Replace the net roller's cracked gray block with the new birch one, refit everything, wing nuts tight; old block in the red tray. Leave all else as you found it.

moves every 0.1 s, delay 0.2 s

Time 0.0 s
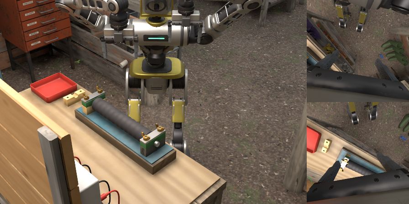C535 R469681586500600500600500497110e414639631 L534679616500600499600500497110e602638635

hold
B500500504
B500500515
B500500530
R501500500 L501500500 B500500545
B500500557
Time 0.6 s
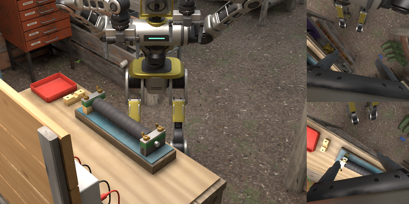C535 R472681585500600500600500500110e415639629 L536679617500600499600500500110e603638637

R501500500 B500500566
R501500500 B500500571
B500500573
L500500501 B500500571
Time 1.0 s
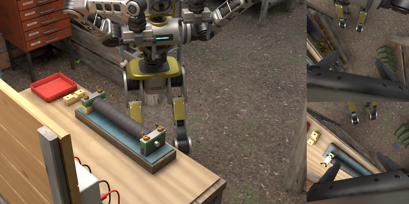C535 R489681581500600500598500517110e424639615 L546679623500600499598500518110e609638653

B500500566
L500500500 B500500558
B500500546
B500500533
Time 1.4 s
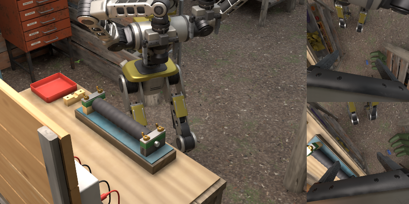C535 R510681579500600500593500537110e440639600 L557679633500600499593500537110e612638676

B500500518
R499500500 B502500505
L499500499 B510500499
R499500499 B521500499
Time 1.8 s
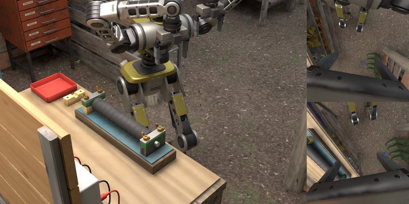C535 R519681580500600500589500545110e449639593 L561679637500600499589500545110e612638687

B533500500
B543500500
B551500500
B557500501
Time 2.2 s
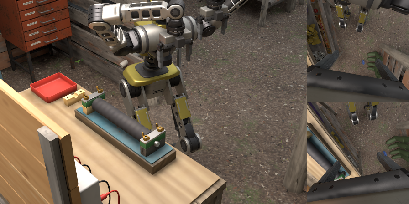C535 R523681571500600500589500545110e452639586 L565679628500600499589500545110e616638679

B563500501
B566500500
B568500500
B567500500
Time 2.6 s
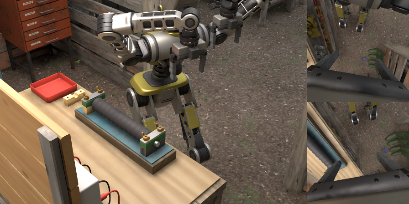C535 R534681548500600500589500545110e463639565 L577679605500600499589500545110e626638658

B565500500
B561500500
B555500501
B547500501
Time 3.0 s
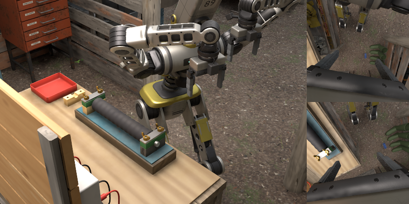C535 R547681523500600500589500545110e476639539 L590679579500600500589500545110e639638632

B538500500
B528500500
B517500500
B506500499
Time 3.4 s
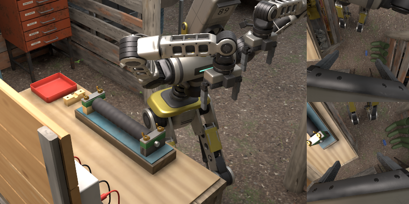C535 R556681505500600500589500545110e485639520 L599679562500600500589500545110e649638614

B500500495
B499500487
B500500478
B500500469
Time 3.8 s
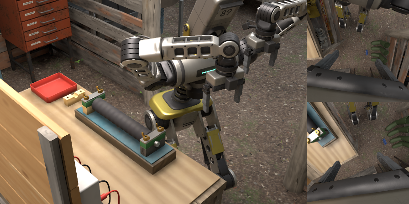C535 R556681503500600500590500544110e487639516 L599679560500600499590500544110e651638609

R499500500 B500500461
B501500453
B501500446
B500500439
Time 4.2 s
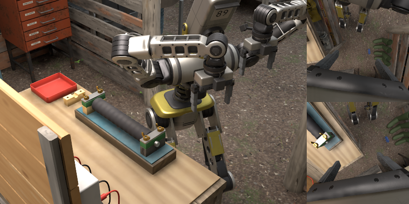C535 R546681503500600500594500535110e479639522 L595679555500600499594500535110e651638600

R499500500 L499500500 B500500433
B500500428
B500500424
B500500421
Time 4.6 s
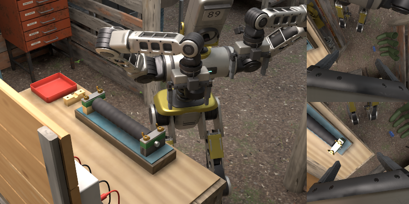C535 R527681504500600500599500517110e466639535 L584679546500600499599500517110e648638581

B500500419
B500500417
B500500416
B500500417
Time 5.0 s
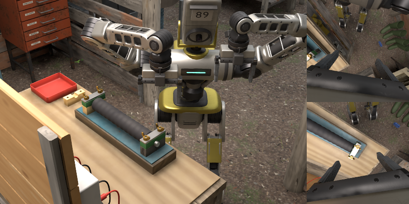C535 R504681511500600500600500493110e452639555 L570679538500600500600500493110e640638558

B500500419
B500500421
B500500424
B500500429
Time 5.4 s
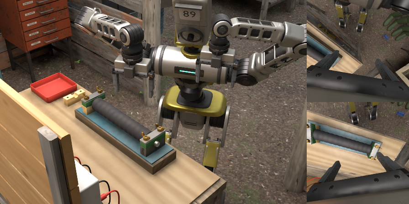C535 R482681524500600500595500469110e443639579 L553679534500600500595500469110e626638535

B500500434
B500500440
B500500446
B500500454
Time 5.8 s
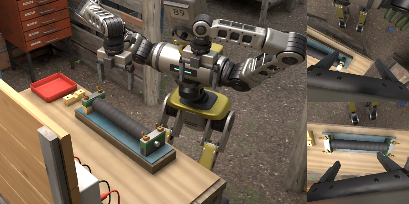C535 R467681538500600500586500450110e440639601 L538679534500600500587500450110e610638520

B500500461
B500500470
R501500499 B500500478
B500500487
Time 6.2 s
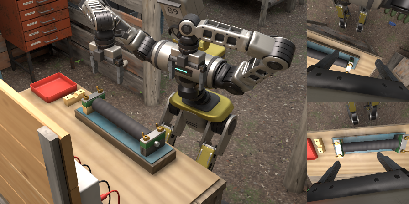C535 R459681549500600500579500439110e441639616 L529679535500600500579500439110e597638511

L501500499
hold
hold
hold
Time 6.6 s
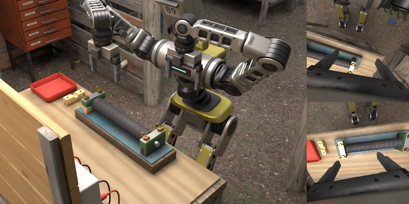C535 R458681552500600500577500436110e442639621 L527679535500600500577500436110e593638509

hold
R500497500e500497500 L500497500e500497500
R500490500e500490500 L500490500e500490500
R500481500e500482500 L500481500e500482500
R500475500e501478500 L500476500e500478501
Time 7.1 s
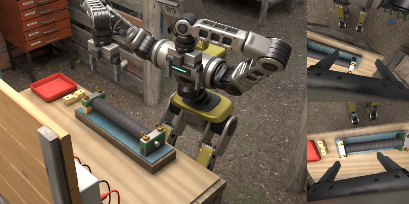C535 R458680552500600500577500436110e442639621 L527678535500600500577500437110e593637509

R500474500e501478500 L500475500e499478501
R500477500e501479500 L500477500e499479500
R500480500e500479500 L500479500e500479500
R500483500e499480500 L500483500e500479499
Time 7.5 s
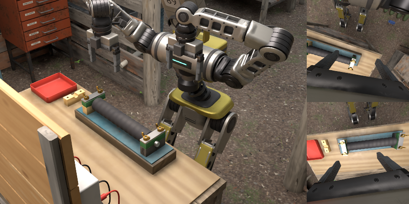C535 R458670552500600500577500436110e442630621 L527668535500600500577500437110e593629509

R500490500e498484501 L500489500e500484499
hold
L500500500
hold
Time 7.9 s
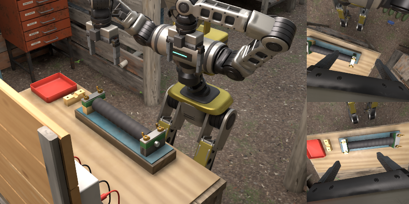C535 R458664552500600500577500436110e442622621 L527662535500600500577500436110e593621509

hold
hold
R497504501500507500497 L496504496500495500497
R493510502500515500489 L491510490500489500490
R487519504500525500500 L484518483500481500500
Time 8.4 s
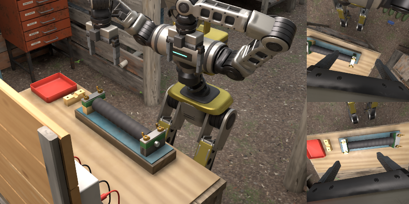C535 R458664552500600500577500436110e442622621 L527662535500600500577500437110e593621509

R484525505500533500492e496503511 L479524477500474500491e489500497
R482528506500537500500e497502511 L475529471500467500500e485499498
R481528506500539500492e494506510 L472532468500464500492e480500497
R481529506500539500500e487515508 L470534467500462500500e476502496
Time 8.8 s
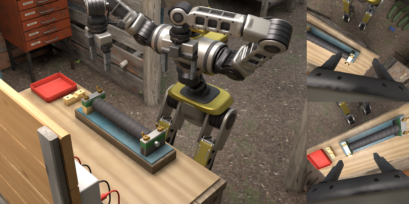C535 R453671553500600500551500414091e440623624 L521669529500600500591500459091e590621507

R481530506500539500492e486516507 L469534466500462500491e473502496
R481529506500540500500e486517507 L470534466499462500500
R481528506500540500492e487517507 L471533467499462500493
R482529506500538500500e486520506 L473531470500465501500e472515489
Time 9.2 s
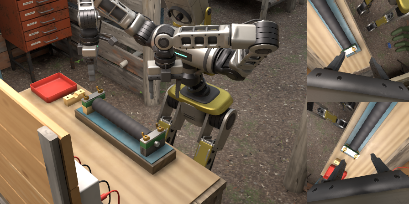C535 R445684556500600500496500400075e436628627 L509683515501600500599499512074e580622506

R483527505500536500497e487519506 L476527473500470501497e476518487
R487521504500529500500e491514505 L482520480500478501500e482516489
R491513503500520501500e494511503 L488513487499485500500e489514492
R495506502500510501500 L494506494499493500500e495509495
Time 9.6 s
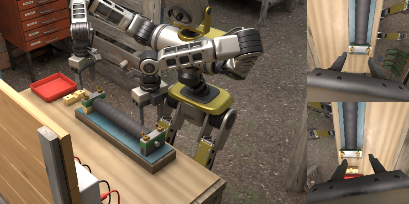C535 R437697558500600500439500421064e429637630 L497698501501600501578499563064e566628501

hold
R500500500 L500499500500500501500
hold
R500500500500499500494 L500500500500499500494
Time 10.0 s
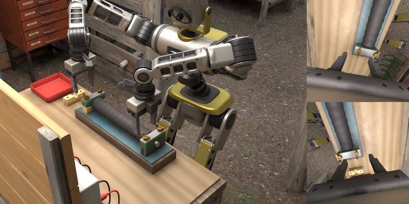C535 R435700559500600500429500430064e428639631 L494700498501600500571500570064e565630500

R500503500500494500500 L500503501500494500500
R501507501500488500488 L500506502500488500483
R502511502500480500500 L501511502500480500500e499503498
R502514503500475500496 L501515502500475500497e499506495
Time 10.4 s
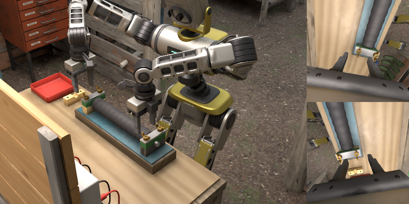C535 R435700559500600500431500427058e428639631 L494700498500600500569500573058e565630500

R501517502500480500500 L501518502500480500500
R501519501500488500496 L500518501500488500496
R501518501500494500500 L500517501
R500515501500498500491 L500514500500498500491e499509495
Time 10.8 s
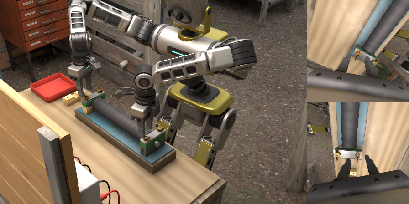C535 R435706560500600500456500410042e426642631 L495706499500600500544500590042e564632499

R500508500 L501508500
R500502500500501499471 L501503500500500500471
R500500500
R500500500500500500500
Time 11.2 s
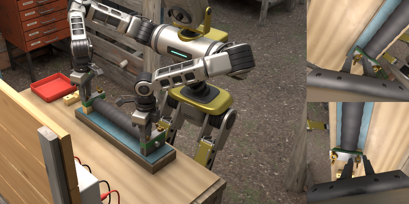C535 R436712560500600500461500408029e425645631 L495712499500600500539500592029e564635497

hold
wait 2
R500500500500478500500 L500500501500479500500e500501499
R500500500500456500500 L500500501500457500500
R500500500500447500500e498505501 L500500501500447500500e500500500
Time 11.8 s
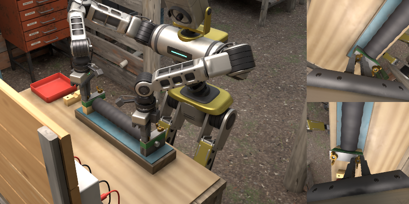C535 R436712560500600500460500408016e425645630 L495712499500600500539500592016e564635497

R500500500500451500500 L500500500500450500500
R500500500500469500500 L500500500500468500500e500500500
R500500500500488500534 L500500500500488500534
hold
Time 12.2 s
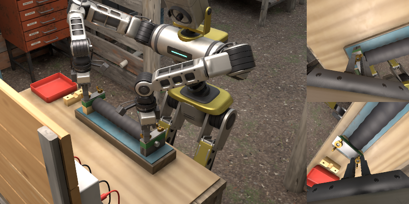C535 R436712560500600500527500404016e424647631 L495712499500600500473500596016e563635497

hold
hold
hold
hold
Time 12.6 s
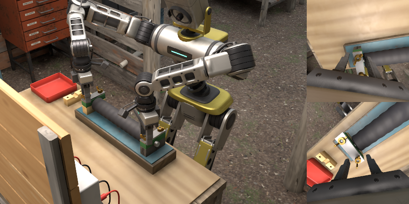C535 R436712560500600500537500407050e424648631 L495712499500600500463500593050e564635497

R493499490500503500500 L493499490501503500500
R487499479499505500500 L487498480501505500500
R490500475500506500500 L490500475500507500500
R498500477500507500500 L498500477500507500500
R508499481500507500500 L508500481500507500500
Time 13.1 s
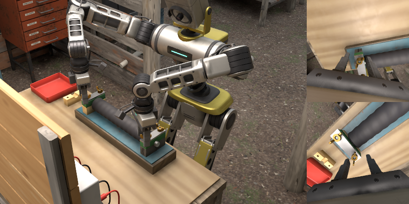C535 R433712556500600500533500406050e424648627 L492712495500600500467499594050e562637496

R514499485499507500500e505492485 L514500485499507500500
R520499494499507500500 L520500494499507500500
R522499503499507500500 L522499502500507500500
R519499510500507500500 L519499510500507500500
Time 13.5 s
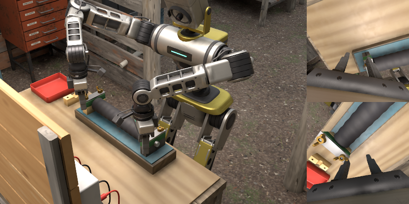C535 R435712548500600500524500403050e426646619 L494712487500600500477500597050e564639494

R512500516500507500500 L513500516500507500500
R502500520500507500500 L502500520500507499500
R493500521500507500500 L493500521500507499500
R485500515501507500500 L484500517501507500500
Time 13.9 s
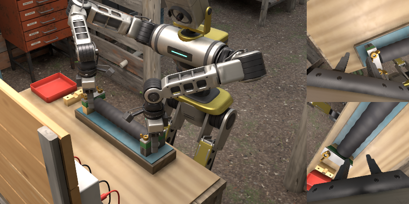C535 R442712551500600499514500401050e426644621 L501712490499600500487500599049e571638494

R478500508500507500500 L477499509501507500500
R474500500500507500500 L474499500500507500500
R474500495500507500500 L474500495500507500500
R481500487500507500500 L481500487500507500500e484505502
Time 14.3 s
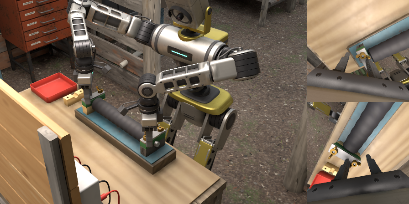C535 R437711557500600499503499400050e425646628 L496712496500600500497500600049e566638495

R491500480500507500500 L491500481500506501500e493505500
R502500479500507500500e504494479 L502500479500506501500e503504497
R511499482500506500500 L511500481500507500500
R517499488500506501500 L518500487500507500500
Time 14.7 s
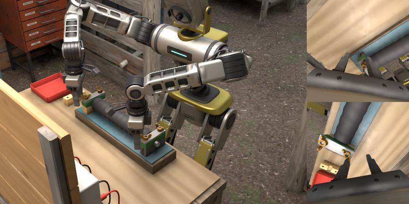C535 R429712553500600500492500400050e425646624 L488711492500600500508500600050e558640495

R521499495500507500500 L521500495500507500500
R521499504499507500500 L520500504500507500500
R517500512499507500500 L517500512500507500500
R508500519500507500500 L508499519500507500500
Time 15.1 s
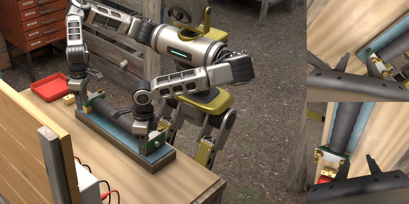C535 R435711548500600500483500401050e427644618 L494711487500600500517500598050e565641493

R500500522500507499500 L500499522500507500500
R490500519500507499500 L490500520500507499500
R480500514501507500500e499502515 L481499515500507500500
R474500508501507500500e500500510 L475500508500507500500
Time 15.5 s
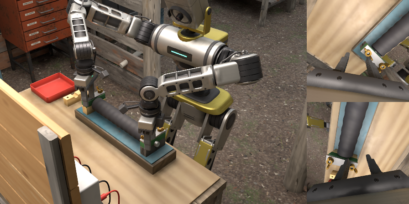C535 R439711554500600499473499404049e426643625 L498711493500600500527500596049e569640493

R475500503500507500500e499502505 L474500503500507500500
R479500494500507500500 L478499494500506500500
R486500484500507501500 L486500484501506500500
R496500479500506501500 L496500479500507501500
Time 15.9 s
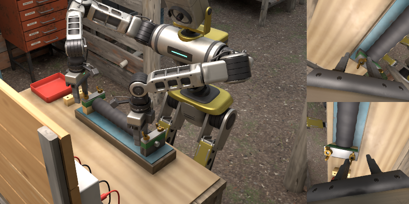C535 R430711558501600499463500407050e426644629 L489711497500600500538500593050e560641495

R505500480500506500500 L505500480500507501500
R513500484500507500500 L513500483500507500500
R518499488500507500500 L518500488500507500500
R521499497499507500500 L521500497500507500500
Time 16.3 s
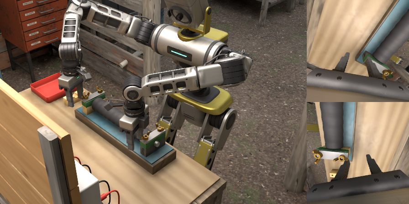C535 R428711551500600500454500411050e426644622 L487711491500600500547500589050e558644494

R519499507500507500500 L519500507500507500500e518494499
R513499516500507500500 L513499516499507500500
R507500521500507500500 L507499521500507500500
R497500522500507500500 L497500522501507499500
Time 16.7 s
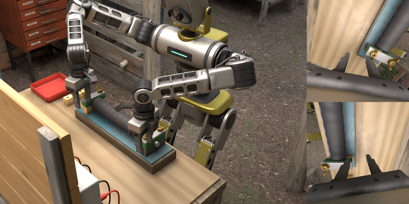C535 R435711550500600500445500416049e427642620 L494711489500600500555500583049e565643492

R486500520500507500500e494511522 L486500520500507499500
R478500515500507499500 L478500516500507500500
R476501510501507500500 L476500511501506500500
R478500499501507500500 L478500500501506500500
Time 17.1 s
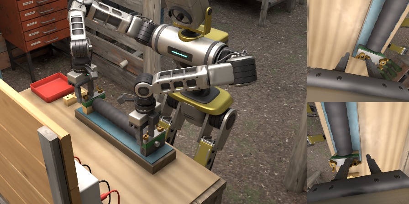C535 R435711558500600499437499423050e426644629 L494711497500600500564500577049e564642493

R482500489500507500500 L482500489500507500500
R490500482500506500500 L490500482500507501500
R499500480500506500500 L499500480500507501500
R509499480500507501500 L509500480500507500500
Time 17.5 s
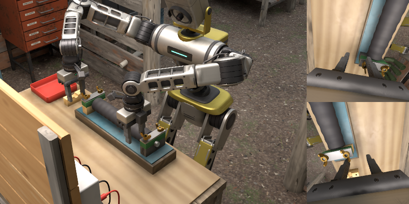C535 R426711558500600500429500430050e425646630 L485711498501600500571499570050e556644495

R515499483499507501500 L514500482499507500500
R519499491499507500500 L518500490499506500500
R520500501500507500500 L520500501500506500500
R517499512500507500500e502494509 L517499513500507500500
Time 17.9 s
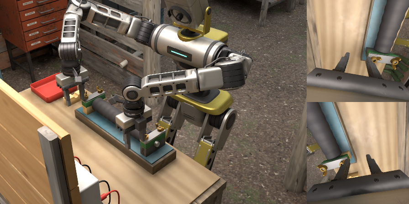C535 R428711551500600500422500437050e426645622 L487711490500600500578500563050e558646493

R512500518500507499500e501495516 L512499518500507500500e510493501
R503500522500507499500e498501521 L503500522500507499500
R493500523500507500500e495509524 L493500524501507499500
R485500521500507500500e494515523 L485500522501507500500
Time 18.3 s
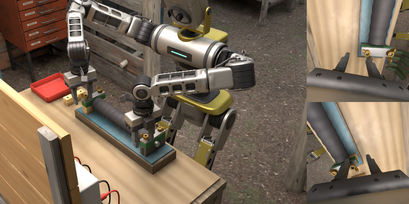C535 R435711554500600500416500445050e426643625 L493711493499600500584501555049e565644492

R484500517500506500500 L485500517500507500500
R502500504500504500500 L501500504500504500500
R519501492 L519500493
R519501491 L519501491
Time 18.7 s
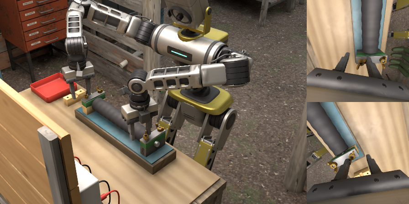C535 R430711562500600499411500454050e425647634 L489711502500600500589500546050e560643494

R508500497 L508501497
hold
hold
hold
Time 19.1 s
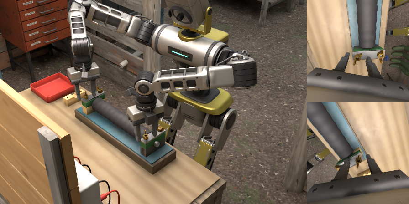C535 R436711560500600500411500455050e425646631 L495711499500600500589500545050e566643492

hold
R499500500500498500480 L499500499500500500480
R499501499500497500460 L500500499500500500460
R500501499500498500462 L500500499500500500460
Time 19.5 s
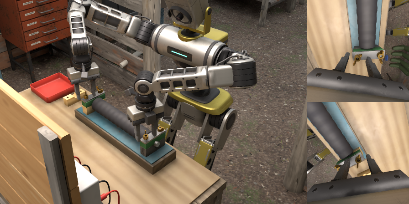C535 R436711560500600499411500455050e425646631 L495711500500600500589500545050e566643492

hold
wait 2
R500499500 L500499500
R500497500500496500500 L500497500500496500500
R500497500500477500500 L500497500500478500500
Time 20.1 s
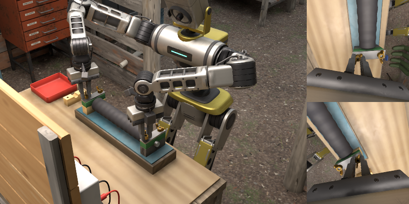C535 R435711560500600499412500453016e425646631 L495711499500600500589500545016e566644492

R501497499500457500500e499502499 L500497500500457500500
R501497499500448500500 L500497500500447500500e498486507
R501497499500445500500 L500497500500445500500
R501497500500445500500 L500497500500445499500
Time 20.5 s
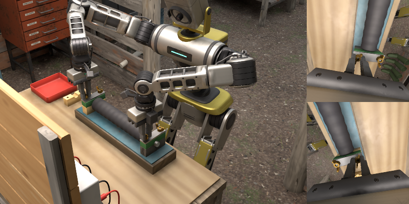C535 R435711560500600500431500427016e424647631 L495711499500600500571500571016e566642493

R501497500500445500500 L500497500500445499500
R500500500500445500500e499504500 L500500500499445499500e496487510
R499501500500448500500 L500501500500448500500
R500500500500467500500 L501500500500467500500
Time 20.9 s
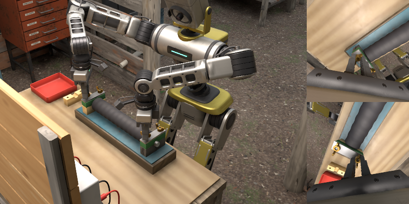C535 R436710560500600500505500400016e423650631 L494710499500600500498500600016e564637495

hold
hold
R500501500500500500500 L500500500500500500500
hold
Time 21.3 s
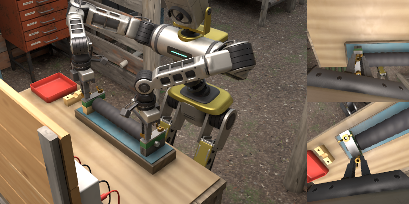C535 R436710560500600500552500414016e423651631 L495710499500600500450500587016e564634498

R500499500 L500499500
R499491500500502500500 L500492499500502500500
R496484500500505500500 L499485496500505500500
R488485498500516500500 L497485488500516500500
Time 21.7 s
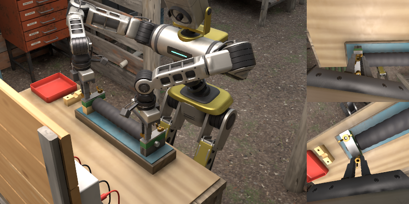C535 R435710560500600500551500414016e423651631 L495710499500600500451500587016e564634498

R478490496500527500500 L496490478500527500500
R472496495501535500500e501495497 L495496472500534500500e497512493
R470499495500539500500e501495496 L494499469500538500500e495513493
R469500495500540500500 L494500469500540500500e493515493
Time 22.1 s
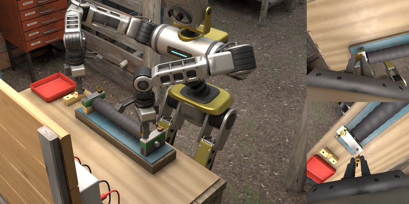C535 R429704559500600500525500403016e424650631 L493704493500600500477500597016e564635497

R468502495500540500500 L494503469500540500500e492517493
R469507494500539501500 L493508469500540501500e490518494
R470514495500538501500 L494515469500539501500
R474526496500533500500 L495526474499533500500
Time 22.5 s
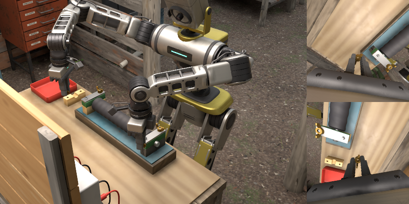C535 R416705557501600500467500406016e424648629 L491705479500600501534499594016e562641494

R480538496500525500500 L496539481499525500500
R489551498500514501500 L498550490499514500500
R496556499e495519494 L499556496500505500500
R499550500499501500500e496516494 L500550500
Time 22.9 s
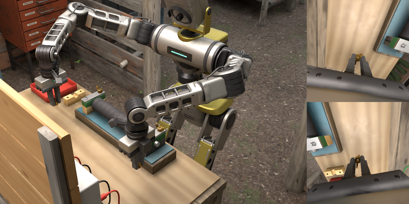C535 R406718555500600500430500429016e423652625 L489718469500600500570500571016e557651491

R500538500 L500538500
R501526500 L500525500
R501516500 L500515500
R500507500 L500507500
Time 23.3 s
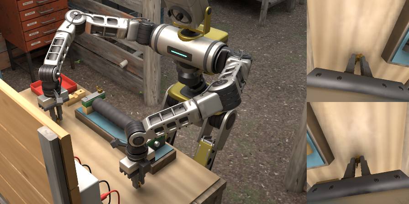C535 R405737555500600500428500430016e421659622 L489737469501600500572499570016e555661489

R500502500500500500530 L501502500500500500530
hold
R500500500
L500500500
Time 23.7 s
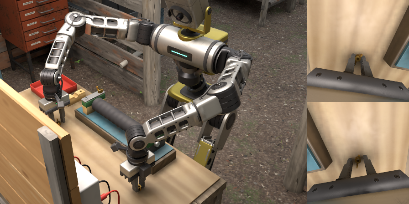C535 R405740555500600500428500430045e421661621 L489740469500600500572500570033e554663489

hold
hold
R500491500 L500491500
R500480500 L500480500
R500465500 L500465500
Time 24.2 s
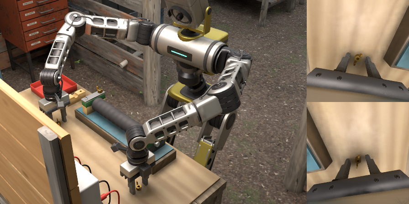C535 R405740555500600500428500430046e421661621 L489740469500600500572500570046e554663489

R500454500 L499454501
R500446500 L499445501
R502443502500500500503e507477505 L501443502500500500503e505472507
R510447504500499500500 L505447510e508472507
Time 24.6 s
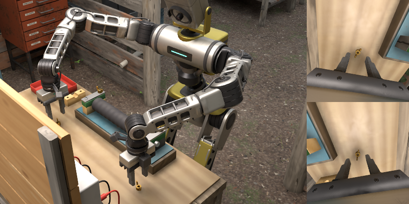C535 R405727555500600499428500430046e421657624 L489727469500600500572500570046e556657490

R520456508501498500507 L509455520500499500504e514474506
R534471514501498500500 L514470534500498500500e522477504
R546484519500497500505 L519484545500497500505e527480503
R553493521500497500500 L523493552500496500500
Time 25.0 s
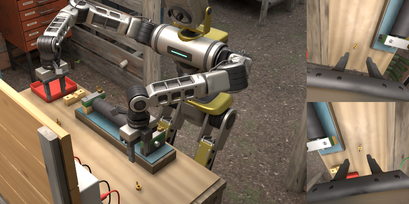C535 R410705557500600500429500429053e424648628 L491704473500600500571500570052e560646492

R555498522500497500504 L524498554500496500505
R553500521500496499500 L522501552501496500500
R547501519500496499500 L520501548501497499500
R536501514e503495506 L515500537501497499500e509490505
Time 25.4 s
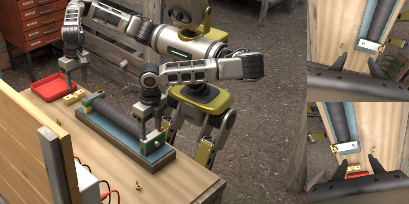C535 R431700565499600499432499426062e425646637 L500700494500600499568501574062e572638494

R525501509501499499500 L510500524e506492505
R513501504 L505501511
R504501501500500499503
R500500500500500500500
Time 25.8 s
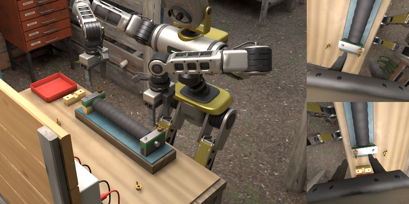C535 R447700572500600500435499424062e427644641 L507700510500600500565500576062e576634496

hold
L500500500
hold
hold
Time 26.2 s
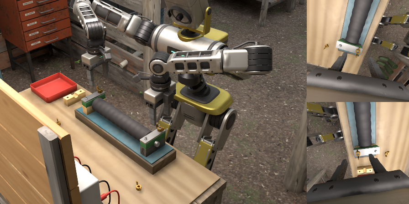C535 R448700572500600500435500424065e427644641 L507700511500600500565500576062e577634496

R500505500500492500489 L500505500500492500491
R500511500500484500477 L500511500500484500479
R500518500500480500500 L499517500500480500500
R500522500500481500496 L499521501500481501496
R500522500500488500500 L500522501500488500500
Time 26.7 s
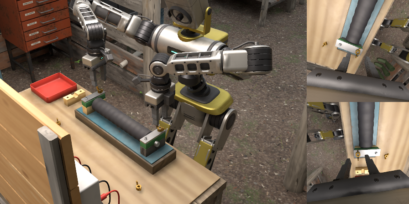C535 R448702572500600500445500417042e426646641 L507702511500600500556500583041e576635496

R500519500500496500491e498504499 L500520500500496500491
R500511500 L500512500
R500503500500500500471 L500504500500500500471
R500500500
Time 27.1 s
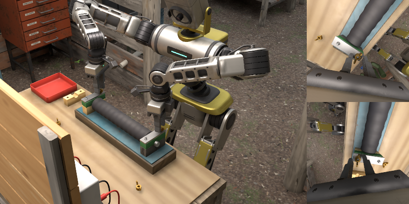C535 R448711572500600500461500408029e425649640 L507711511500600500540500592028e574637494

hold
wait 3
R500500500500479500500 L500499500500478500500e499492505
R500500500500457500500 L500499500500457500500
R500500500500447500500 L500499500500447500500
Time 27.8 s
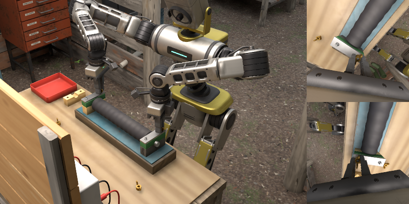C535 R448712572500600500461500408016e425649640 L507712511500600500540500592016e574637494

R500500500500450500500e499504501 L500499500500450499500e497486509
R500500500500468500500 L500499500500468499500
R500500500500488500534 L500499500500488500534
hold
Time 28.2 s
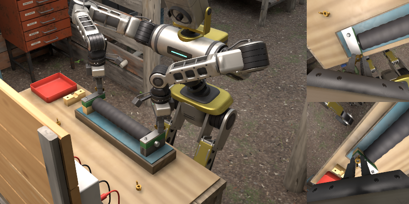C535 R448712572500600500527500404016e424651640 L507712511500600500473500596016e573632498

hold
hold
hold
hold
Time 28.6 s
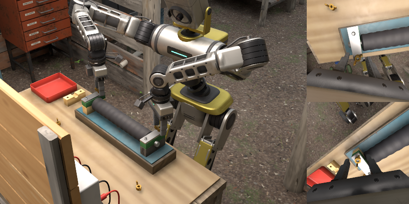C535 R448712572500600500537500407050e424651640 L507712511500600500463500593050e573631498

R507500510500503500500 L508500510500503500500
R513499520500505499500 L513500520500506500500
R510498525500507500500 L510499525499507500500
R501499523500507500500 L502499524499507500500
R492500519500507500500 L492500519500507499500
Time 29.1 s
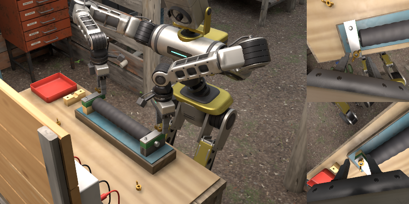C535 R451712576500600500533500406050e424652643 L510712515500600500467500594050e575630499

R486500515500507500500 L485500514501507499500
R480500506500507500500 L480500506501507500500
R478500497500507500500 L479500498500507501500
R481500489501507500500e499493493 L482500490500507500500
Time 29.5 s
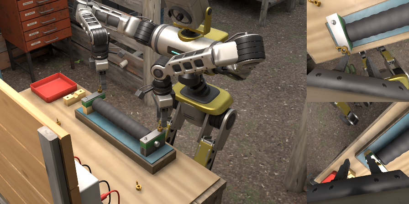C535 R449712584500600499523499403050e425657653 L508712523501600500477500597050e570629500

R487500484501507500500 L487500484500507500500
R498500480500507500500 L498500480500507500500
R507500479500507500500 L507500479500507500500
R515500485499507501500 L515500484500507500500
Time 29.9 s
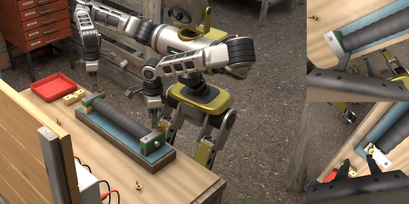C535 R441712581501600500513500401050e425656651 L500712520500600500487500599049e564631499

R522500492499507501500 L522500492500507500500e524499497
R526499500500507500500 L526500500500507500500
R526499505500506499500 L526500505500506500500
R519499513500506499500 L519500512500506500500
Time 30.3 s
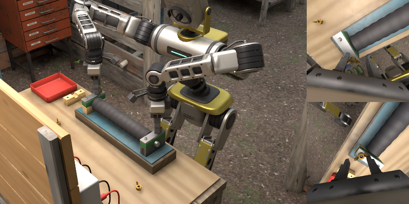C535 R446712575500600500503500400050e424652643 L505712514500600500498500600049e572633497

R509500519500507500500 L509499519499507500500
R498500521500507500500 L498499521500507499500
R490500518500507500500 L490499519500507499500
R483500512500507500500 L483500512500507500500
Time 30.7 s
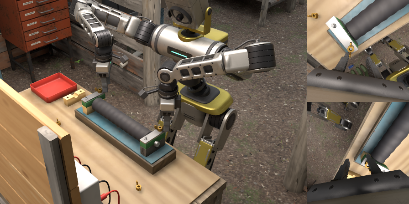C535 R454712579500600500493500400050e425652645 L513712518500600500507500600050e578632497

R479500505500507500500 L479500505500507500500
R479500496501507500500e500500502 L479500496501507500500
R483500488500507500500e499494492 L483500488501507500500
R492500481500507500500e498489483 L492500481500507501500
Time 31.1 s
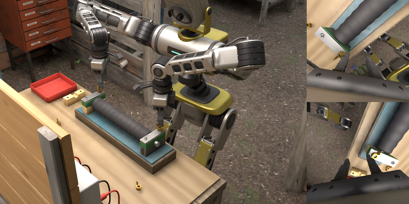C535 R448711584500600499483499401050e426657653 L508712523500600499517500598050e570632498

R500500478500507500500 L500500478500507501500
R510500481500507500500 L510500480500507501500
R520499486500507500500 L519500486500506500500
R525499492500507500500 L525500493499506500500e524500498
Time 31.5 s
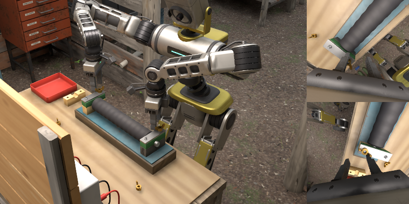C535 R444711578501600500473500404049e425653647 L503711517500600500528500596049e569635496

R525499497499506500500 L525500497500507500500
R521500507499506500500 L521500507500507500500
R514500516500507500500 L515500516500507499500
R504500520500507500500 L505499520500507499500
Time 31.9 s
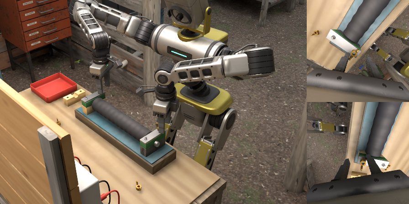C535 R453711574500600500463500407050e425649640 L512711513499600500537500593050e579636494

R496500520500507500500 L495499520500507500500
R487500517501507500500 L486499517500507500500
R481500512501507499500 L481500512500507500500
R479500503500507500500 L480500502500507500500
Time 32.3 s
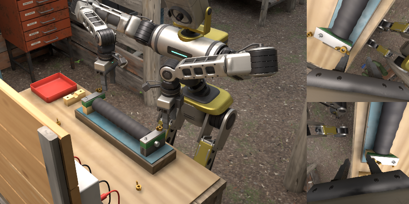C535 R456711581500600499454499411050e425651647 L515711520500600500547500588050e579635495

R481500493500507500500e500498500 L482500493500506500500
R487500484500507500500 L487499484501506500500
R493500479500507501500 L493500479500507500500
R503500478500507501500 L503500478500507500500e513505496
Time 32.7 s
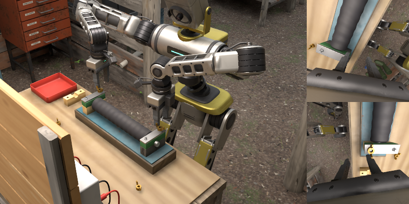C535 R448711582501600500444500417049e425653650 L507711521500600500556500583049e571636495

R514500480500507500500 L514500480500507500500e521504496
R521499485500507500500 L522500484500507500500e526505496
R524499490500506500500 L524500490500507500500
R522500501500506500500 L522500501500507500500
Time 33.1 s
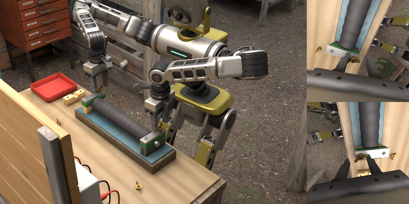C535 R449711575500600500436500423050e425649642 L508711514500600500563500577049e575638494

R518500511499507500500 L518500511499507500500
R510499518499507499500 L510500517499507500500
R501499521500507499500 L501499520500506500500
R492500520501507500500e501508524 L492499520501506500500
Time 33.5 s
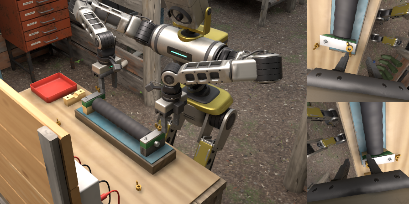C535 R457711574500600500429500430050e425646638 L517711513500600500571500570050e584639493

R486501517501507500500e502509523 L486500518500507499500
R482500509500507500500e501509517 L482500509500507500500
R480500499500507500500 L480499499500507500500
R483500488501507500500 L482500488501507500500
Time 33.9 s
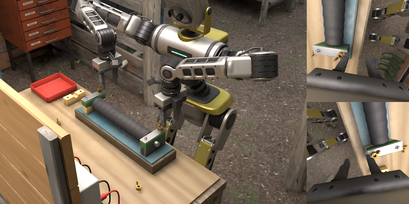C535 R456711581500600500422500437050e426649647 L515711521500600500578500563050e579637494

R487500482501507500500 L487500482501507500500
R497500477500507500500 L497500477500507501500
R507500476499507501500 L508500476500507501500
R516499479499507501500 L516500479500507500500e521504498
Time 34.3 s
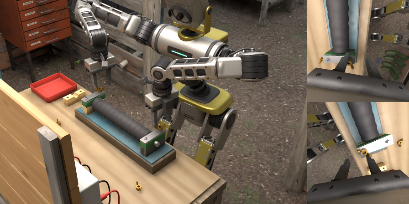C535 R448711577501600500415501447050e425649643 L508711516500600500584499554049e575640492

R515499484500506500500e503487479 L515500484500506500500
R498500497e501497498 L498500497499504500500
R481501508e499507516 L481501507
R481502509 L480501509
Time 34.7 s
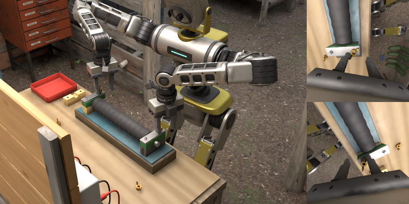C535 R453711570500600500411500454050e426645635 L512711509500600501589500546050e581641492

R492501504
hold
hold
R500500500499499500480 L500501500500497500480
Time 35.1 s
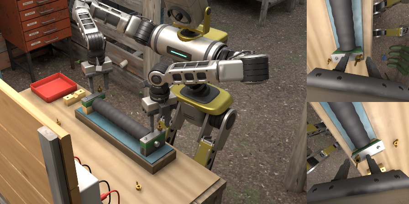C535 R447711572501600500411501455050e425647640 L506711511500600499590500545050e575640492

R500500500499497500460 L500501500501495500460
R500500500500498500468 L501500500501496500460
L500500500500498500484
hold
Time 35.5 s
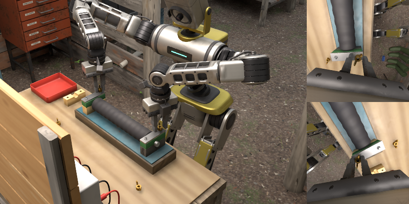C535 R448711572500600499412500453016e425647641 L507711511500600500588500548016e575640492

hold
R500499500 L500498500
R500497500500496500500 L500497500500496500500
R500497500500477501500 L500496500500478500500
R500497500500457501500 L500496500500457500500
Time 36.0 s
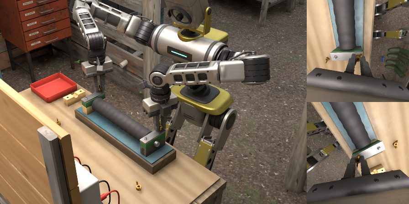C535 R448711572501600500412500453016e425647640 L507711511500600500587500549016e575640492

R500497500500447500500e498503500 L500496500500447499500e498486508
R500497500500445500500 L500496500499445499500e498483509
R500497500500445500500 L500496500499445500500e498485509
R500497500500445500500 L500496500499445500500e499485510
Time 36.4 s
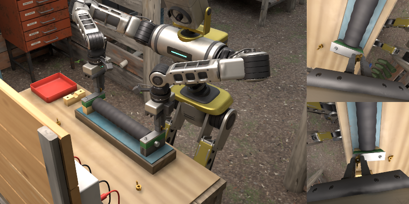C535 R448711572500600500447500415016e425649640 L507711511500600501551499586016e575637494

R500500500500445500500 L501500500500445500500e497486510
R500501500500448500500 L500501500500449500500
R500501500500467500500 L500501500500467500500
R500501500500488500500
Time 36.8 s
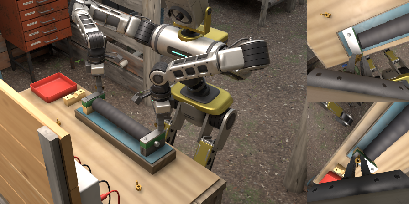C535 R448710572500600500535500406016e424651640 L507710511500600500464500593016e573630499

R500500500
hold
R500498500 L500499500
R499492500500501500500 L500492499
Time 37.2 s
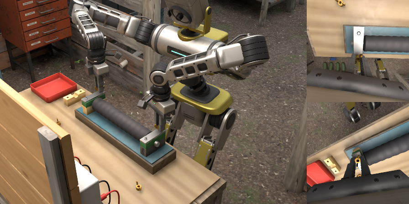C535 R448710572500600500552500415016e424652640 L507710511500600500446500584016e573629499

R496485500500503500500 L500485496500503500500
R487485498500510500500 L498485487500511500500
R476490496500519500500 L495490476501519500500
R463496494500528500500 L492496464501528500500
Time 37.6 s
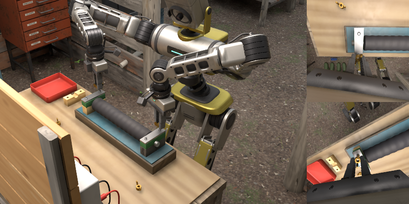C535 R446706572500600500549500413016e424651640 L507706510500600499449500586016e574629500

R455499493500534500500e501500501 L491499455500534500500e497517489
R452500492500537500500e500498497 L491500451499537500500e494517490
R451499492500537501500e500498493 L491500451499538500500e492518491
R450500492500537501500e499499490 L491500451500539500500e489518491
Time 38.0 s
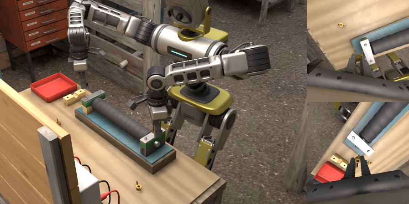C535 R430704569501600500508500400016e424651641 L503704493500600501490499599016e575635495

R451502492500538500500e498500487 L491502452500539500500
R453509492500536500500e498501484 L491508454499537501500
R457518493500532501500 L492517458499534501500
R468531494500524501500 L493531468500526500500
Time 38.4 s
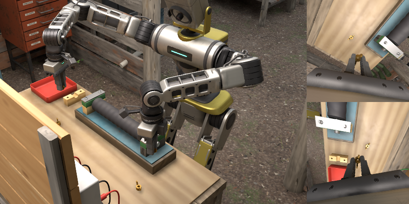C535 R409705566501600500454500411016e423651637 L499705473500600501544499590016e570642492

R480543496500515501500 L496543479500517500500
R491552498500507501500 L498552490499508500500
R498554500 L500554497
R500546500 L500546500e496518497
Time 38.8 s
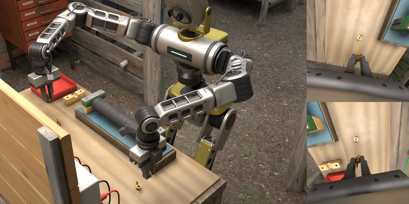C535 R397720564500600500429500430016e422655631 L497720461501600501571499570016e563653489

R500535500499500500500 L500534500500500501500
R501523500 L500522501
R501514500 L500515500
R500506500 L500507500
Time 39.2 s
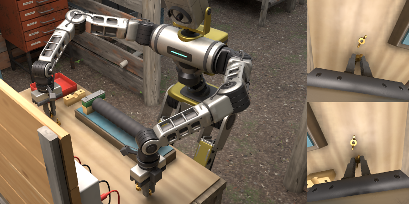C535 R397738564500600500428500430016e420662629 L497738460500600500572500570016e561662487

R500502500500500500530 L500502500500500500530
Re500498498
hold
hold
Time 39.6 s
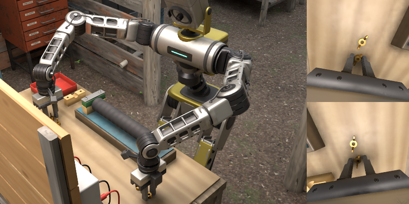C535 R397741564500600500428500431046e420663629 L497740461500600500572500570046e561664487

hold
hold
R500490500 L500490500
R500478500 L500478500
R500462500 L500462500
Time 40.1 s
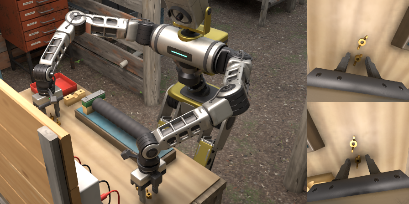C535 R397740564500600500428500430046e420663629 L497740461500600500572500570046e561664487

R500451500 L500451501500501500500
R503445500500497500500e505479504 L499444503500503500500
R506446500501492500503e506479503 L499446506500507500503
R515456499501482500500e505483503 L499456515500518500500
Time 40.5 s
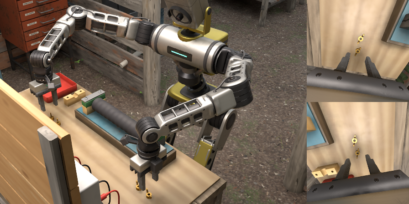C535 R397723564500600499428499430046e421658631 L497723461500600500572500569046e563657488

R524468497500472500503 L498468524500529500500
R530481497500465500500 L497481530500535499500
R532491496500462500500 L497491532500538500505e504492502
R532498496501461499500 L497497532500539500500e504494502
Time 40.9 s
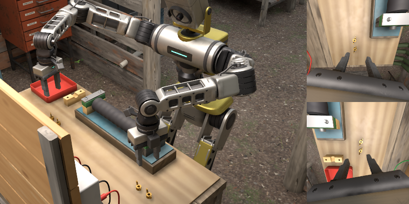C535 R405705563499600499453499411052e423651633 L496706468500600500590500543049e565649490

R533500496501461499505 L498500532501539500503e503499500
R533501496500461500500 L497501533501539500500e501500500
R532501496500461500500 L497501533500539500500
R531501497500462500500 L497501532500538500500
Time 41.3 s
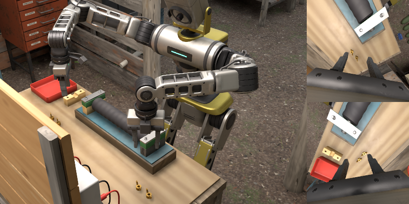C535 R419704561500600500510500400057e423650633 L495704482500600500599500487057e567646490

R530501497500464500503e501496495 L498501530501535500503
R524501497500472499500 L498501524501528500500
R517500498500481499500 L499500516500520500500
R509500499500490499500 L499501508500510500500
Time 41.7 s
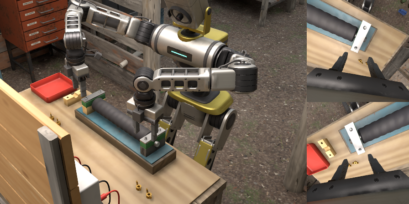C535 R432705560499600500560500420060e423650632 L494705495500600500578500438060e567647490

hold
R500500500500500500500
L500500500500500500500
R499502500500500500493 L500501500500500500493
R499508500 L500507500
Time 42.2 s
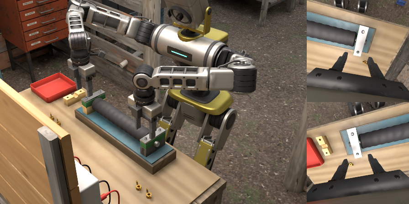C535 R435705560500600500570500428060e423649631 L494705498500600500570500428060e566647490

R500515500500500500495 L500515500500500500488
R500523500 L500523500
R500528500500501500496 L500527500500500500496e497507498
R499525500 L500524500e497507498
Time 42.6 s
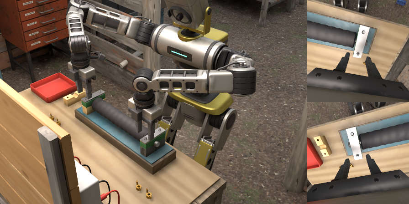C535 R435709559500600500570500428048e423651631 L494709499500600500569500428048e566648490

R500517500 L500517500
R500508500 L500509500
R500503500
hold
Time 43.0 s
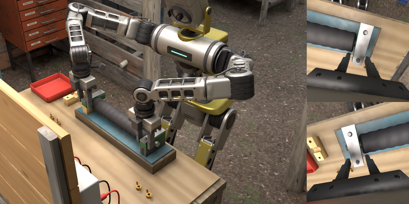C535 R435718560500600500569500428044e422654630 L494718499500600500569500428044e565652489

R500500500500500500497 L500499500500500500497
hold
R500499500500500500460
R500499500500500500460 L500500500500500500460
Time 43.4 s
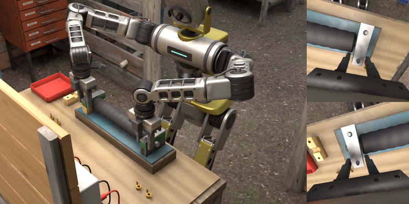C535 R435719560500600500569500428041e422655630 L494718499500600500569500428041e565652489

hold
hold
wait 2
R500490500 L500491500
R500480500 L500480500
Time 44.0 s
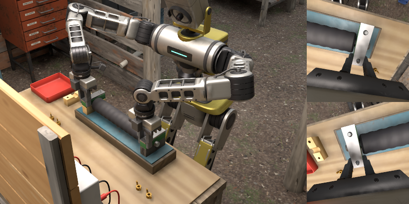C535 R435719560500600500569500428029e422655630 L494718499500600500569500428029e565652489

R500472500 L500471500
R499469499 L499469499
R493471493e504487495 L493471493
R486477486e504488488 L485477486
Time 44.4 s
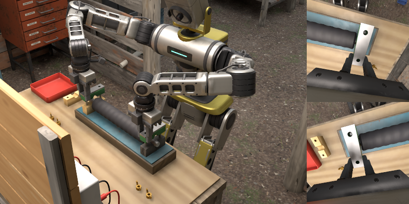C535 R434710559500600500569500428029e422653631 L494710498500600500569500428029e565649489

R476488477e503494480 L476488477
R470496471e502499473 L469497471
R467503468e502503469 L467503468
R468508469e503505468 L468509469
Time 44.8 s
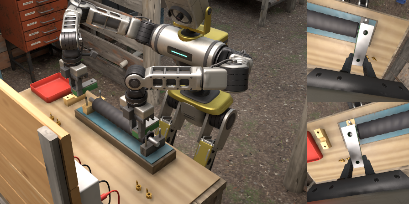C535 R427702552501600500569500428029e424648626 L486702491500600500569500428029e560647492

R473520474 L473520474
R479531479 L479531479
R487540487 L488540487
R494545495 L495545494
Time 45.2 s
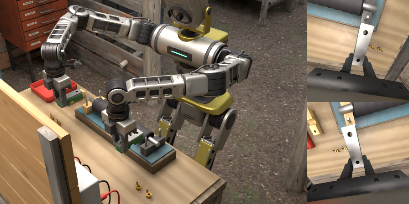C535 R415708540501600500569500428029e425651613 L474708479500600501569500428029e545653496

R499546500 L499546499
R500545500 L500544501
R500537500 L501537500
R500528500e499511497 L501529500
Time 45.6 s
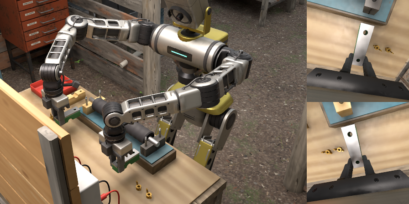C535 R412729538500600500569500428029e423662608 L471729477500600500569500428029e541665495

R501519500e500506497 L501519500
R501513500e501502498 L500512501
R500506501e500502499 L500506500e498501501
R500501500500499500525 L500502500500500500525
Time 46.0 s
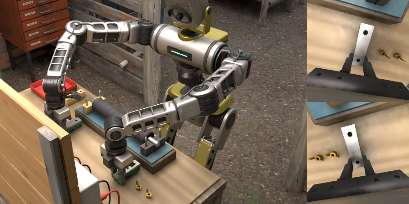C535 R412738538500600500569500428029e423665607 L472738477500600500569500428029e540669495

hold
R500500500500500500500
hold
hold
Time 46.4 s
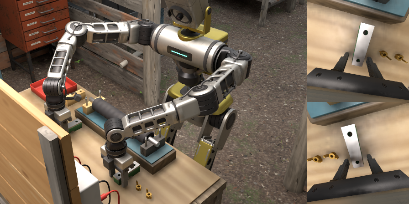C535 R412739538500600500570500428054e423665607 L471739477500600500569500428054e540670495

hold
R500489500 L500489500
R500476500500500500503 L500477500
R500458500 L500460500
R500446500 L500448501500499500503
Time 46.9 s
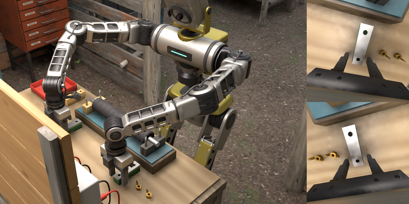C535 R412736538500600500570500428056e423665607 L471736477500600500569500428054e540669495

R500439500 L500443506500495500500
R500441500500500500503 L500447513500490500505
R500453500e507479499 L500460526500480499500
R500469500 L499473540501470499506e504475507
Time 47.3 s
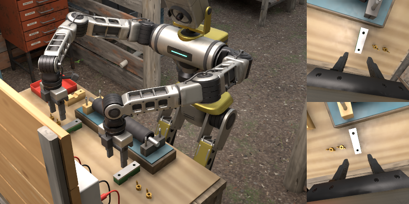C535 R412713538500600499569500428060e424656609 L471715479500600500573500432061e542659496

R500485500 L499487548500463500500
L499495551500460500507
R500500500 L500500552500459500500
L500500553500459500506
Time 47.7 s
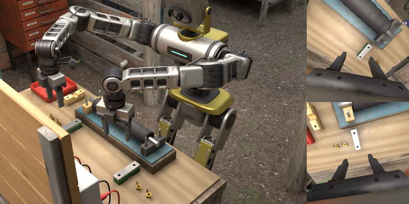C535 R412702538500600500569500428060e426650609 L471705496500600499595500470074e543649498

L500500553501459500500
L499500552501459500506e491482517
L499500549501462500500e489481520
L500500543500466499500
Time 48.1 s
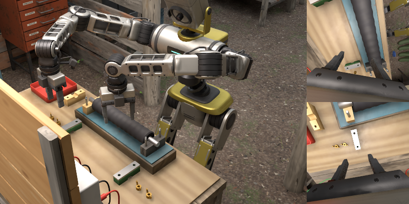C535 R412702538500600500570500428060e426650609 L471705518500600500596500529086e542642502

L500502531500475500500
L500503519500485500500
L500503508501493500500
hold
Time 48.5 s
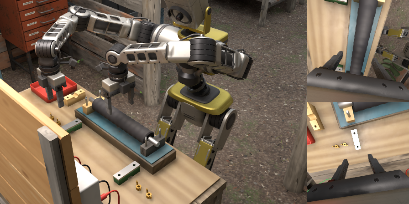C535 R412702538500600500570500428060e426650609 L471705534500600499575500567086e538635510

L500500500
L500500500500500500500
hold
L500502500500500500496
L500510500
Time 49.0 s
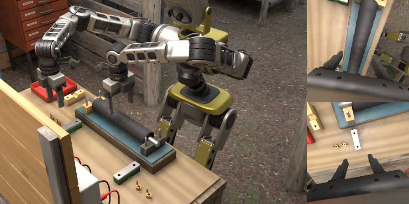C535 R412702538500600500570500428060e426650609 L471706536500600500572500570086e537635511

L500521500500500500497
L500534500
L500541499500500500496
L500536499
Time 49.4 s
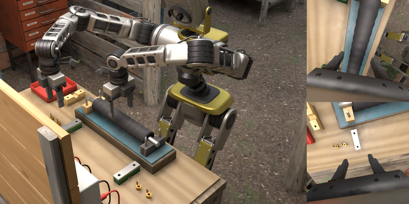C535 R412702538500600500570500428060e426650609 L471712536500600500572500570080e536637510

L500525500
L500512501
L500504500
hold
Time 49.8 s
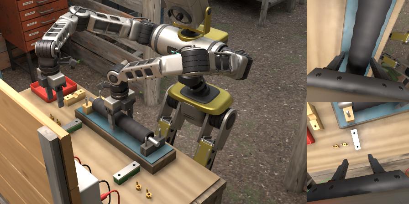C535 R412702538500600500570500428060e426650609 L471726536501600500572499570076e533643509

L500500500500500500490
hold
hold
hold
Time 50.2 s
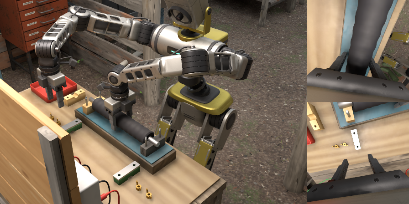C535 R412702538500600500570500428060e426650609 L471726536500600500572500569066e533644509

L500499500500500500460
L500500500500500500460
L500500499500500500490
L500500499500500500490
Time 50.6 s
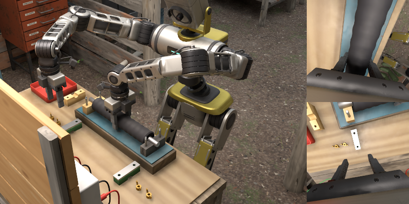C535 R412702538500600500570500428060e426650609 L471726536500600500572499570054e533644509

L500500499500500500490
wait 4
L500491500e502492503
L500481500
L499468500
L500458500
L500452499
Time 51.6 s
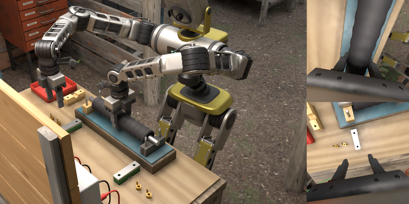C535 R412702538500600500570500428060e426650609 L471723536501600500572499569054e533642510

L502454496
L506468484
L510483470
L515493456
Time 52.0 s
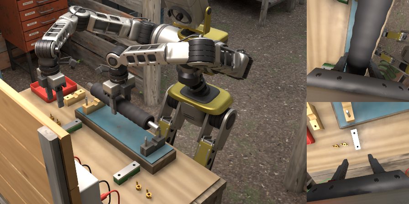C535 R412702538500600500570500428060e426650609 L472706535500600500572500570054e538635510

L518496448e527503481
L520498445e527504482
R502499500 L520497446e526506483
R508499498 L520497446e523508484
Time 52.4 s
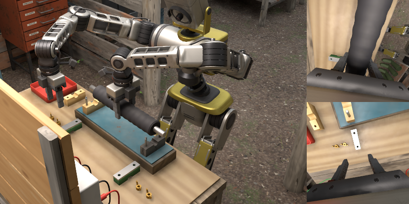C535 R412702538500600500570500428060e426650609 L477702518500600501572499569054e547636503

R518500494 L519497446e521508487
R531500488 L519497446e518508489
R543501484 L519497446e516510490
R551501482 L520497446e512510492
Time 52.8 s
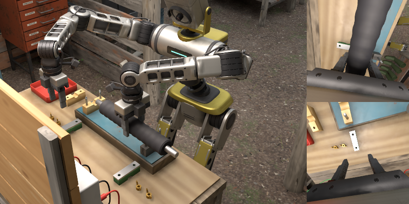C535 R416702536500600500570500428060e427649608 L486702494501600501572499569054e557639496

R555501481500500500503 L519497446e507511493
R556500480 L518497447e504510495
R556500480 L518497451e500509496
R556501480 L514497461e497508498
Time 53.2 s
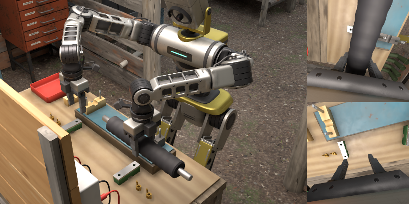C535 R436702529500600500570500428063e430647601 L494702471501600501572499569054e563644492

R556501480 L509496474e496506499
R556500480 L503496488e496502501
R555500480 L500496497e499499502
R555500480 Le500499501
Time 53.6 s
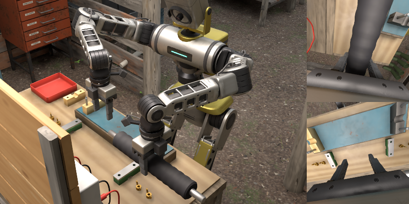C535 R460703520499600500570500428063e439644589 L500702453501600501572499570054e562648491

R555500481
R553501482 L500496501500500501500
R548501483
R536500487
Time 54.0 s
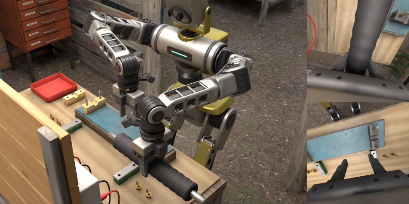C535 R487703510500600500570500428063e455643573 L500702452501600500572499570054e561648491

R523500492
R511500497
hold
L500497501
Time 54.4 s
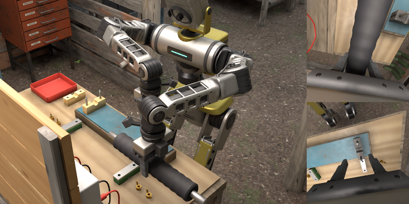C535 R500703505500600500569500428063e463644568 L500702452500600500572500570054e562648491

hold
hold
hold
R501507500500500500492
R501516501501500500485
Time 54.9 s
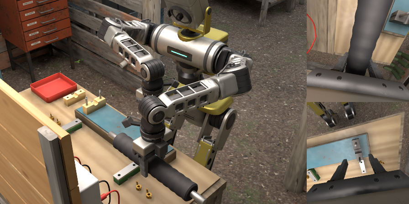C535 R500703505500600500570500428063e464645567 L500702452500600500572500570054e562648491

R501529501
R500539501500500500500e497514496
R500541501
R500536501500500500496
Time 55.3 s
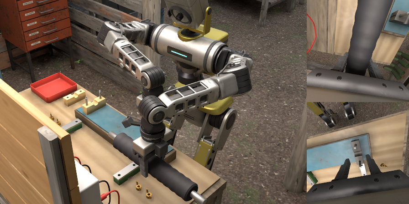C535 R501712505500600501570500428048e463648566 L500702452500600500572500570054e562648491

R500527501
R500518501
R500509500
hold
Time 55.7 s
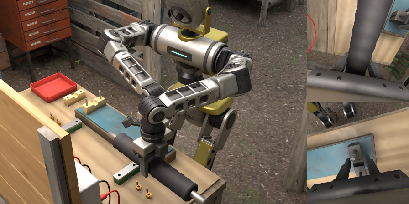C535 R501726505500600501569500428044e463654564 L500702452500600500572500570054e562648491

hold
R500499501499500500497
hold
R500499501500500500500
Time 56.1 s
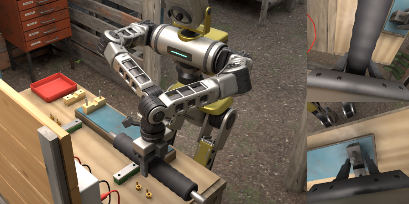C535 R501728505500600500570500428044e463656564 L500702452500600500572500570054e562648491

hold
R500500500500500500460
hold
hold
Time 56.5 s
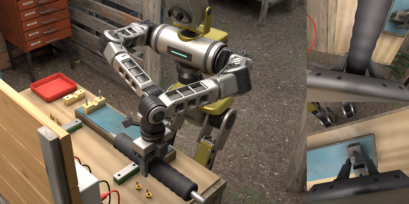C535 R501728505500600500569500428029e462655564 L500702452500600500572500570054e562648491

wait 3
R501490501
R501480501
R500470500
R500464500
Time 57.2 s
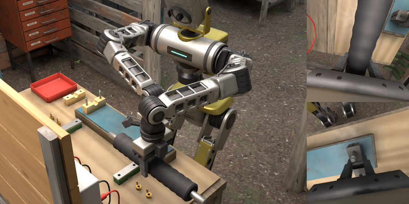C535 R501725505500600500569500428029e463655564 L500702452500600500572500570054e562649491

R500461501
R499463502
R493470507500503500500
R486478515500506500500e487483515
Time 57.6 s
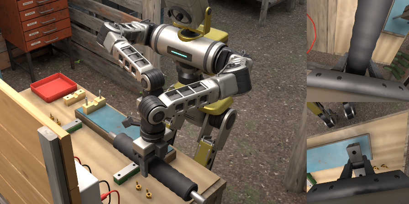C535 R501710505500600500569500428029e463648566 L500702452500600500572500570054e562649491

R474489526500510500500e474484524
R465496536500514500500e464486533
R458499542500517500500e460489540
R456499544501517500500e462491544
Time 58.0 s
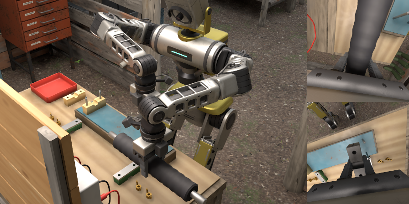C535 R493703513500600500561500421029e457642573 L500702452500600500572500570054e562648491

R456500545501517500500e465494547
R456500545501518500500e469496549
R456500545500518500500e473499551
R456500545500518500500e476502553
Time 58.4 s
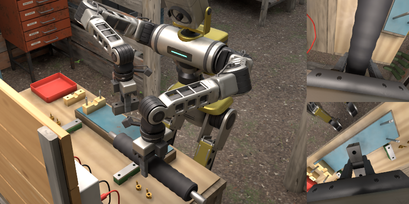C535 R474703532500600500539500408029e441638592 L500702452500600500572500570054e562649491

R456499545501518500500e480505554
R455499544501518501500e484509554
R455500544501517501500e487512555
R455500545500517500500e491515555
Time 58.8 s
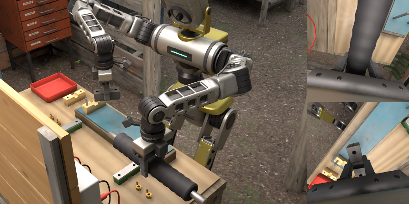C535 R455702551501600500513500401029e430638615 L500702452500600500572500570054e562648491

R455499545500518500500
R455499545501518501500
R455500545501518501500
R455500545501518501500
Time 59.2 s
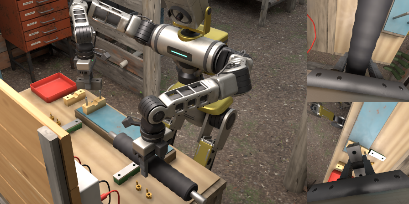C535 R437702569501600499487499401029e426645639 L500702452500600500572500570054e562648491

R455499545501518500500
R454499545501518500500
R454499545501518501500
R454499545501517501500
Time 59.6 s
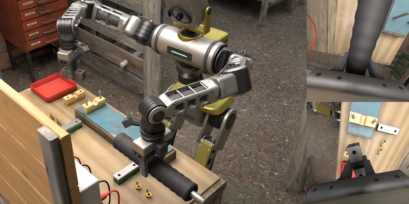C535 R418702588501600500462500408029e427657657 L500702452500600500572500570054e562648491

R454501545500517501500
R456504544500517501500
R462515538501515501500
R470527530501512500500
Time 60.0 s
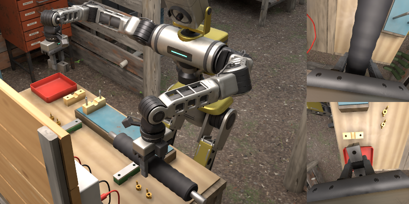C535 R399703607501600499440500420029e431667668 L500702452500600500572500570054e562648491

R481540519501507500500
R491546509501503501500
R497540503
R499527501
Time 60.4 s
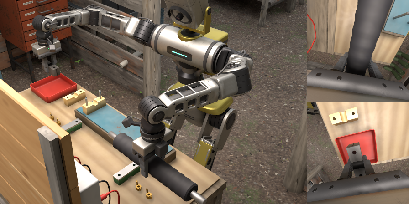C535 R388716617501600500429501430029e433673672 L500702452500600500572500570054e562648491

R500513501
hold
hold
hold
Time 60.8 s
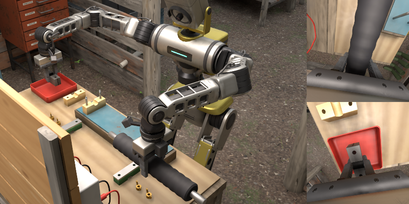C535 R388726618500600501428500430029e434675673 L500702452500600500572500570054e562648491

hold
R500507500
R500516500499500500500
R500521500
R500522501
R500518501
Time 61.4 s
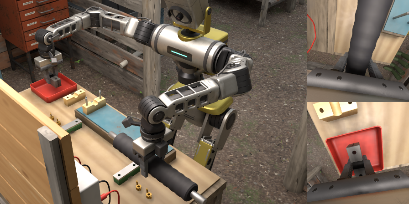C535 R388730618500600500428500430029e434675673 L500702452500600500572500570054e562648491

R500513501
R500506500
R500502500500501500525
hold
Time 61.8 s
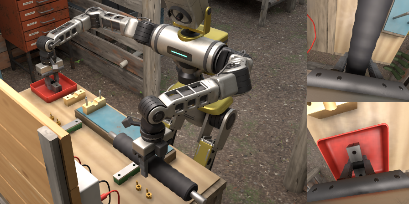C535 R388737618500600500428500430029e434676673 L500702452500600500572500570054e562648491

R501499501500500500500
hold
hold
hold
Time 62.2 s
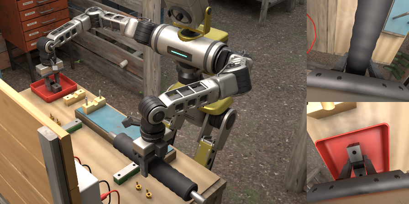C535 R388738618500600500428500431050e434675673 L500702452500600500572500570054e562648491

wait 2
R500491500
R500480500
R502470499500497500500
R505467497500492500500
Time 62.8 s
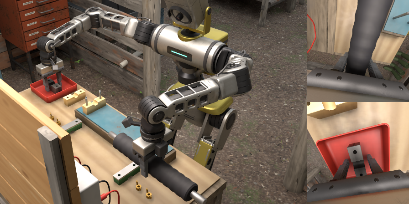C535 R388737618500600500428500431054e434676673 L500702452500600500572500570054e562648491

R512473491500481500500
R518483486500470500503
R522492483500463500500
R524498482500461500500
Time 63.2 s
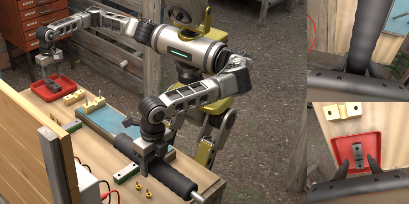C535 R390724616500600500438500421054e434675673 L500702452500600500572500570054e562648491

R524500482500461500500
R524500482500461500504
R524500482500461499500
R524500482500461499500
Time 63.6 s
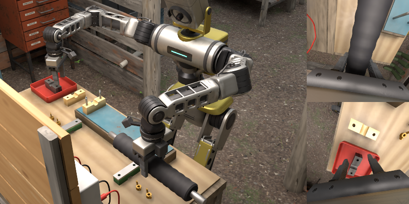C535 R400722608499600500490500401057e433674672 L500702452500600500572500570054e562648491

R523500482500461500500
R522501484500464500503
R517503488500473500500
R510504492499483500500
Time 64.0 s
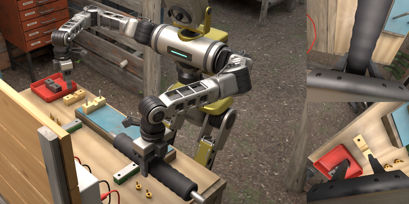C535 R410722600500600500546500411061e431672669 L500702452500600500572500570054e562648491

R505504497499492500500
R502501500500497500500
R500500501
hold
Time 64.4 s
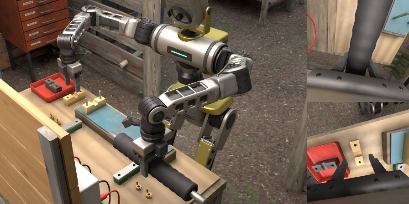C535 R415724596500600500570500428064e430671667 L500702452500600500572500570054e562648491

R500500500
hold
R500504501500500500489
R500512502
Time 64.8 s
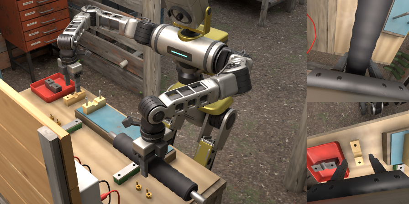C535 R415724596500600500570500429064e430671667 L500702452500600500572500570054e562648491

R501521502500501499495
R501530501
R500530501499500500496
R500523501
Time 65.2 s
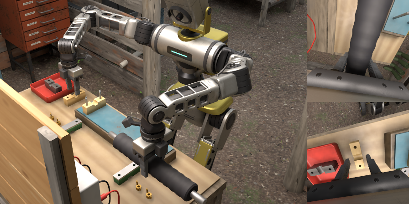C535 R416730596501600500569500428048e430672667 L500702452500600500572500570054e562648491

R500514501
hold
hold
hold
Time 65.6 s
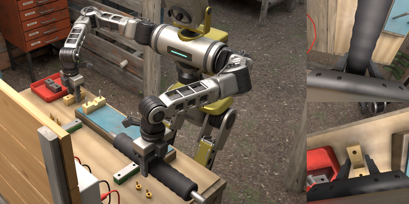C535 R415739597500600500570499428044e429673667 L500702452500600500572500570054e562648491

R501500501500501500497
hold
R500500501500500500460
hold
hold
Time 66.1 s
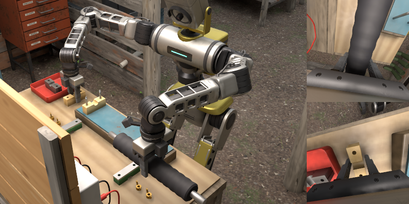C535 R416739597500600500569500428041e430673667 L500702452500600500572500570054e562648491

hold
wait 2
R500490500
R500479500
R501463500
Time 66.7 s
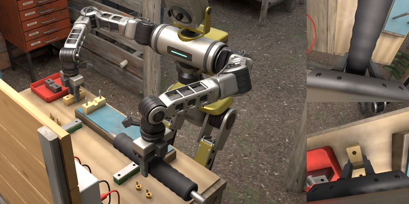C535 R415738597500600500569500428029e430673667 L500702452500600500572500570054e562648491

R501451500
R502443499
R504442496
R513451487
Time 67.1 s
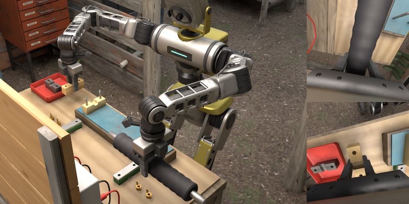C535 R416722596500600499569499428029e430672668 L500702452500600500572500570054e562648491

R523464476
R533480465e489474468
R539492458e489474461
R542498456e491475455
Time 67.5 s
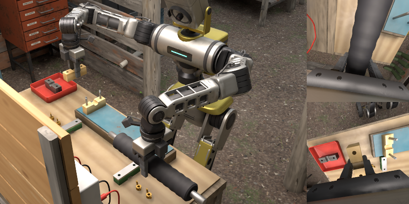C535 R423703589500600500569500428029e427666661 L500702452500600500572500570054e562648491

R543500455
R543500454
R543500454
R543500454
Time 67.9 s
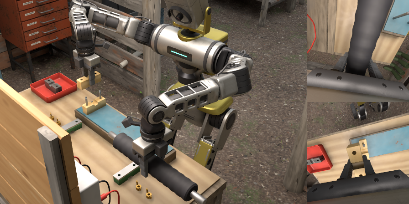C535 R440702570500600500569500428029e423655642 L500702452500600500572500570054e562648491

R543500454e511484442
R543501454e516485442
R543500454e521488443
R543500454e525493444
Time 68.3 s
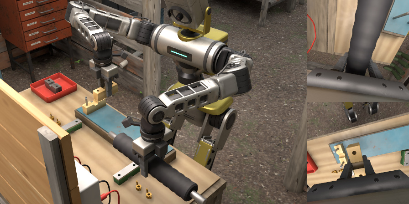C535 R459702550500600500569500428029e425648618 L500702452500600500572500570054e562648491

R543500454e529496447
R542500454e533498449
R542500454e537500452
R542500454
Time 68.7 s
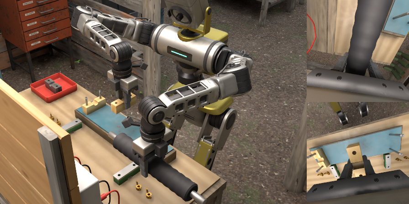C535 R477702531500600500569500428029e436644594 L500702452500600500572500570054e562648491

R541500455
R535501462
R527504470
R516509482
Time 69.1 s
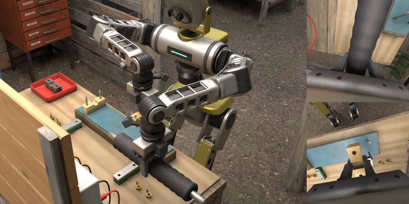C535 R495702512500600501569500428029e453645574 L500702452500600500572500570054e562648491

R507513491
R501510497
hold
hold
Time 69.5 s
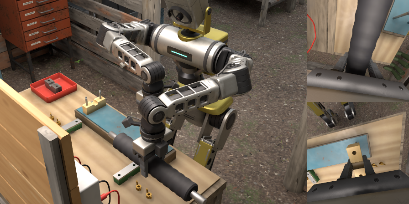C535 R501706505500600500569500428029e462649566 L500702452500600500572500570054e562648491

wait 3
R500499501
hold
hold
R501501501
R501504502
R501507502
R500509501
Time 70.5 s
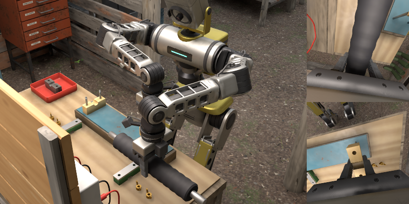C535 R501707505500600500569499428029e462649566 L500702452500600500572500570054e562648491

R500510501
R500509501
hold
hold
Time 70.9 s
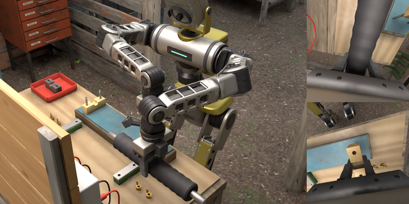C535 R501710505500600500569500428029e461651566 L500702452500600500572500570054e562648491

hold
hold
R500499500
R501500500
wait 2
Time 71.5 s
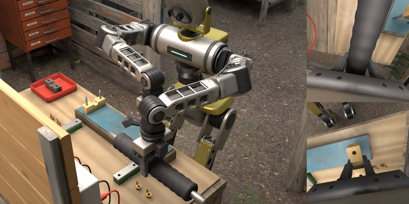C535 R501711505500600500569499428029e461651566 L500702452500600500572500570054e562648491

R499499501
R499500501
R500501501
hold
hold
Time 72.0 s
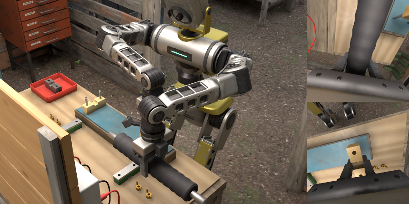C535 R501711505500600500569499428029e461651566 L500702452500600500572500570054e562648491

hold
R500507501
R500514501
R500521501
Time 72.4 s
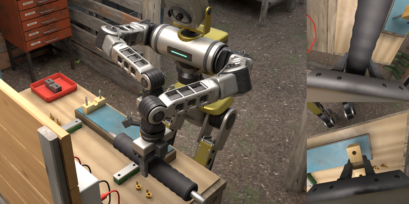C535 R501712505500600499569499428029e461651566 L500702452500600500572500570054e562648491

R500525501e501508496
R500524501
R500519501
R500515500
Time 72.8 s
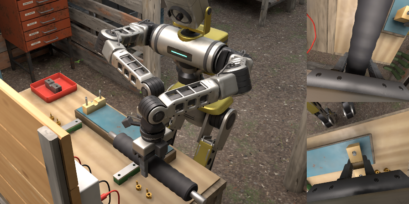C535 R501722505500600500569500428029e461655565 L500702452500600500572500570054e562648491

R500511500
R500505501500500500500
R500501501500500500525
hold
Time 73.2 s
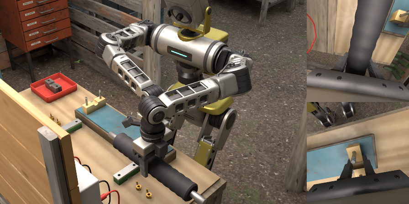C535 R501728505500600500569500428029e461658564 L500702452500600500572500570054e562648491

hold
hold
hold
hold
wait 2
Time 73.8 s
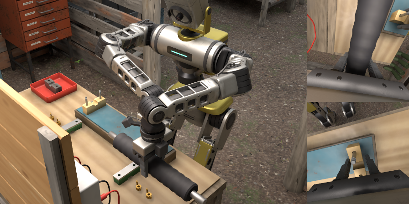C535 R501728505500600500569500428054e461658564 L500702452500600500572500570054e562648491

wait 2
R500489500
R500477500
R501462501
R500452502
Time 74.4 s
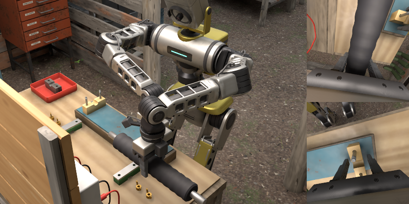C535 R501725505500600500569500428054e461658564 L500702452500600500572500570054e562648491

R495452503
R487462505
R472478510
R457491516
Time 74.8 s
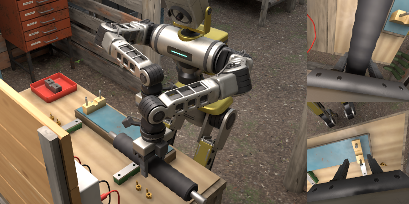C535 R499706506500600500569499428054e461649567 L500702452500600500572500570054e562648491

R446498521
R442499523501500500503e464498532
R440500523
R440499523500500501500 L500496502
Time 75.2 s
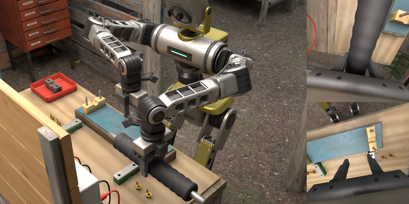C535 R480702513501600500569499428054e449647576 L500702452500600500572500570054e562648491

R440500523 L497496510
R440500523 L493496521
R440500523 L487496536
R439500523500500500503e484504529 L483496547
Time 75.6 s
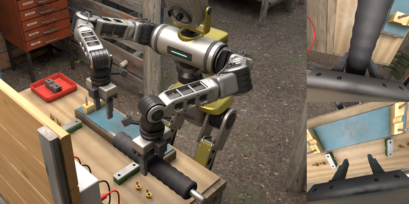C535 R454702522500600500569500428057e436648590 L499702455500600500572500570054e562648491

R440500523 L481496554
R441502522 L481496555
R448512519 L481497556e490487509
R458525516 L481497555e486486511
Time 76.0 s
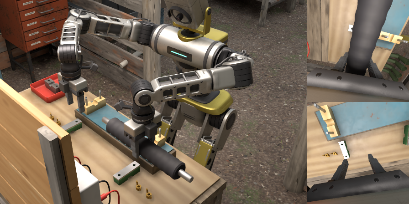C535 R429702532501600499569499428060e428651603 L492702475500600500572500570054e563644492

R474539511 L481496556
R487547505 L481496555
R495542502 L481497555
R499529500 L481497555
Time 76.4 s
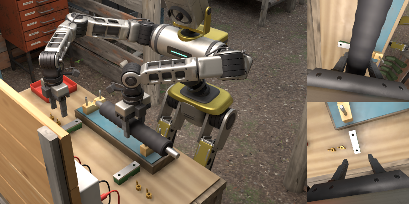C535 R413715538501600500569499428060e424657609 L484702499500600500572500570054e557639496

R501514500 L481496556
L482497554e473492522
L484500546e475494521
L487505537e479498517
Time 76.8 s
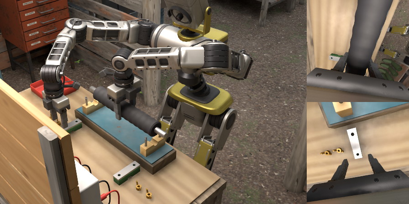C535 R412726538500600500569500428060e423663609 L476702522500600500572500570054e547636503

L492517521e484505509
L498529509e489511501
L500536501e491515496
L500535500e491515497
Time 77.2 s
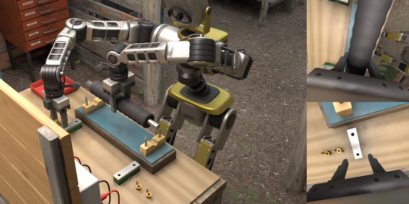C535 R412726538500600500569500428060e423663609 L471708536500600500572500570054e538635510

L501527500e493512498
L501517499e495508499
L501510499e496504500
L501508500
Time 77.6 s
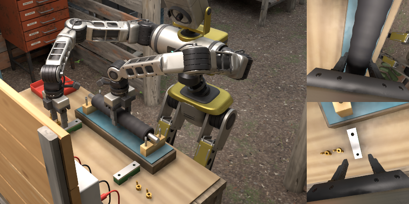C535 R412726538500600500569500428060e423663609 L471722536500600500572500570054e534642509

L500503501
hold
hold
hold
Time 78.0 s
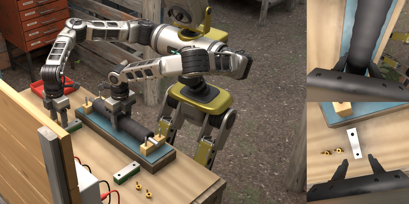C535 R412726538500600500569500428060e423663609 L471726536500600500572500569054e533644509

hold
L500500500500500500530
hold
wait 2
L501499500
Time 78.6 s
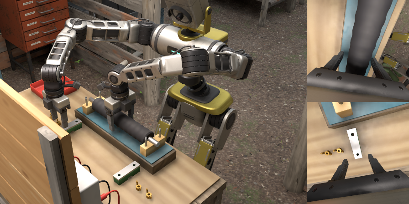C535 R413726538500600500569500428060e423663609 L471726536500600500572500569084e533644509

L501492500
L500481500
L500465500
L500454499
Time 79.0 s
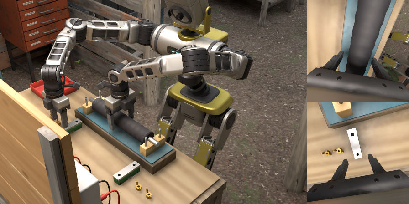C535 R413726538500600500569500428060e423663609 L471723536500600500572500569084e533643509

L500454496500502500500
L500462491500507500496
L500475479500516500500
L501487467500525499495
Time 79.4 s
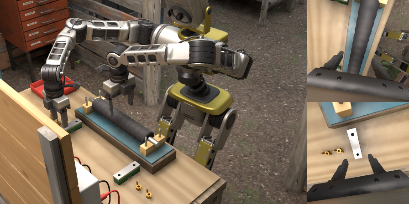C535 R413726538500600500569500428060e423663609 L471705535500600500574500568084e537637510

L501496458500532499500e509512485
L500500453500537500495e509513485
L500501450500538500500
L500501450500538500496
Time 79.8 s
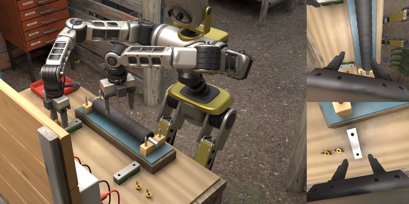C535 R413726538500600500569500428060e423663609 L471700520500600500594500535071e541639505

L500500451500539500500
L500500451500539501495
L500504451500539501500
L500509452499537500500
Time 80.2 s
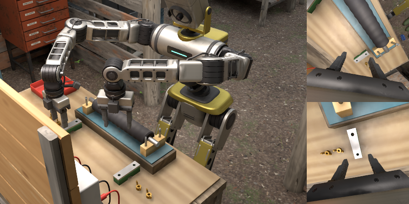C535 R413726538500600500569500428060e423663609 L471700499500600500598500479062e544646500

L500520460499532500500
L500531471500524500500
L500543483500514500500
L500547493499507500497
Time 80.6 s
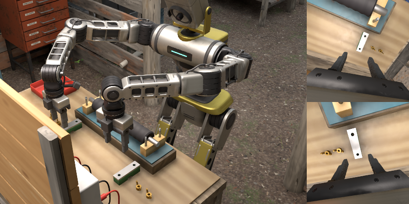C535 R413726538500600500569500428060e423663609 L471706480500600501576500435062e542653497

L500539498499502500497e500515497
L500526499
L499513500
hold
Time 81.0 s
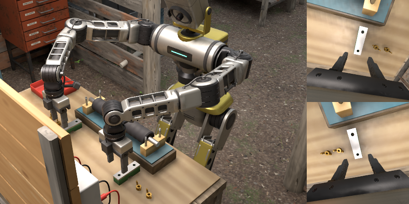C535 R413726538500600500569500428060e423663609 L472724477500600500570500428059e541662495

L500500501
hold
hold
R500507500501500500492 L500507499500500500493
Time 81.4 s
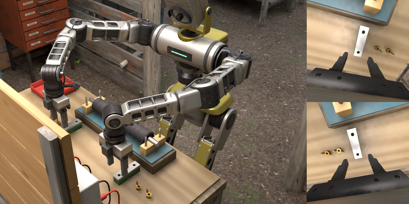C535 R413726538500600500569500428060e423663609 L471726477500600500570500428059e541664495

R499515500501500500488 L500515499500500500489
R499523500 L500523499
R499527500500500500496e500507497 L500526499500500500496
R500524500e500507497 L500523500
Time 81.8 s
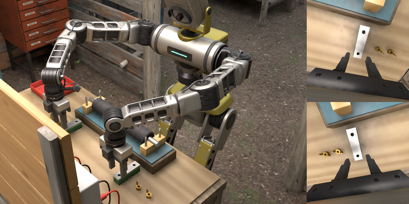C535 R412730538500600501569500428048e423664609 L471730477500600500570500428048e541665495

R500517499 L500517500
R500509500 L500509500
hold
hold
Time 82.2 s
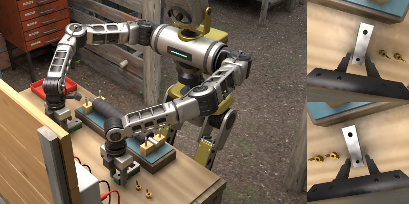C535 R412739538500600501569500428044e423668607 L472739477500600500570500428044e540670495

R500500500500500500497 L500499500500500500497
hold
R500500500500500500460 L500500500500500500460
R500500500500500500460
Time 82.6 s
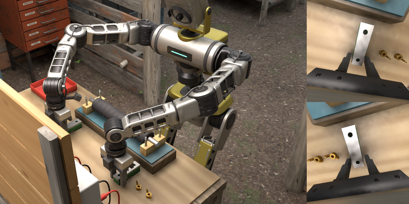C535 R412739538500600500569500428041e423668607 L471739476500600500570500428041e540671495

hold
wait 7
R500490499 L500490500
R500478499 L500478500
R501465500 L500464500
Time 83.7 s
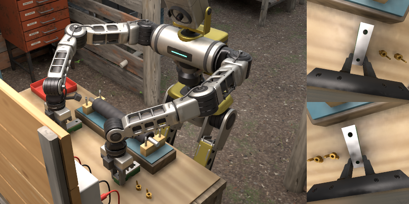C535 R412739538500600500569500428029e423668607 L471739476500600500570500428029e540671495

R501457501 L500457501
R500454500 L500454501
R501455501 L501455501
R506457505 L506457505
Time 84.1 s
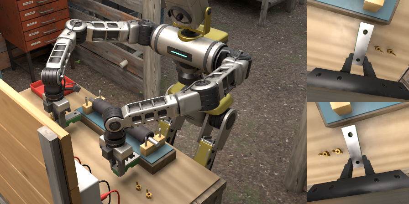C535 R412726538500600500569500428029e423663609 L471726477500600500570500428029e541664495

R511459510 L511460511
R519468518e500483520 L519468519e525476495
R526479525e498486527 L526479525e532479492
R531490530 L531489529e535485490
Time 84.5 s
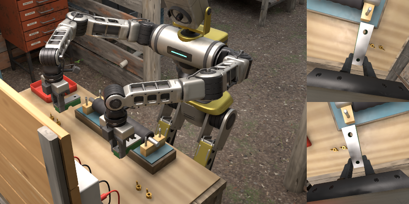C535 R415708540500600500569500428029e424655611 L474708479500600500570500428029e544655496

R532496530 L532496531e534491491
R530501529 L530501530e530494493
R527504526 L526505526e525497495
R518510517 L517511517e515501496
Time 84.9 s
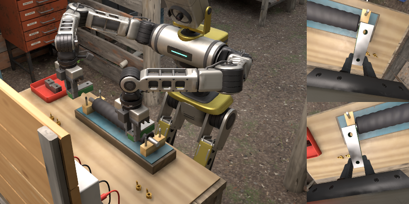C535 R427702552499600500569500428029e423652624 L486702490500600499570500428029e558648492

R509515508 L509515508
R503512502 L502511503
L500504501
hold
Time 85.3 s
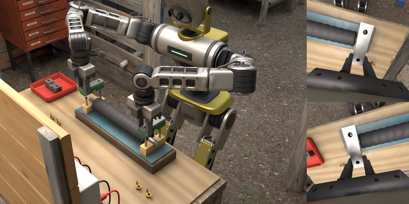C535 R435706559500600500569500428029e422653630 L494706498500600500570500428029e566648490

hold
R499502500 L500502500500501500500
R499504500 L500505500500502500500
R500506501500499500500 L500507500
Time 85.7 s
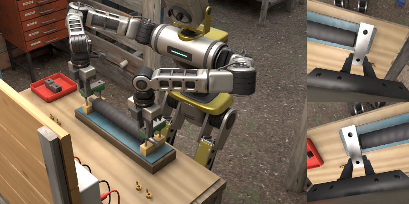C535 R435707559500600500569500428029e422654630 L494707498500600500570500428029e566648490

R500507501 L500507500
R500508501 L500507500
R500508500 L500507500
hold
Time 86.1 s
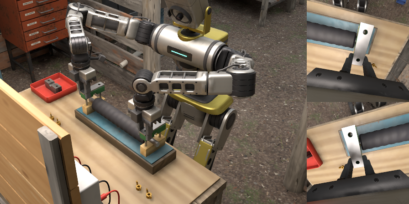C535 R435709560500600500570500429029e422655630 L494710498500600500568500427029e565650489

L501501500
L501500500
hold
R500501500 L500501500
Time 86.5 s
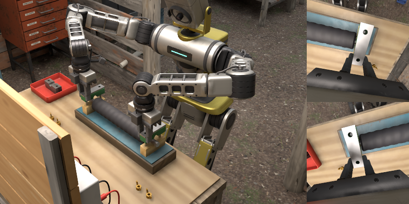C535 R435712560500600500570500429029e421656630 L494712498500600500569500427029e565651489

R500506500 L500506500
R500511500 L500511500
R500512500 L500512500
R500510500 L500510500
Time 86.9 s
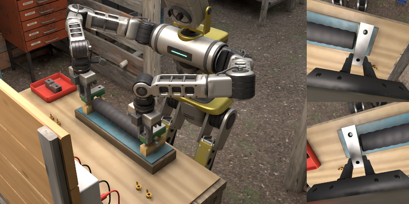C535 R435713560500600500570500429029e421656630 L494713498500600500569500427029e565651489

R500508500 L500508500
R500507500 L500507500
R500504500 L500504500
R500502500500500500523 L500501500500500500523
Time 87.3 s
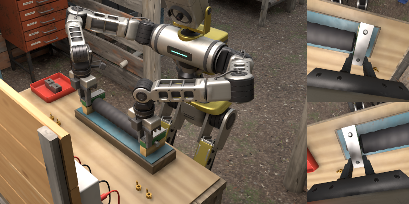C535 R435718559500600500570500429029e421658630 L494718498500600500569500427029e565653488

L500501500
hold
hold
hold
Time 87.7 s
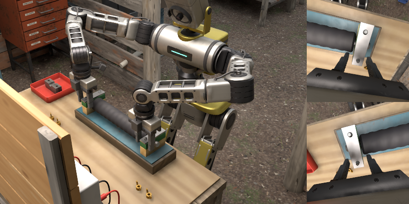C535 R435719559500600500570500429052e421658630 L494719498500600500569500427052e565654488

hold
R500490500 L500491500
R500480500 L500481500
R499471501499501500500 L500470499500498500500e504486504
R497467501500505500500e504486503 L501466496500495500500e503483505
R488471501500514500500e504487503 L501471488500486500500e504486504
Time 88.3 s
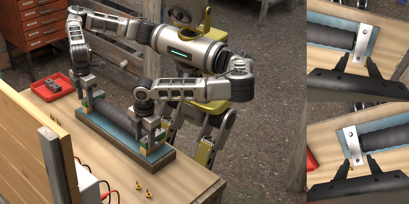C535 R435715559500600500570500429052e421657630 L494715498500600500569500427052e565652488

R480480502500524500503 L502481480500476500503e504493502
R473491503500532500500 L502491473500468500500e504496501
R470497503500536500500 L502497470500464500500e502497501
R468500504500537500500 L503500469500462500500
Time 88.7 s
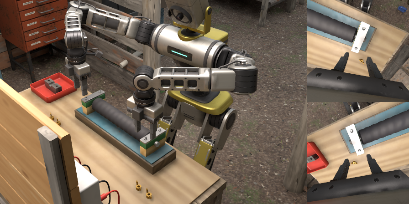C535 R430703560500600500555500416055e422653632 L494703493500600500582500442055e567647490

R468500504500538500503 L503501469500462500503
R469501504500538500500 L503501469500463500500
R469502503500537500500 L503502469500463499500
R469505503500537500500e500499498 L502505469500463499500
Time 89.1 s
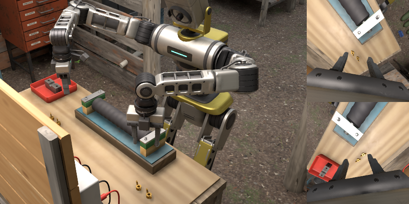C535 R417702562500600500503500400058e422653634 L495702480500600500600500494058e567647490

R469511503500536500500 L502511470500463500500
R473521503500533500500 L503521472499467500500
R478532503500527500503 L502532477499473500503
R486541502500517501500 L500541486500483500500e495517496
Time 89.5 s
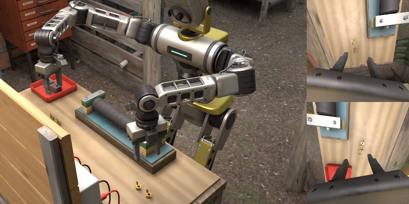C535 R403704563500600500450500413058e422654633 L496705467500600501588500547058e565649490

R493545501500507501500 L500545494500493500500e496517496
R498537500500502500500 L500538499
R500525500 L500526500
R501513500 L500512500
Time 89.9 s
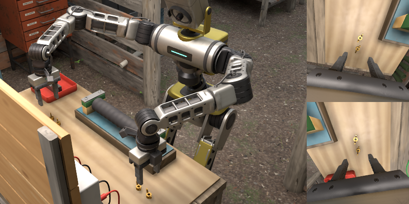C535 R397721564500600500428500430061e421660632 L497721460500600501572499569061e563656488

hold
hold
hold
R500506500500499500489 L501506500500499500489
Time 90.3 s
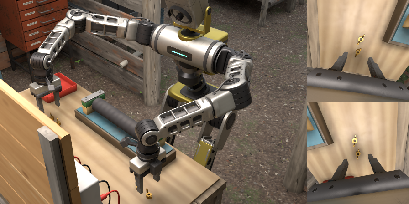C535 R397728564500600500428500431061e420662631 L497728461500600500572500569061e562659487

R500514500500498500481 L501514500500498500481
R500522500500498500500 L501522500500498500500
R500525499500498500496 L500526499500498500496
R500522499 L500522500
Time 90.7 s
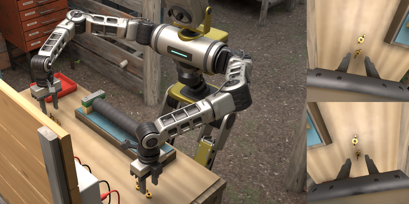C535 R397732564500600500429500429042e420663631 L497732461500600500571500570042e563660487

R500516500 L500516500
R500508500 L500508500
hold
hold
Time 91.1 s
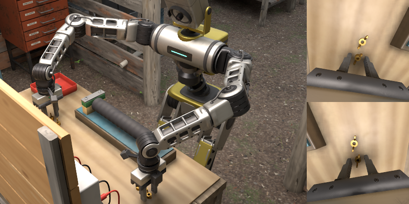C535 R397740564500600500430500428038e420667630 L497740460500600500570500571038e561664487

R500500500500500501491 L500500500500500500491
Re501496501
hold
hold
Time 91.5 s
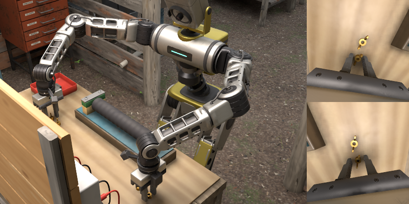C535 R397740564499600500430500428029e420667630 L497740460500600500570500571029e561665487

L500499500
R500500500500500499471 L500500500499500500471
hold
R500500500500500500500 L500500500500500500500
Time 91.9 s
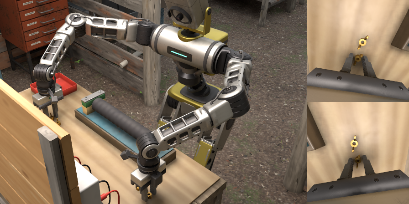C535 R397740564499600500430500428017e420666630 L497740460500600500570500571016e561665487

hold
hold
hold
R500489500 L500490500
R500477500 L500477500
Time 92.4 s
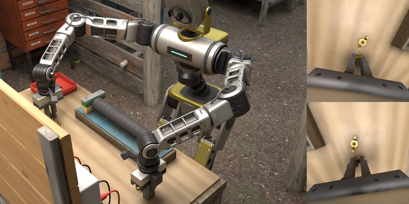C535 R397740564500600500430500428016e420666630 L497740460500600500570500571016e561665487

R500460500 L500460500e504478503
R501448500 L501448501
R505441501500499500500 L501440505500499500500
R511442502500497500500 L502442511500497500500
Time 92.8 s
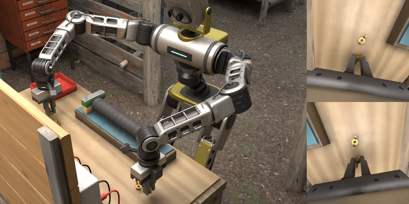C535 R397731564500600500430500428016e420663631 L497731460500600500570500572016e563660487

R526454505500493500500 L505454526500493500500
R541469507501489500500 L508469541501488500500
R554485509501485500500e504492516 L510484554501485499500e520478506
R561495510500482499500e504494515 L511495561500483499500e518480507
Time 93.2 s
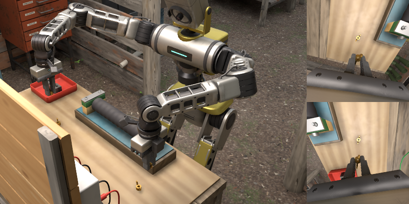C535 R402708565500600499434499425016e422655635 L498708466499600499566501575016e567649489

R564500511500482499500 L512500565500482500500e515483507
R564502510500482499500 L512501563501482500500e511484508
R557502509500484499500 L511501555501484500500
R545504508501487499500 L508504545501487500500
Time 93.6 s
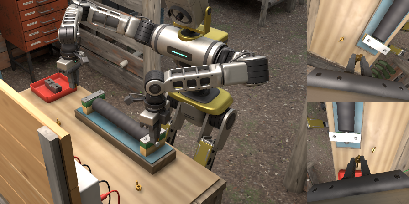C535 R427703569499600500454499411016e423653641 L503704491500600499546501589016e575640492

R529510504501492499500 L504509529501491500500
R515515501500496499500 L502514514
R505511500 L500511505
R501504500
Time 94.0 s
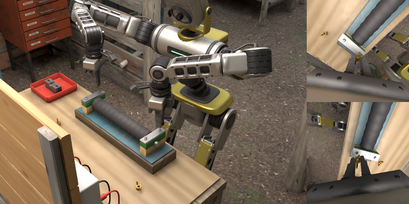C535 R446705572499600500472500404016e424652640 L507705510500600499528501596016e576636495

hold
L500500499
hold
hold
R500503500 L500503500
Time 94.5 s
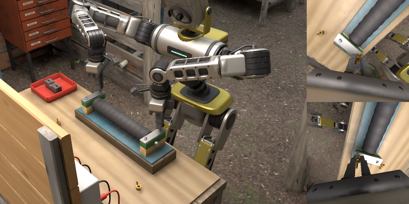C535 R448708572500600500473500404016e423653640 L507708511500600500528500596016e575636494

R499506500 L499506500
R499508500 L499508500
R500508500 L500508500
hold
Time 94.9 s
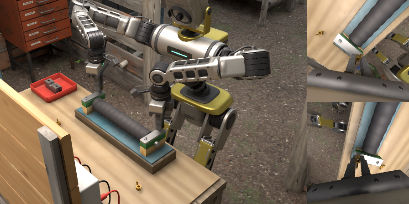C535 R447710572500600500473500404016e423653640 L507710511500600500528500596016e575637494

R500502500500504500500 L500502499500503500500
R500502500500522500500 L500502500500522500500
R500502500500543500500e501495500 L500502500500543500500e500508496
R500502500500553500500 L500502500500554500500
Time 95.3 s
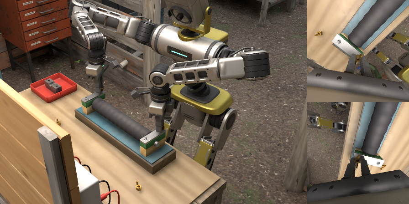C535 R448711572500600500467500406016e423654640 L507711511500600500533500595016e575638494

R500502500500555500500 L500502500500556500500
R500502500500556500500e502495500 L500502500500556500500e500511495
R500502500500556500500 L500502500500556500500
R500502500500556500500 L500501500500556500500
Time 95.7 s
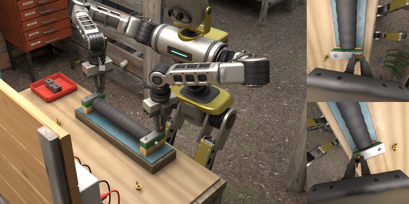C535 R448711572500600500411500454016e423652640 L507711511500600500589500546016e575642491

R500501500500553500500e502495500 L500501500500552500500e501508496
R500499500500534500500 L500499500500533500500
R500497500 L500497500500513500500
hold
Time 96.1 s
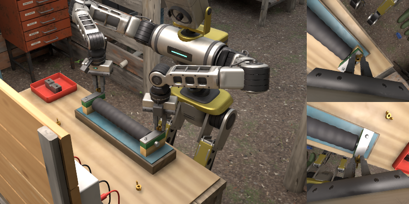C535 R448711572500600500404500528016e424650640 L507711511500600500596500472016e575646490

hold
R500497500500500500534 L500496500500500500534
hold
L500497500
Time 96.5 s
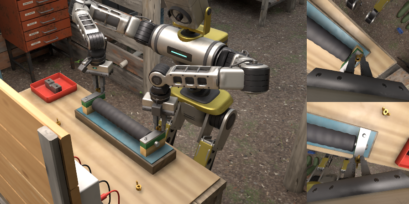C535 R448711572500600500405500532016e424650640 L507711511500600500595500468021e575646490

R500500500
R501501501 L502502501
R510502508500497500500 L510502508500497500500
R520502514500494500500 L519502514500494500500
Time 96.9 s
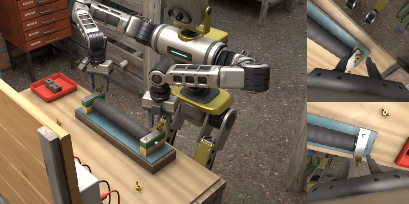C535 R448710572500600500405500532050e424649640 L507710511500600500595500468050e575646490

R524501511500493500500 L524501510500493500500
R523501503500493500500 L524501502500493500500
R519501492500493500500 L519501492500492500500
R513500484500493499500e501489478 L513501485501492500500
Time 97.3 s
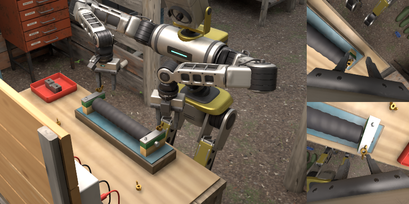C535 R457711576499600500403499523050e425649640 L516711515500600499597500477050e583646489

R506500479500493499500 L506501479501493499500
R498500478500492500500 L499501478500493499500
R489500482500492500500 L489501482500492500500
R482500490500493500500 L482500490500492500500e484495501
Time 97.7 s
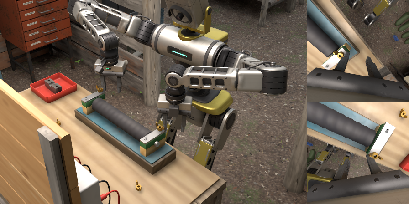C535 R460711570500600500401500514050e425646633 L519711509500600500599500486050e588648489

R479501501499493500500 L478499501499493500500
R479501509499492500500 L479499510499493500500
R485501518500492500500 L485500518500492501500
R494501524500493500500 L494500524500492501500
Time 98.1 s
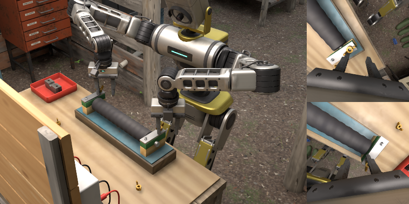C535 R453711567500600500400500503049e424648632 L512711506500600500600500497049e583646489

R502500526500493500500 L502500526500493500500
R508500524500493500500e503503520 L509500524500494500500
R516500515500493500500 L516500515500493500500
R522500505501493500500 L521500505500493500500
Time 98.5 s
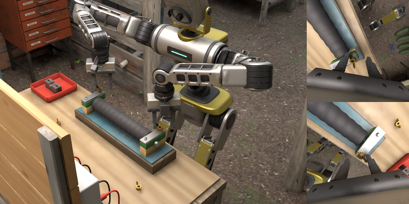C535 R451711576500600499400500492050e424652642 L510711515500600500600500508050e577644490

R520500494501493500500 L520500494501493500500
R515500485500492500500 L515501485501493500500
R508500479500492500500 L508501479500492499500
R502500478500493500500 L502501478500492499500e507501500
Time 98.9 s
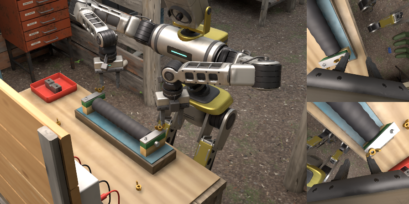C535 R458711577500600500402500481050e424650641 L518711516499600500598501519050e583644490

R492500481500493500500 L492500481500492500500
R483500488500493500500 L482500489500493500500
R478500499499492500500 L478500499499493500500
R478501509499492500500 L478500508499493500500
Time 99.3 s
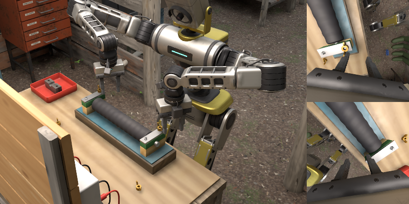C535 R457711569500600501405500469049e424648632 L516711508500600500595500531049e585645490

R482501517500493500500 L482500517500493500500
R488501523500493500500 L487500523500493501500
R497500525500493500500 L497500525500493501500
R507500522500493500500 L507500523500493500500e499491505
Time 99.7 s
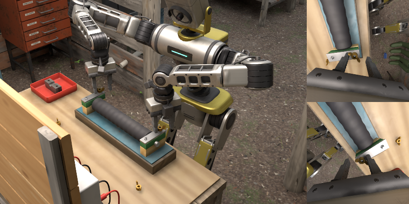C535 R450712573500600500408500460050e423652639 L509712512501600500592499540049e577643490

R516500515501493500500e502500508 L516500516500493500500
R520500507501493500500e501494498 L520500508501493500500
R520500497500493500500e500490486 L520500497501492500500
R517500486500492500500 L517501486500492500500
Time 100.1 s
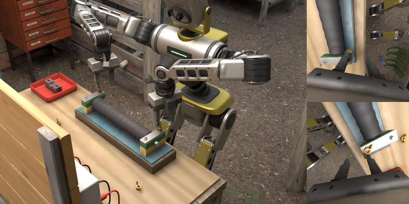C535 R453712581500600500413500450050e424655648 L512712520500600499587501549050e576640492

R510500480500492500500 L511501480500493500500
R504500478500493500500 L504501478500493499500
R493500481500493500500 L493500481500493500500
R483500487500492500500 L483500487500492500500
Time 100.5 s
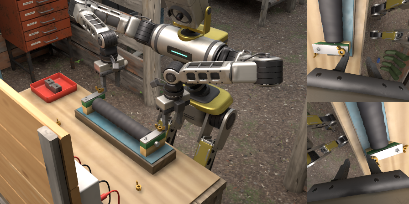C535 R459712576500600500419500441050e424651640 L518712515500600500581500558049e584642491

R478501497499492500500 L478500497500492500500
R477501507500493500500 L477500507500493500500
R479501516500493500500 L479500516500493500500
R483500520500493500500 L482500521500493500500
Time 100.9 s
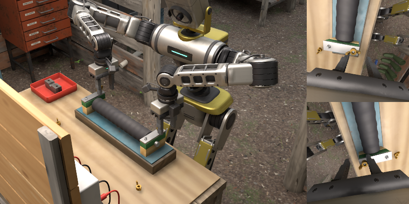C535 R452712572500600500426500432049e423651637 L512712511500600500574500567049e581642491

R493500523500493500500 L493500523500493500500e486490507
R505500522500493500500 L506500521499493500500
R515500515500493500500e503501510 L515500515500493501500
R520500507501493500500e500495498 L519500508500493500500
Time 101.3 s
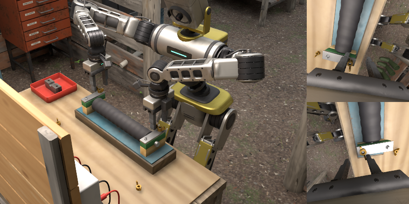C535 R447712580500600500434500425050e424657648 L506712519500600500566500575050e571639493

R521500498501492500500e499490487 L521500498500492500500
R519500490500492500500 L520500489500492500500
R513500483500493500500 L513500482501493500500
R505500479500493500500 L504501479500493500500
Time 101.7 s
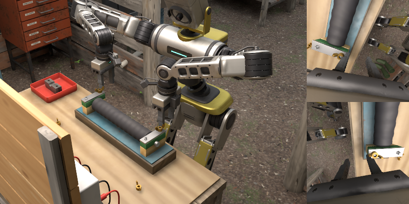C535 R455712582500600500442500418050e424656648 L514712521500600500558501582050e577637494

R492500480500493500500 L492501480500493499500
R483501485500492499500 L484501485500492499500
R478501494499492500500 L478500494500492500500
R475500504499493500500 L475500504499493500500
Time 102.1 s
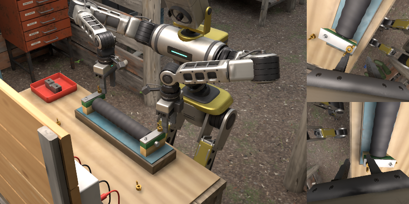C535 R455712575500600501451500413049e423652639 L514712514500600500549500587049e582640492

R477500513500493500500 L477500513499493500500
R481501514500493500500 L481500514500493501500
R496501498e500497499 L496501498e498497502
R509501481 L509501482e514502497
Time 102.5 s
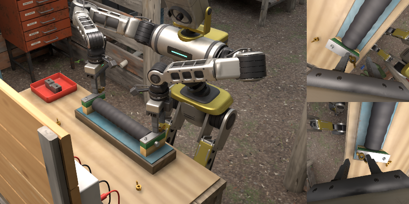C535 R446712577500600500462500408050e423656644 L505712516500600500539500592050e572638493

R511500481 L511501482500500500500
hold
L500500500
hold
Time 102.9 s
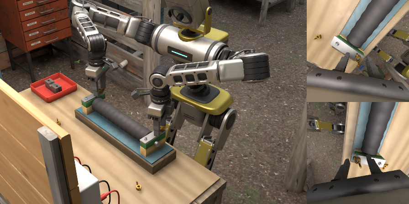C535 R448713572500600500464500407050e423654640 L507713511500600500537500593050e574639493

hold
hold
R500500500500506500480 L500499500500503500480
R500499500500510500460 L500498500500505500460
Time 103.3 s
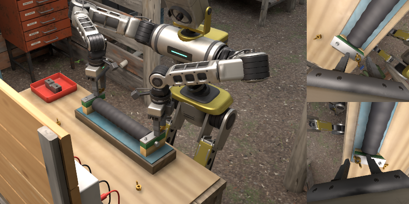C535 R448713572500600500464500407050e423654640 L507713511500600500537500593050e574639493

R500499500500508500462 L500499500500504500460
L500499500500502500483
hold
R500499500500503500500 L500499500500503500500
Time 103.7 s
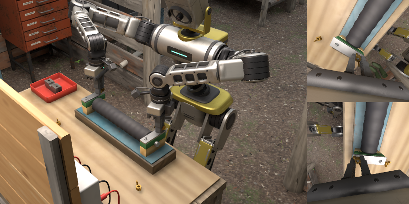C535 R448712572500600500454500411016e423654640 L507712511500600500542500591016e574639493

R500499500500518500500 L500499500500518500500
R500499500500534500500 L500499500500535500500
R500499500500541500500 L500499500500543500500e501507496
R500499500500543500500 L500499500500545500500
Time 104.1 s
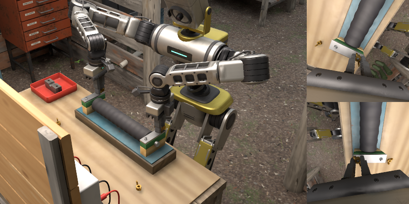C535 R448712572500600500439500421016e423654640 L507712511500600500557500582016e574640492

R500499500500543500500e502493500 L500499500500545500500
R500499500500544500500 L500499500500545500500
R500499500500544500500 L500499500501545500500
R500499500500541500500 L500499500501543500500e501506498
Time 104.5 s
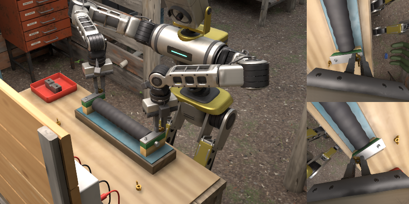C535 R448712572500600500404500471016e423652640 L507712511500600500595500530016e575643491

R500499500500527500500 L500500500500528500500
L500500500500512500500
R500499500500504500500
hold
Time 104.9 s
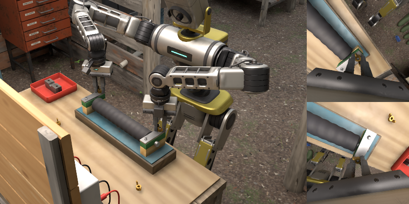C535 R448712572500600500401500515017e424651640 L507712511500600500599500484016e575646490

R500499500500502500530 L500500500500502500530
hold
hold
L500500500
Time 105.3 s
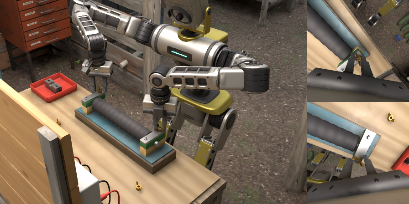C535 R448712572500600500401500517046e424651640 L507712511500600500599500483034e575646489

R500499500 L500498500
R500491500 L500491500
R499482500e503491502 L500482499
R495478499500497500500 L498477495500497500500
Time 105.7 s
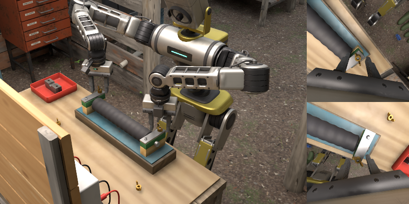C535 R448712572500600500402500517047e424651640 L507712511500600500598500482046e575646489

R488479495500492500504 L495478488500492500504
R475487490500484500500 L489487475500484500500
R463494485500476500506 L484495463500476500504
R452499480501469500500 L480500452500469500500
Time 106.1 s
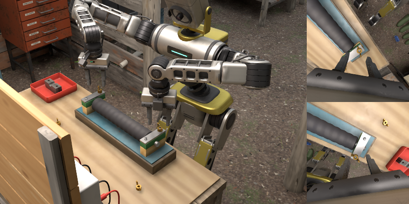C535 R444703571500600500400500509051e425648640 L505703507500600500599500490050e576643491

R445501478500465500504 L477501446500465500503e479502502
R443504477500464501500e497503480 L476504444500464500500e474503503
R446508479500465501500 L477508447499465500500
R456519482500471501500 L481520457499471500500
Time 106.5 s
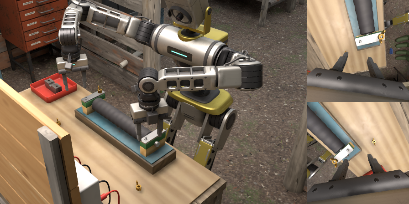C535 R423702562501600500407501464058e423651635 L496702487500600501593500536057e570644491

R468532487499479500500 L486532468499479500500
R481543493499488501500 L492543482499488500500
R492548497500494501500 L497548493500495500503
R498540499 L500541498
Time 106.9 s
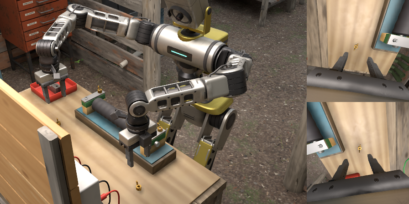C535 R406712556501600500426500432058e422655626 L489712470500600500573500568057e559650491

R500527499 L500528500
R501513500 L500513500
L500504500
R500501501
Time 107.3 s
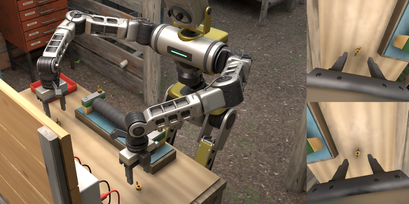C535 R405727555500600501428500430058e420661624 L489728469500600501572499570060e557658489

hold
R500500500
hold
hold
R500499499
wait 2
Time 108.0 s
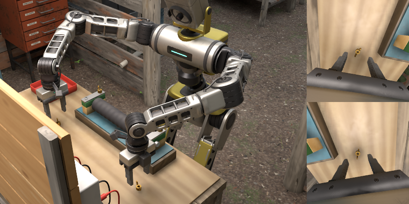C535 R405728555500600500428500430058e420662624 L489728469500600500572500570060e557659489

hold
R500507501500499500492e500500500 L500506500499499500489
R500514500500499500484e500502499 L500514500499498500481
R501522500500498500500e499507497 L500522500
R501526500500498500496e499508497 L500525500500499500496
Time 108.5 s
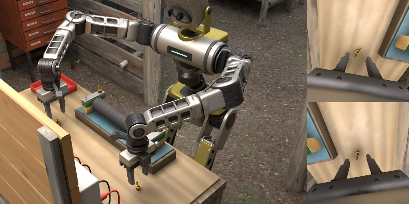C535 R405729555500600500429500430042e420661624 L489729469500600500571500570042e557659489

R500522500e499508498 L499522500
R500516500 L500516500
R500508500 L500508500
L500503500
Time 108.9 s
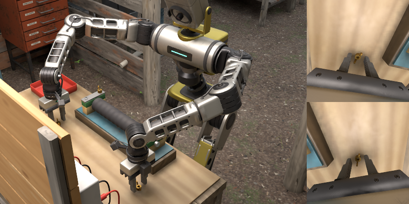C535 R405739555500600500430500428038e420664623 L489739469500600500570500571037e555663489

hold
R500500500500500500491 L500500500500500500491
hold
R500500500
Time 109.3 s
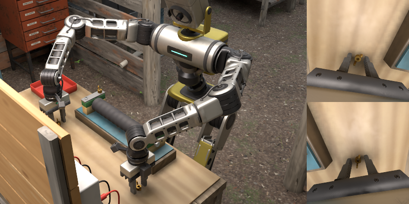C535 R406740555500600500430500428038e420666623 L489740469500600500570500571037e555664488

hold
R500500500500500500471 L500500500500500500471
hold
hold
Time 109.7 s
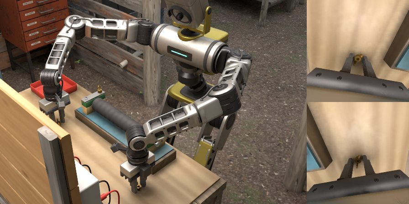C535 R406740555500600500430500428017e420666623 L489740469500600500570500571016e555664488

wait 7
R499491500 L500490500
R500480500 L500479500
R500464500 L500463500
R501452500 L500452501e504476504
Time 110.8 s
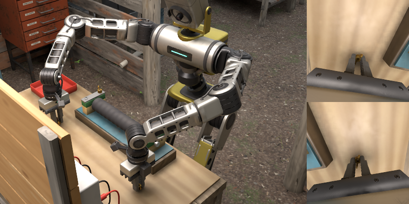C535 R405738555500600500430500428016e420665623 L489738469500600500570500571016e555664488

R503445501500499500500 L500444503500498500500e505471506
R507444502500497500500 L502444507500496500500e506471507
R518452504500491500500 L504452518500491500500
R531465505500485499500 L506465531501486500500
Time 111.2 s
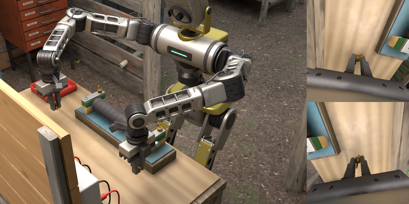C535 R406717555499600500431499428016e421658625 L489717470500600499569501572016e557654490

R544480508501479500500e503489511 L508480545501480500500
R552492509501476500500e503491510 L510492552500475500500
R548499509500477500500 L510499549500476499500
R538504507500482499500 L508503539501481499500
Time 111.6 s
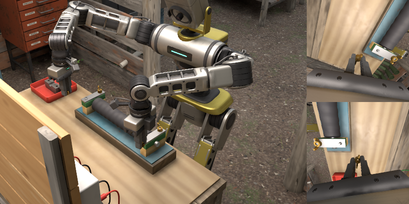C535 R421704558499600500451500413016e422652629 L492704485499600500550501587016e563644492

R523510504500489499500 L504510523501489500500
R511515501500495499500 L502515511501495500500
R504511500 L500511503500498500500
L499504501
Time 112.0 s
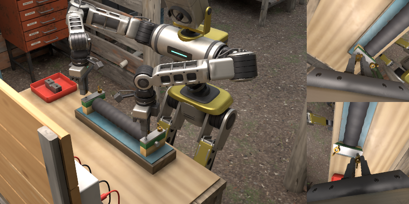C535 R435707561499600500472500404016e423652632 L495706499500600500529500596016e566639494

R500500501500500500500 L500500500500500500500
hold
hold
R500502499 L500503500
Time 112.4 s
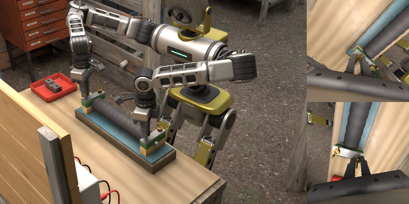C535 R435709561500600500472500404016e422653632 L495708499500600500527500596016e565640494

R500505499 L501506499
R499508499 L501508499
R500507500 L500508500
R500505500 L500506500
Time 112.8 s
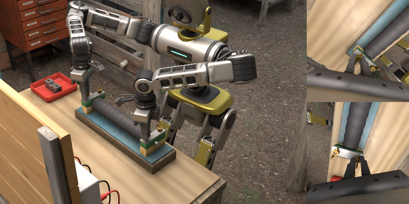C535 R435710560500600500472500404016e422653631 L495710499500600500527500596016e565640493

R500502500500504500500 L500503500500504500500
R500502500500522500500 L500503499500522500500e500502499
R500502500500543500500 L500503500500543500500
R500502500500553500500e502494500 L500503500500553500500
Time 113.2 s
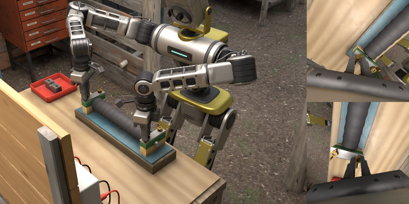C535 R435711560500600500467500406016e422654631 L495711499500600500533500594016e565641493

R500502500500555500500 L500503500500556500500
R500502500500556500500 L500503500500556500500
R500502500500556500500 L500503500500556500500e501509496
R499502500500556500500e502493500 L500503500500556500500
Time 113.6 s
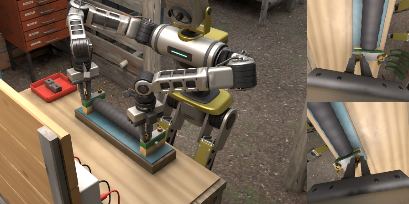C535 R435711560500600500411500454016e423652631 L495711499500600500589500546016e566645491

R499502500500552500500 L500502500500552500500
R499499500500534500500 L501500500500534500500
R499497500 L501498500
hold
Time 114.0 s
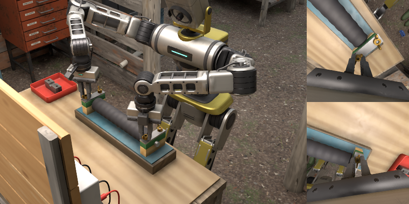C535 R436711560500600500404500527016e423649631 L494711499500600500596500473016e566648490

hold
R499497500500501500534 L501498500500501500534
hold
hold
hold
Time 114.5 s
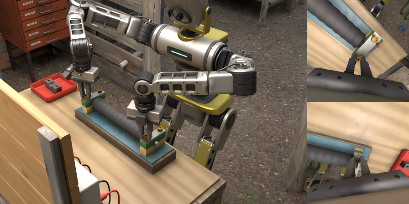C535 R435711560500600500405500532027e423649631 L495711499500600500595500468021e566649490

R495501496500498500500 L494500496500498500500
R485502488500495500500 L485500488500495500500
R478502487500493500500 L477501487501493499500
R475501493500493500500 L475501493500493500500
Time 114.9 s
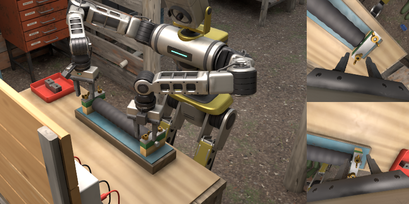C535 R435710560500600500405500532050e423649631 L494711499499600500595500468050e566649490

R479500503500493500500 L478500504500493500500
R485500513500493500500 L485500513500493500500
R491501519500493501500 L491500519500493501500
R497501522500493501500 L497500522499493501500e496491505
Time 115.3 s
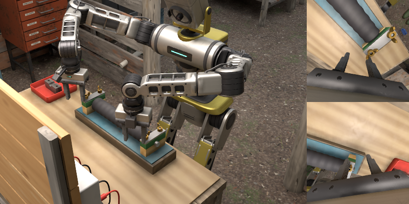C535 R425711557500600500402500522050e423651629 L485711496500600500598500478050e556650492

R506500520500493500500 L506499520500492500500
R515500515500493500500e502499514 L515500515500492500500
R520500504500492500500 L520500504500492500500
R522500495500492500500 L522500495500493500500
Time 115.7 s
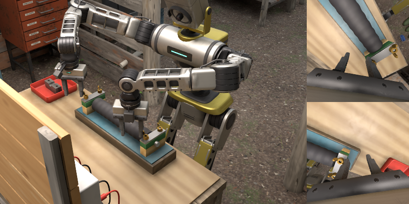C535 R424711565500600500401500512050e423653637 L483711504500600500599500489049e554647493

R518500486500493499500 L518500486501493500500
R511500478500493499500 L511500478500493500500
R502500474500493500500 L502501474500492499500
R495500474500493500500 L495501474500492499500
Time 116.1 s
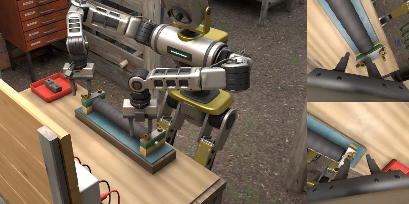C535 R432711564500600500400500501050e423652635 L491711503499600500600501500049e562646491

R487500480500493500500 L488501480500493500500
R480500490500493500500 L480500490500493500500
R479501501500493500500 L479500501500493500500
R482501511499493500500 L482500511499493500500
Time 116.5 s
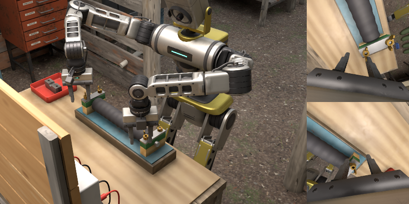C535 R430711554500600501401500490050e423651626 L490711493500600500599500511050e562648491

R489501519499493500500 L489500518499493500500
R495500523500493501500 L495500522500493500500
R503500521501492501500e501499519 L503500521500493501500
R513500515500492500500 L513500517500493501500e510490500
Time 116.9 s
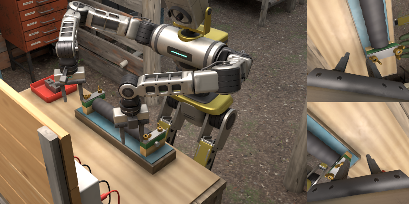C535 R424711557500600500402500479050e422653630 L483711496500600500598500522050e554648493

R521500506500493500500 L520500506500492500500
R522500496501493500500 L522500496501492500500
R520500487501493499500 L520500487501493499500
R516500479500493499500 L516500479500493499500
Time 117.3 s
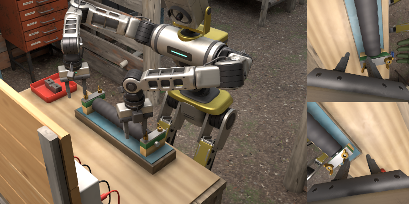C535 R427712564499600500405499469049e423653636 L487711502499600499595501532049e558645493

R508500475499493500500 L508500475500493500500
R498500475500493500500 L498501475500493500500
R488500481500493500500 L489501481500493500500
R480500489499493500500 L481501489500493500500
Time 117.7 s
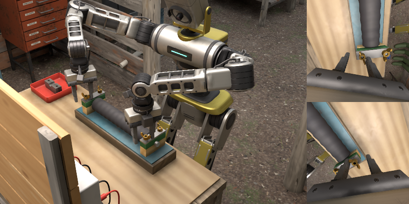C535 R434711556500600500409500459050e423651627 L493711495500600500591500542050e565646491

R479500499499493500500 L479500499500492500500
R481501510500493500500 L481500509499492500500
R487501518500493500500 L487500518499493500500
R493500522500492501500 L493500521500493500500
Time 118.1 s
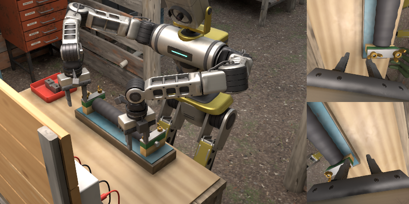C535 R427712552500600500414500448050e423653625 L486712490500600500585500553050e557647493

R502500520500492501500 L501500521500493500500
R512500516500493500500 L512500517500493500500
R520500508500493500500e501497506 L520500508500493501500e518491498
R523500498501493500500e501495494 L523500498501492500500
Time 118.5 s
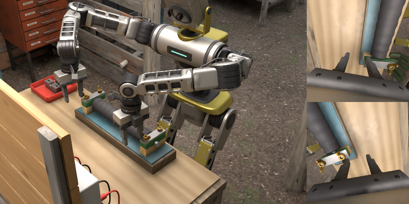C535 R425712559500600500420500440050e422654631 L484712498501600500580500560049e555646494

R522500488501493500500e501495483 L522500488501492500500
R519501481500493499500e502494478 L520501481500493500500
R512500478500492499500 L513500478500493499500
R500500477500493500500 L501500477500493499500
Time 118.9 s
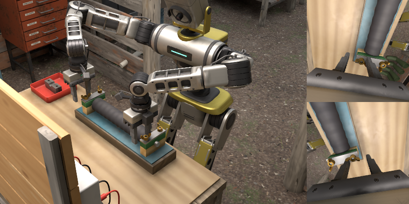C535 R433712559499600500426500432050e422653630 L492712498499600500572500569049e563644492

R489500481500493500500 L489501481500493500500
R482501489499493500500 L482501488500493500500
R479500498499493500500 L480500498500493500500
R479501507500493500500 L479500508500493500500
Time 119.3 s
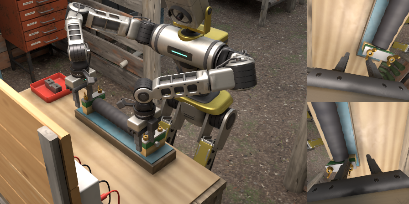C535 R434712551500600501434501425050e423651621 L493712489500600500565500576050e565645491

R484501514500493500500 L484500515499492500500
R492501519500493500500 L491500519499492500500
R503500521500493500500 L502500520500493500500
R513499518500492501500 L512500518500493501500
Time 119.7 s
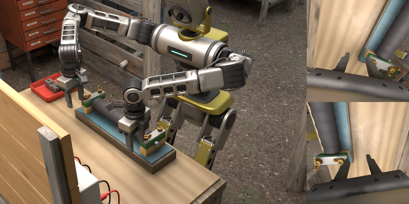C535 R426712552500600500442500418050e422653624 L486712491500600500556500583049e557645493

R519500511500492500500 L519500511500492501500
R524500500500493500500 L524500502501493500500
R524500490500493500500 L524500491501493500500
R522500484501493500500e503492480 L523501484500493499500e520497497
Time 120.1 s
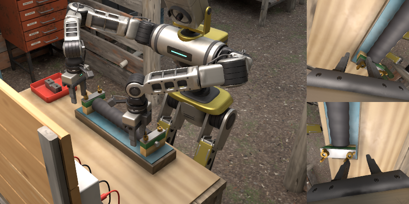C535 R430712559500600500452500412050e422654631 L489712498500600499547501588049e560643493

R512500493500495500500 L513501492500494499500
R496501512500497500500 L496500512
R489502520500499499500 L489501521
R493501513 L493500513
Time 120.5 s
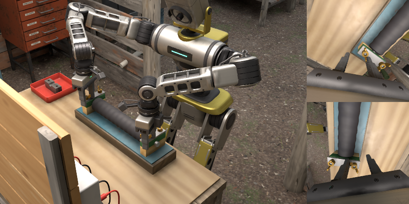C535 R438712555499600500460500408050e423652625 L498712494500600500537500593050e568642492

L499501502
hold
hold
R499499500500502500480 L499499500500504500480
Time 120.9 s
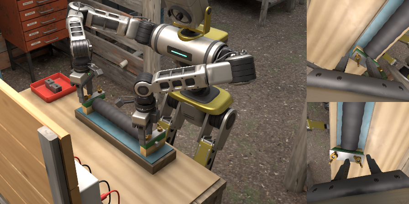C535 R436713560500600500461500408050e422654631 L495712499500600500537500593050e565641493

R500499499500503500460 L499499500500508500460
R500499499500502500462 L500499500500506500460
hold
hold
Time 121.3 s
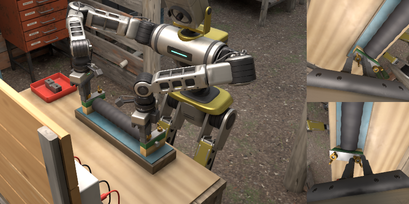C535 R435712560500600500459500409016e422654631 L495712499500600500542500591016e565642493

R500499500500503500500 L500499500500504501500
R500499500500519500500 L500499500500519501500
R500499500500536500500 L500499500500534500500
R500499500500544500500e502494500 L500499500500542500500e501506497
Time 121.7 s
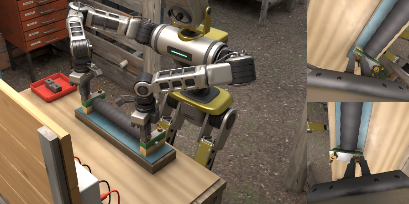C535 R435712560500600500457500410016e422654631 L494712499500600500546500589016e565642493

R500499500500545500500 L500499500500544500500
R500499500500546500500 L500499500500544500500
R500499499500547500500 L500499499500544500500
R500499499500547500500e502493499 L500499499500545500500e501505497
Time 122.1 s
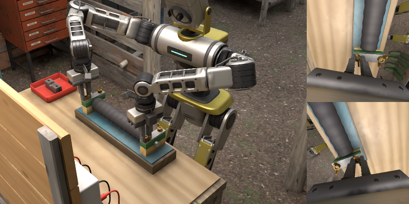C535 R435712560500600500415500448016e423652631 L495712499500600500586500551016e565645491

R499499500500544500500 L500499500500542501500
R499499500500528501500 L500499500500527500500
R499499500500512501500 L500500500500511500500
L500500500500504500500
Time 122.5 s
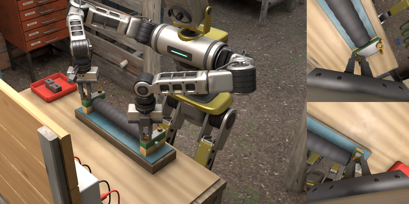C535 R436712560500600500401500511017e423650631 L495712499500600500600500491017e566648490

hold
R499499500500502500500
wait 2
R499499500500502500531 L500500500500502500531
hold
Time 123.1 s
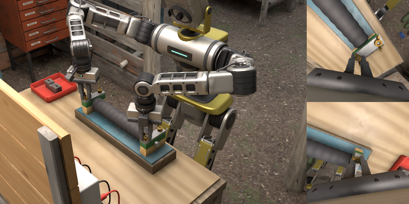C535 R435712560500600500402500519017e423650631 L495712499499600500599500483016e566648490

R500500500
hold
R501499500500500500504 L500498500500500499504
R501492500 L500491500
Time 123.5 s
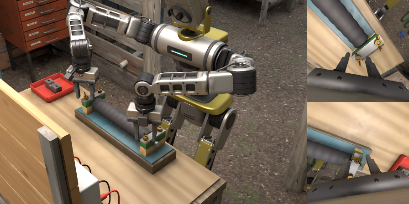C535 R435712560500600500402500521048e423650631 L494712499499600500598501481047e566648490

R501482501500500500511 L500482501500500500511
R502470505 L504470503
R506463511500500500516 L511463506500500500516
R513465523 L524464512e524483505
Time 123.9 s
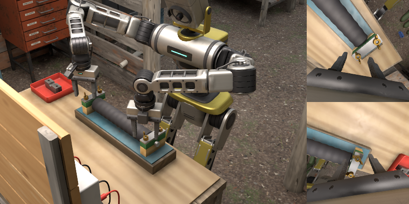C535 R435709560500600500402500521063e424649631 L494709499500600500598500481062e566647490

R520471535500500500515e506494530 L536471519501500500515e534485505
R524477541e507498534 L542477522
R524482540501500500506 L541482522500500500506
R518488531 L532488517
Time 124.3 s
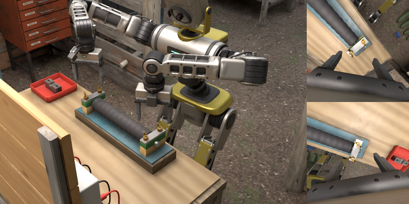C535 R440694569500600499402500521094e426646640 L504694504500600500598500481094e575640492

R511492521 L521492511
R505496510 L510496506
R502499503
hold
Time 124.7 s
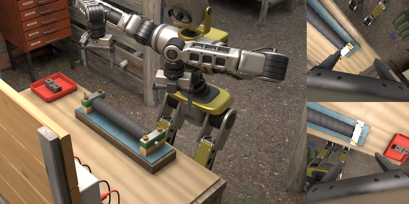C535 R448688583499600500402499521100e428647651 L518688511499600500598501481100e588639493

hold
R500500500
hold
hold
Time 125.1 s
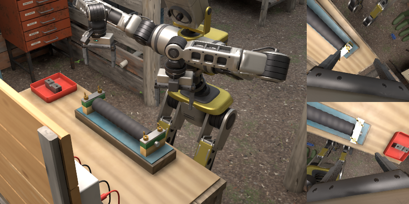C535 R449688584500600500402500521100e428647651 L518688512500600500598500481100e588639493

hold
hold
hold
hold
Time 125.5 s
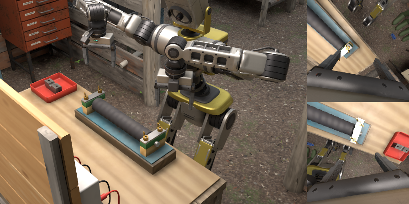C535 R449688584500600500402500521100e428647651 L518688512500600500598500481100e588639493

hold
hold
hold
hold
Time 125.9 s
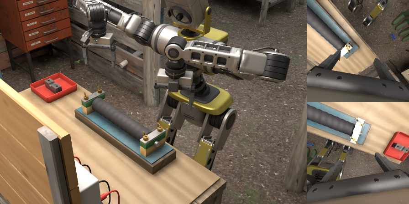C535 R449688584500600500402500521100e428647651 L518688512500600500598500481100e588639493

done
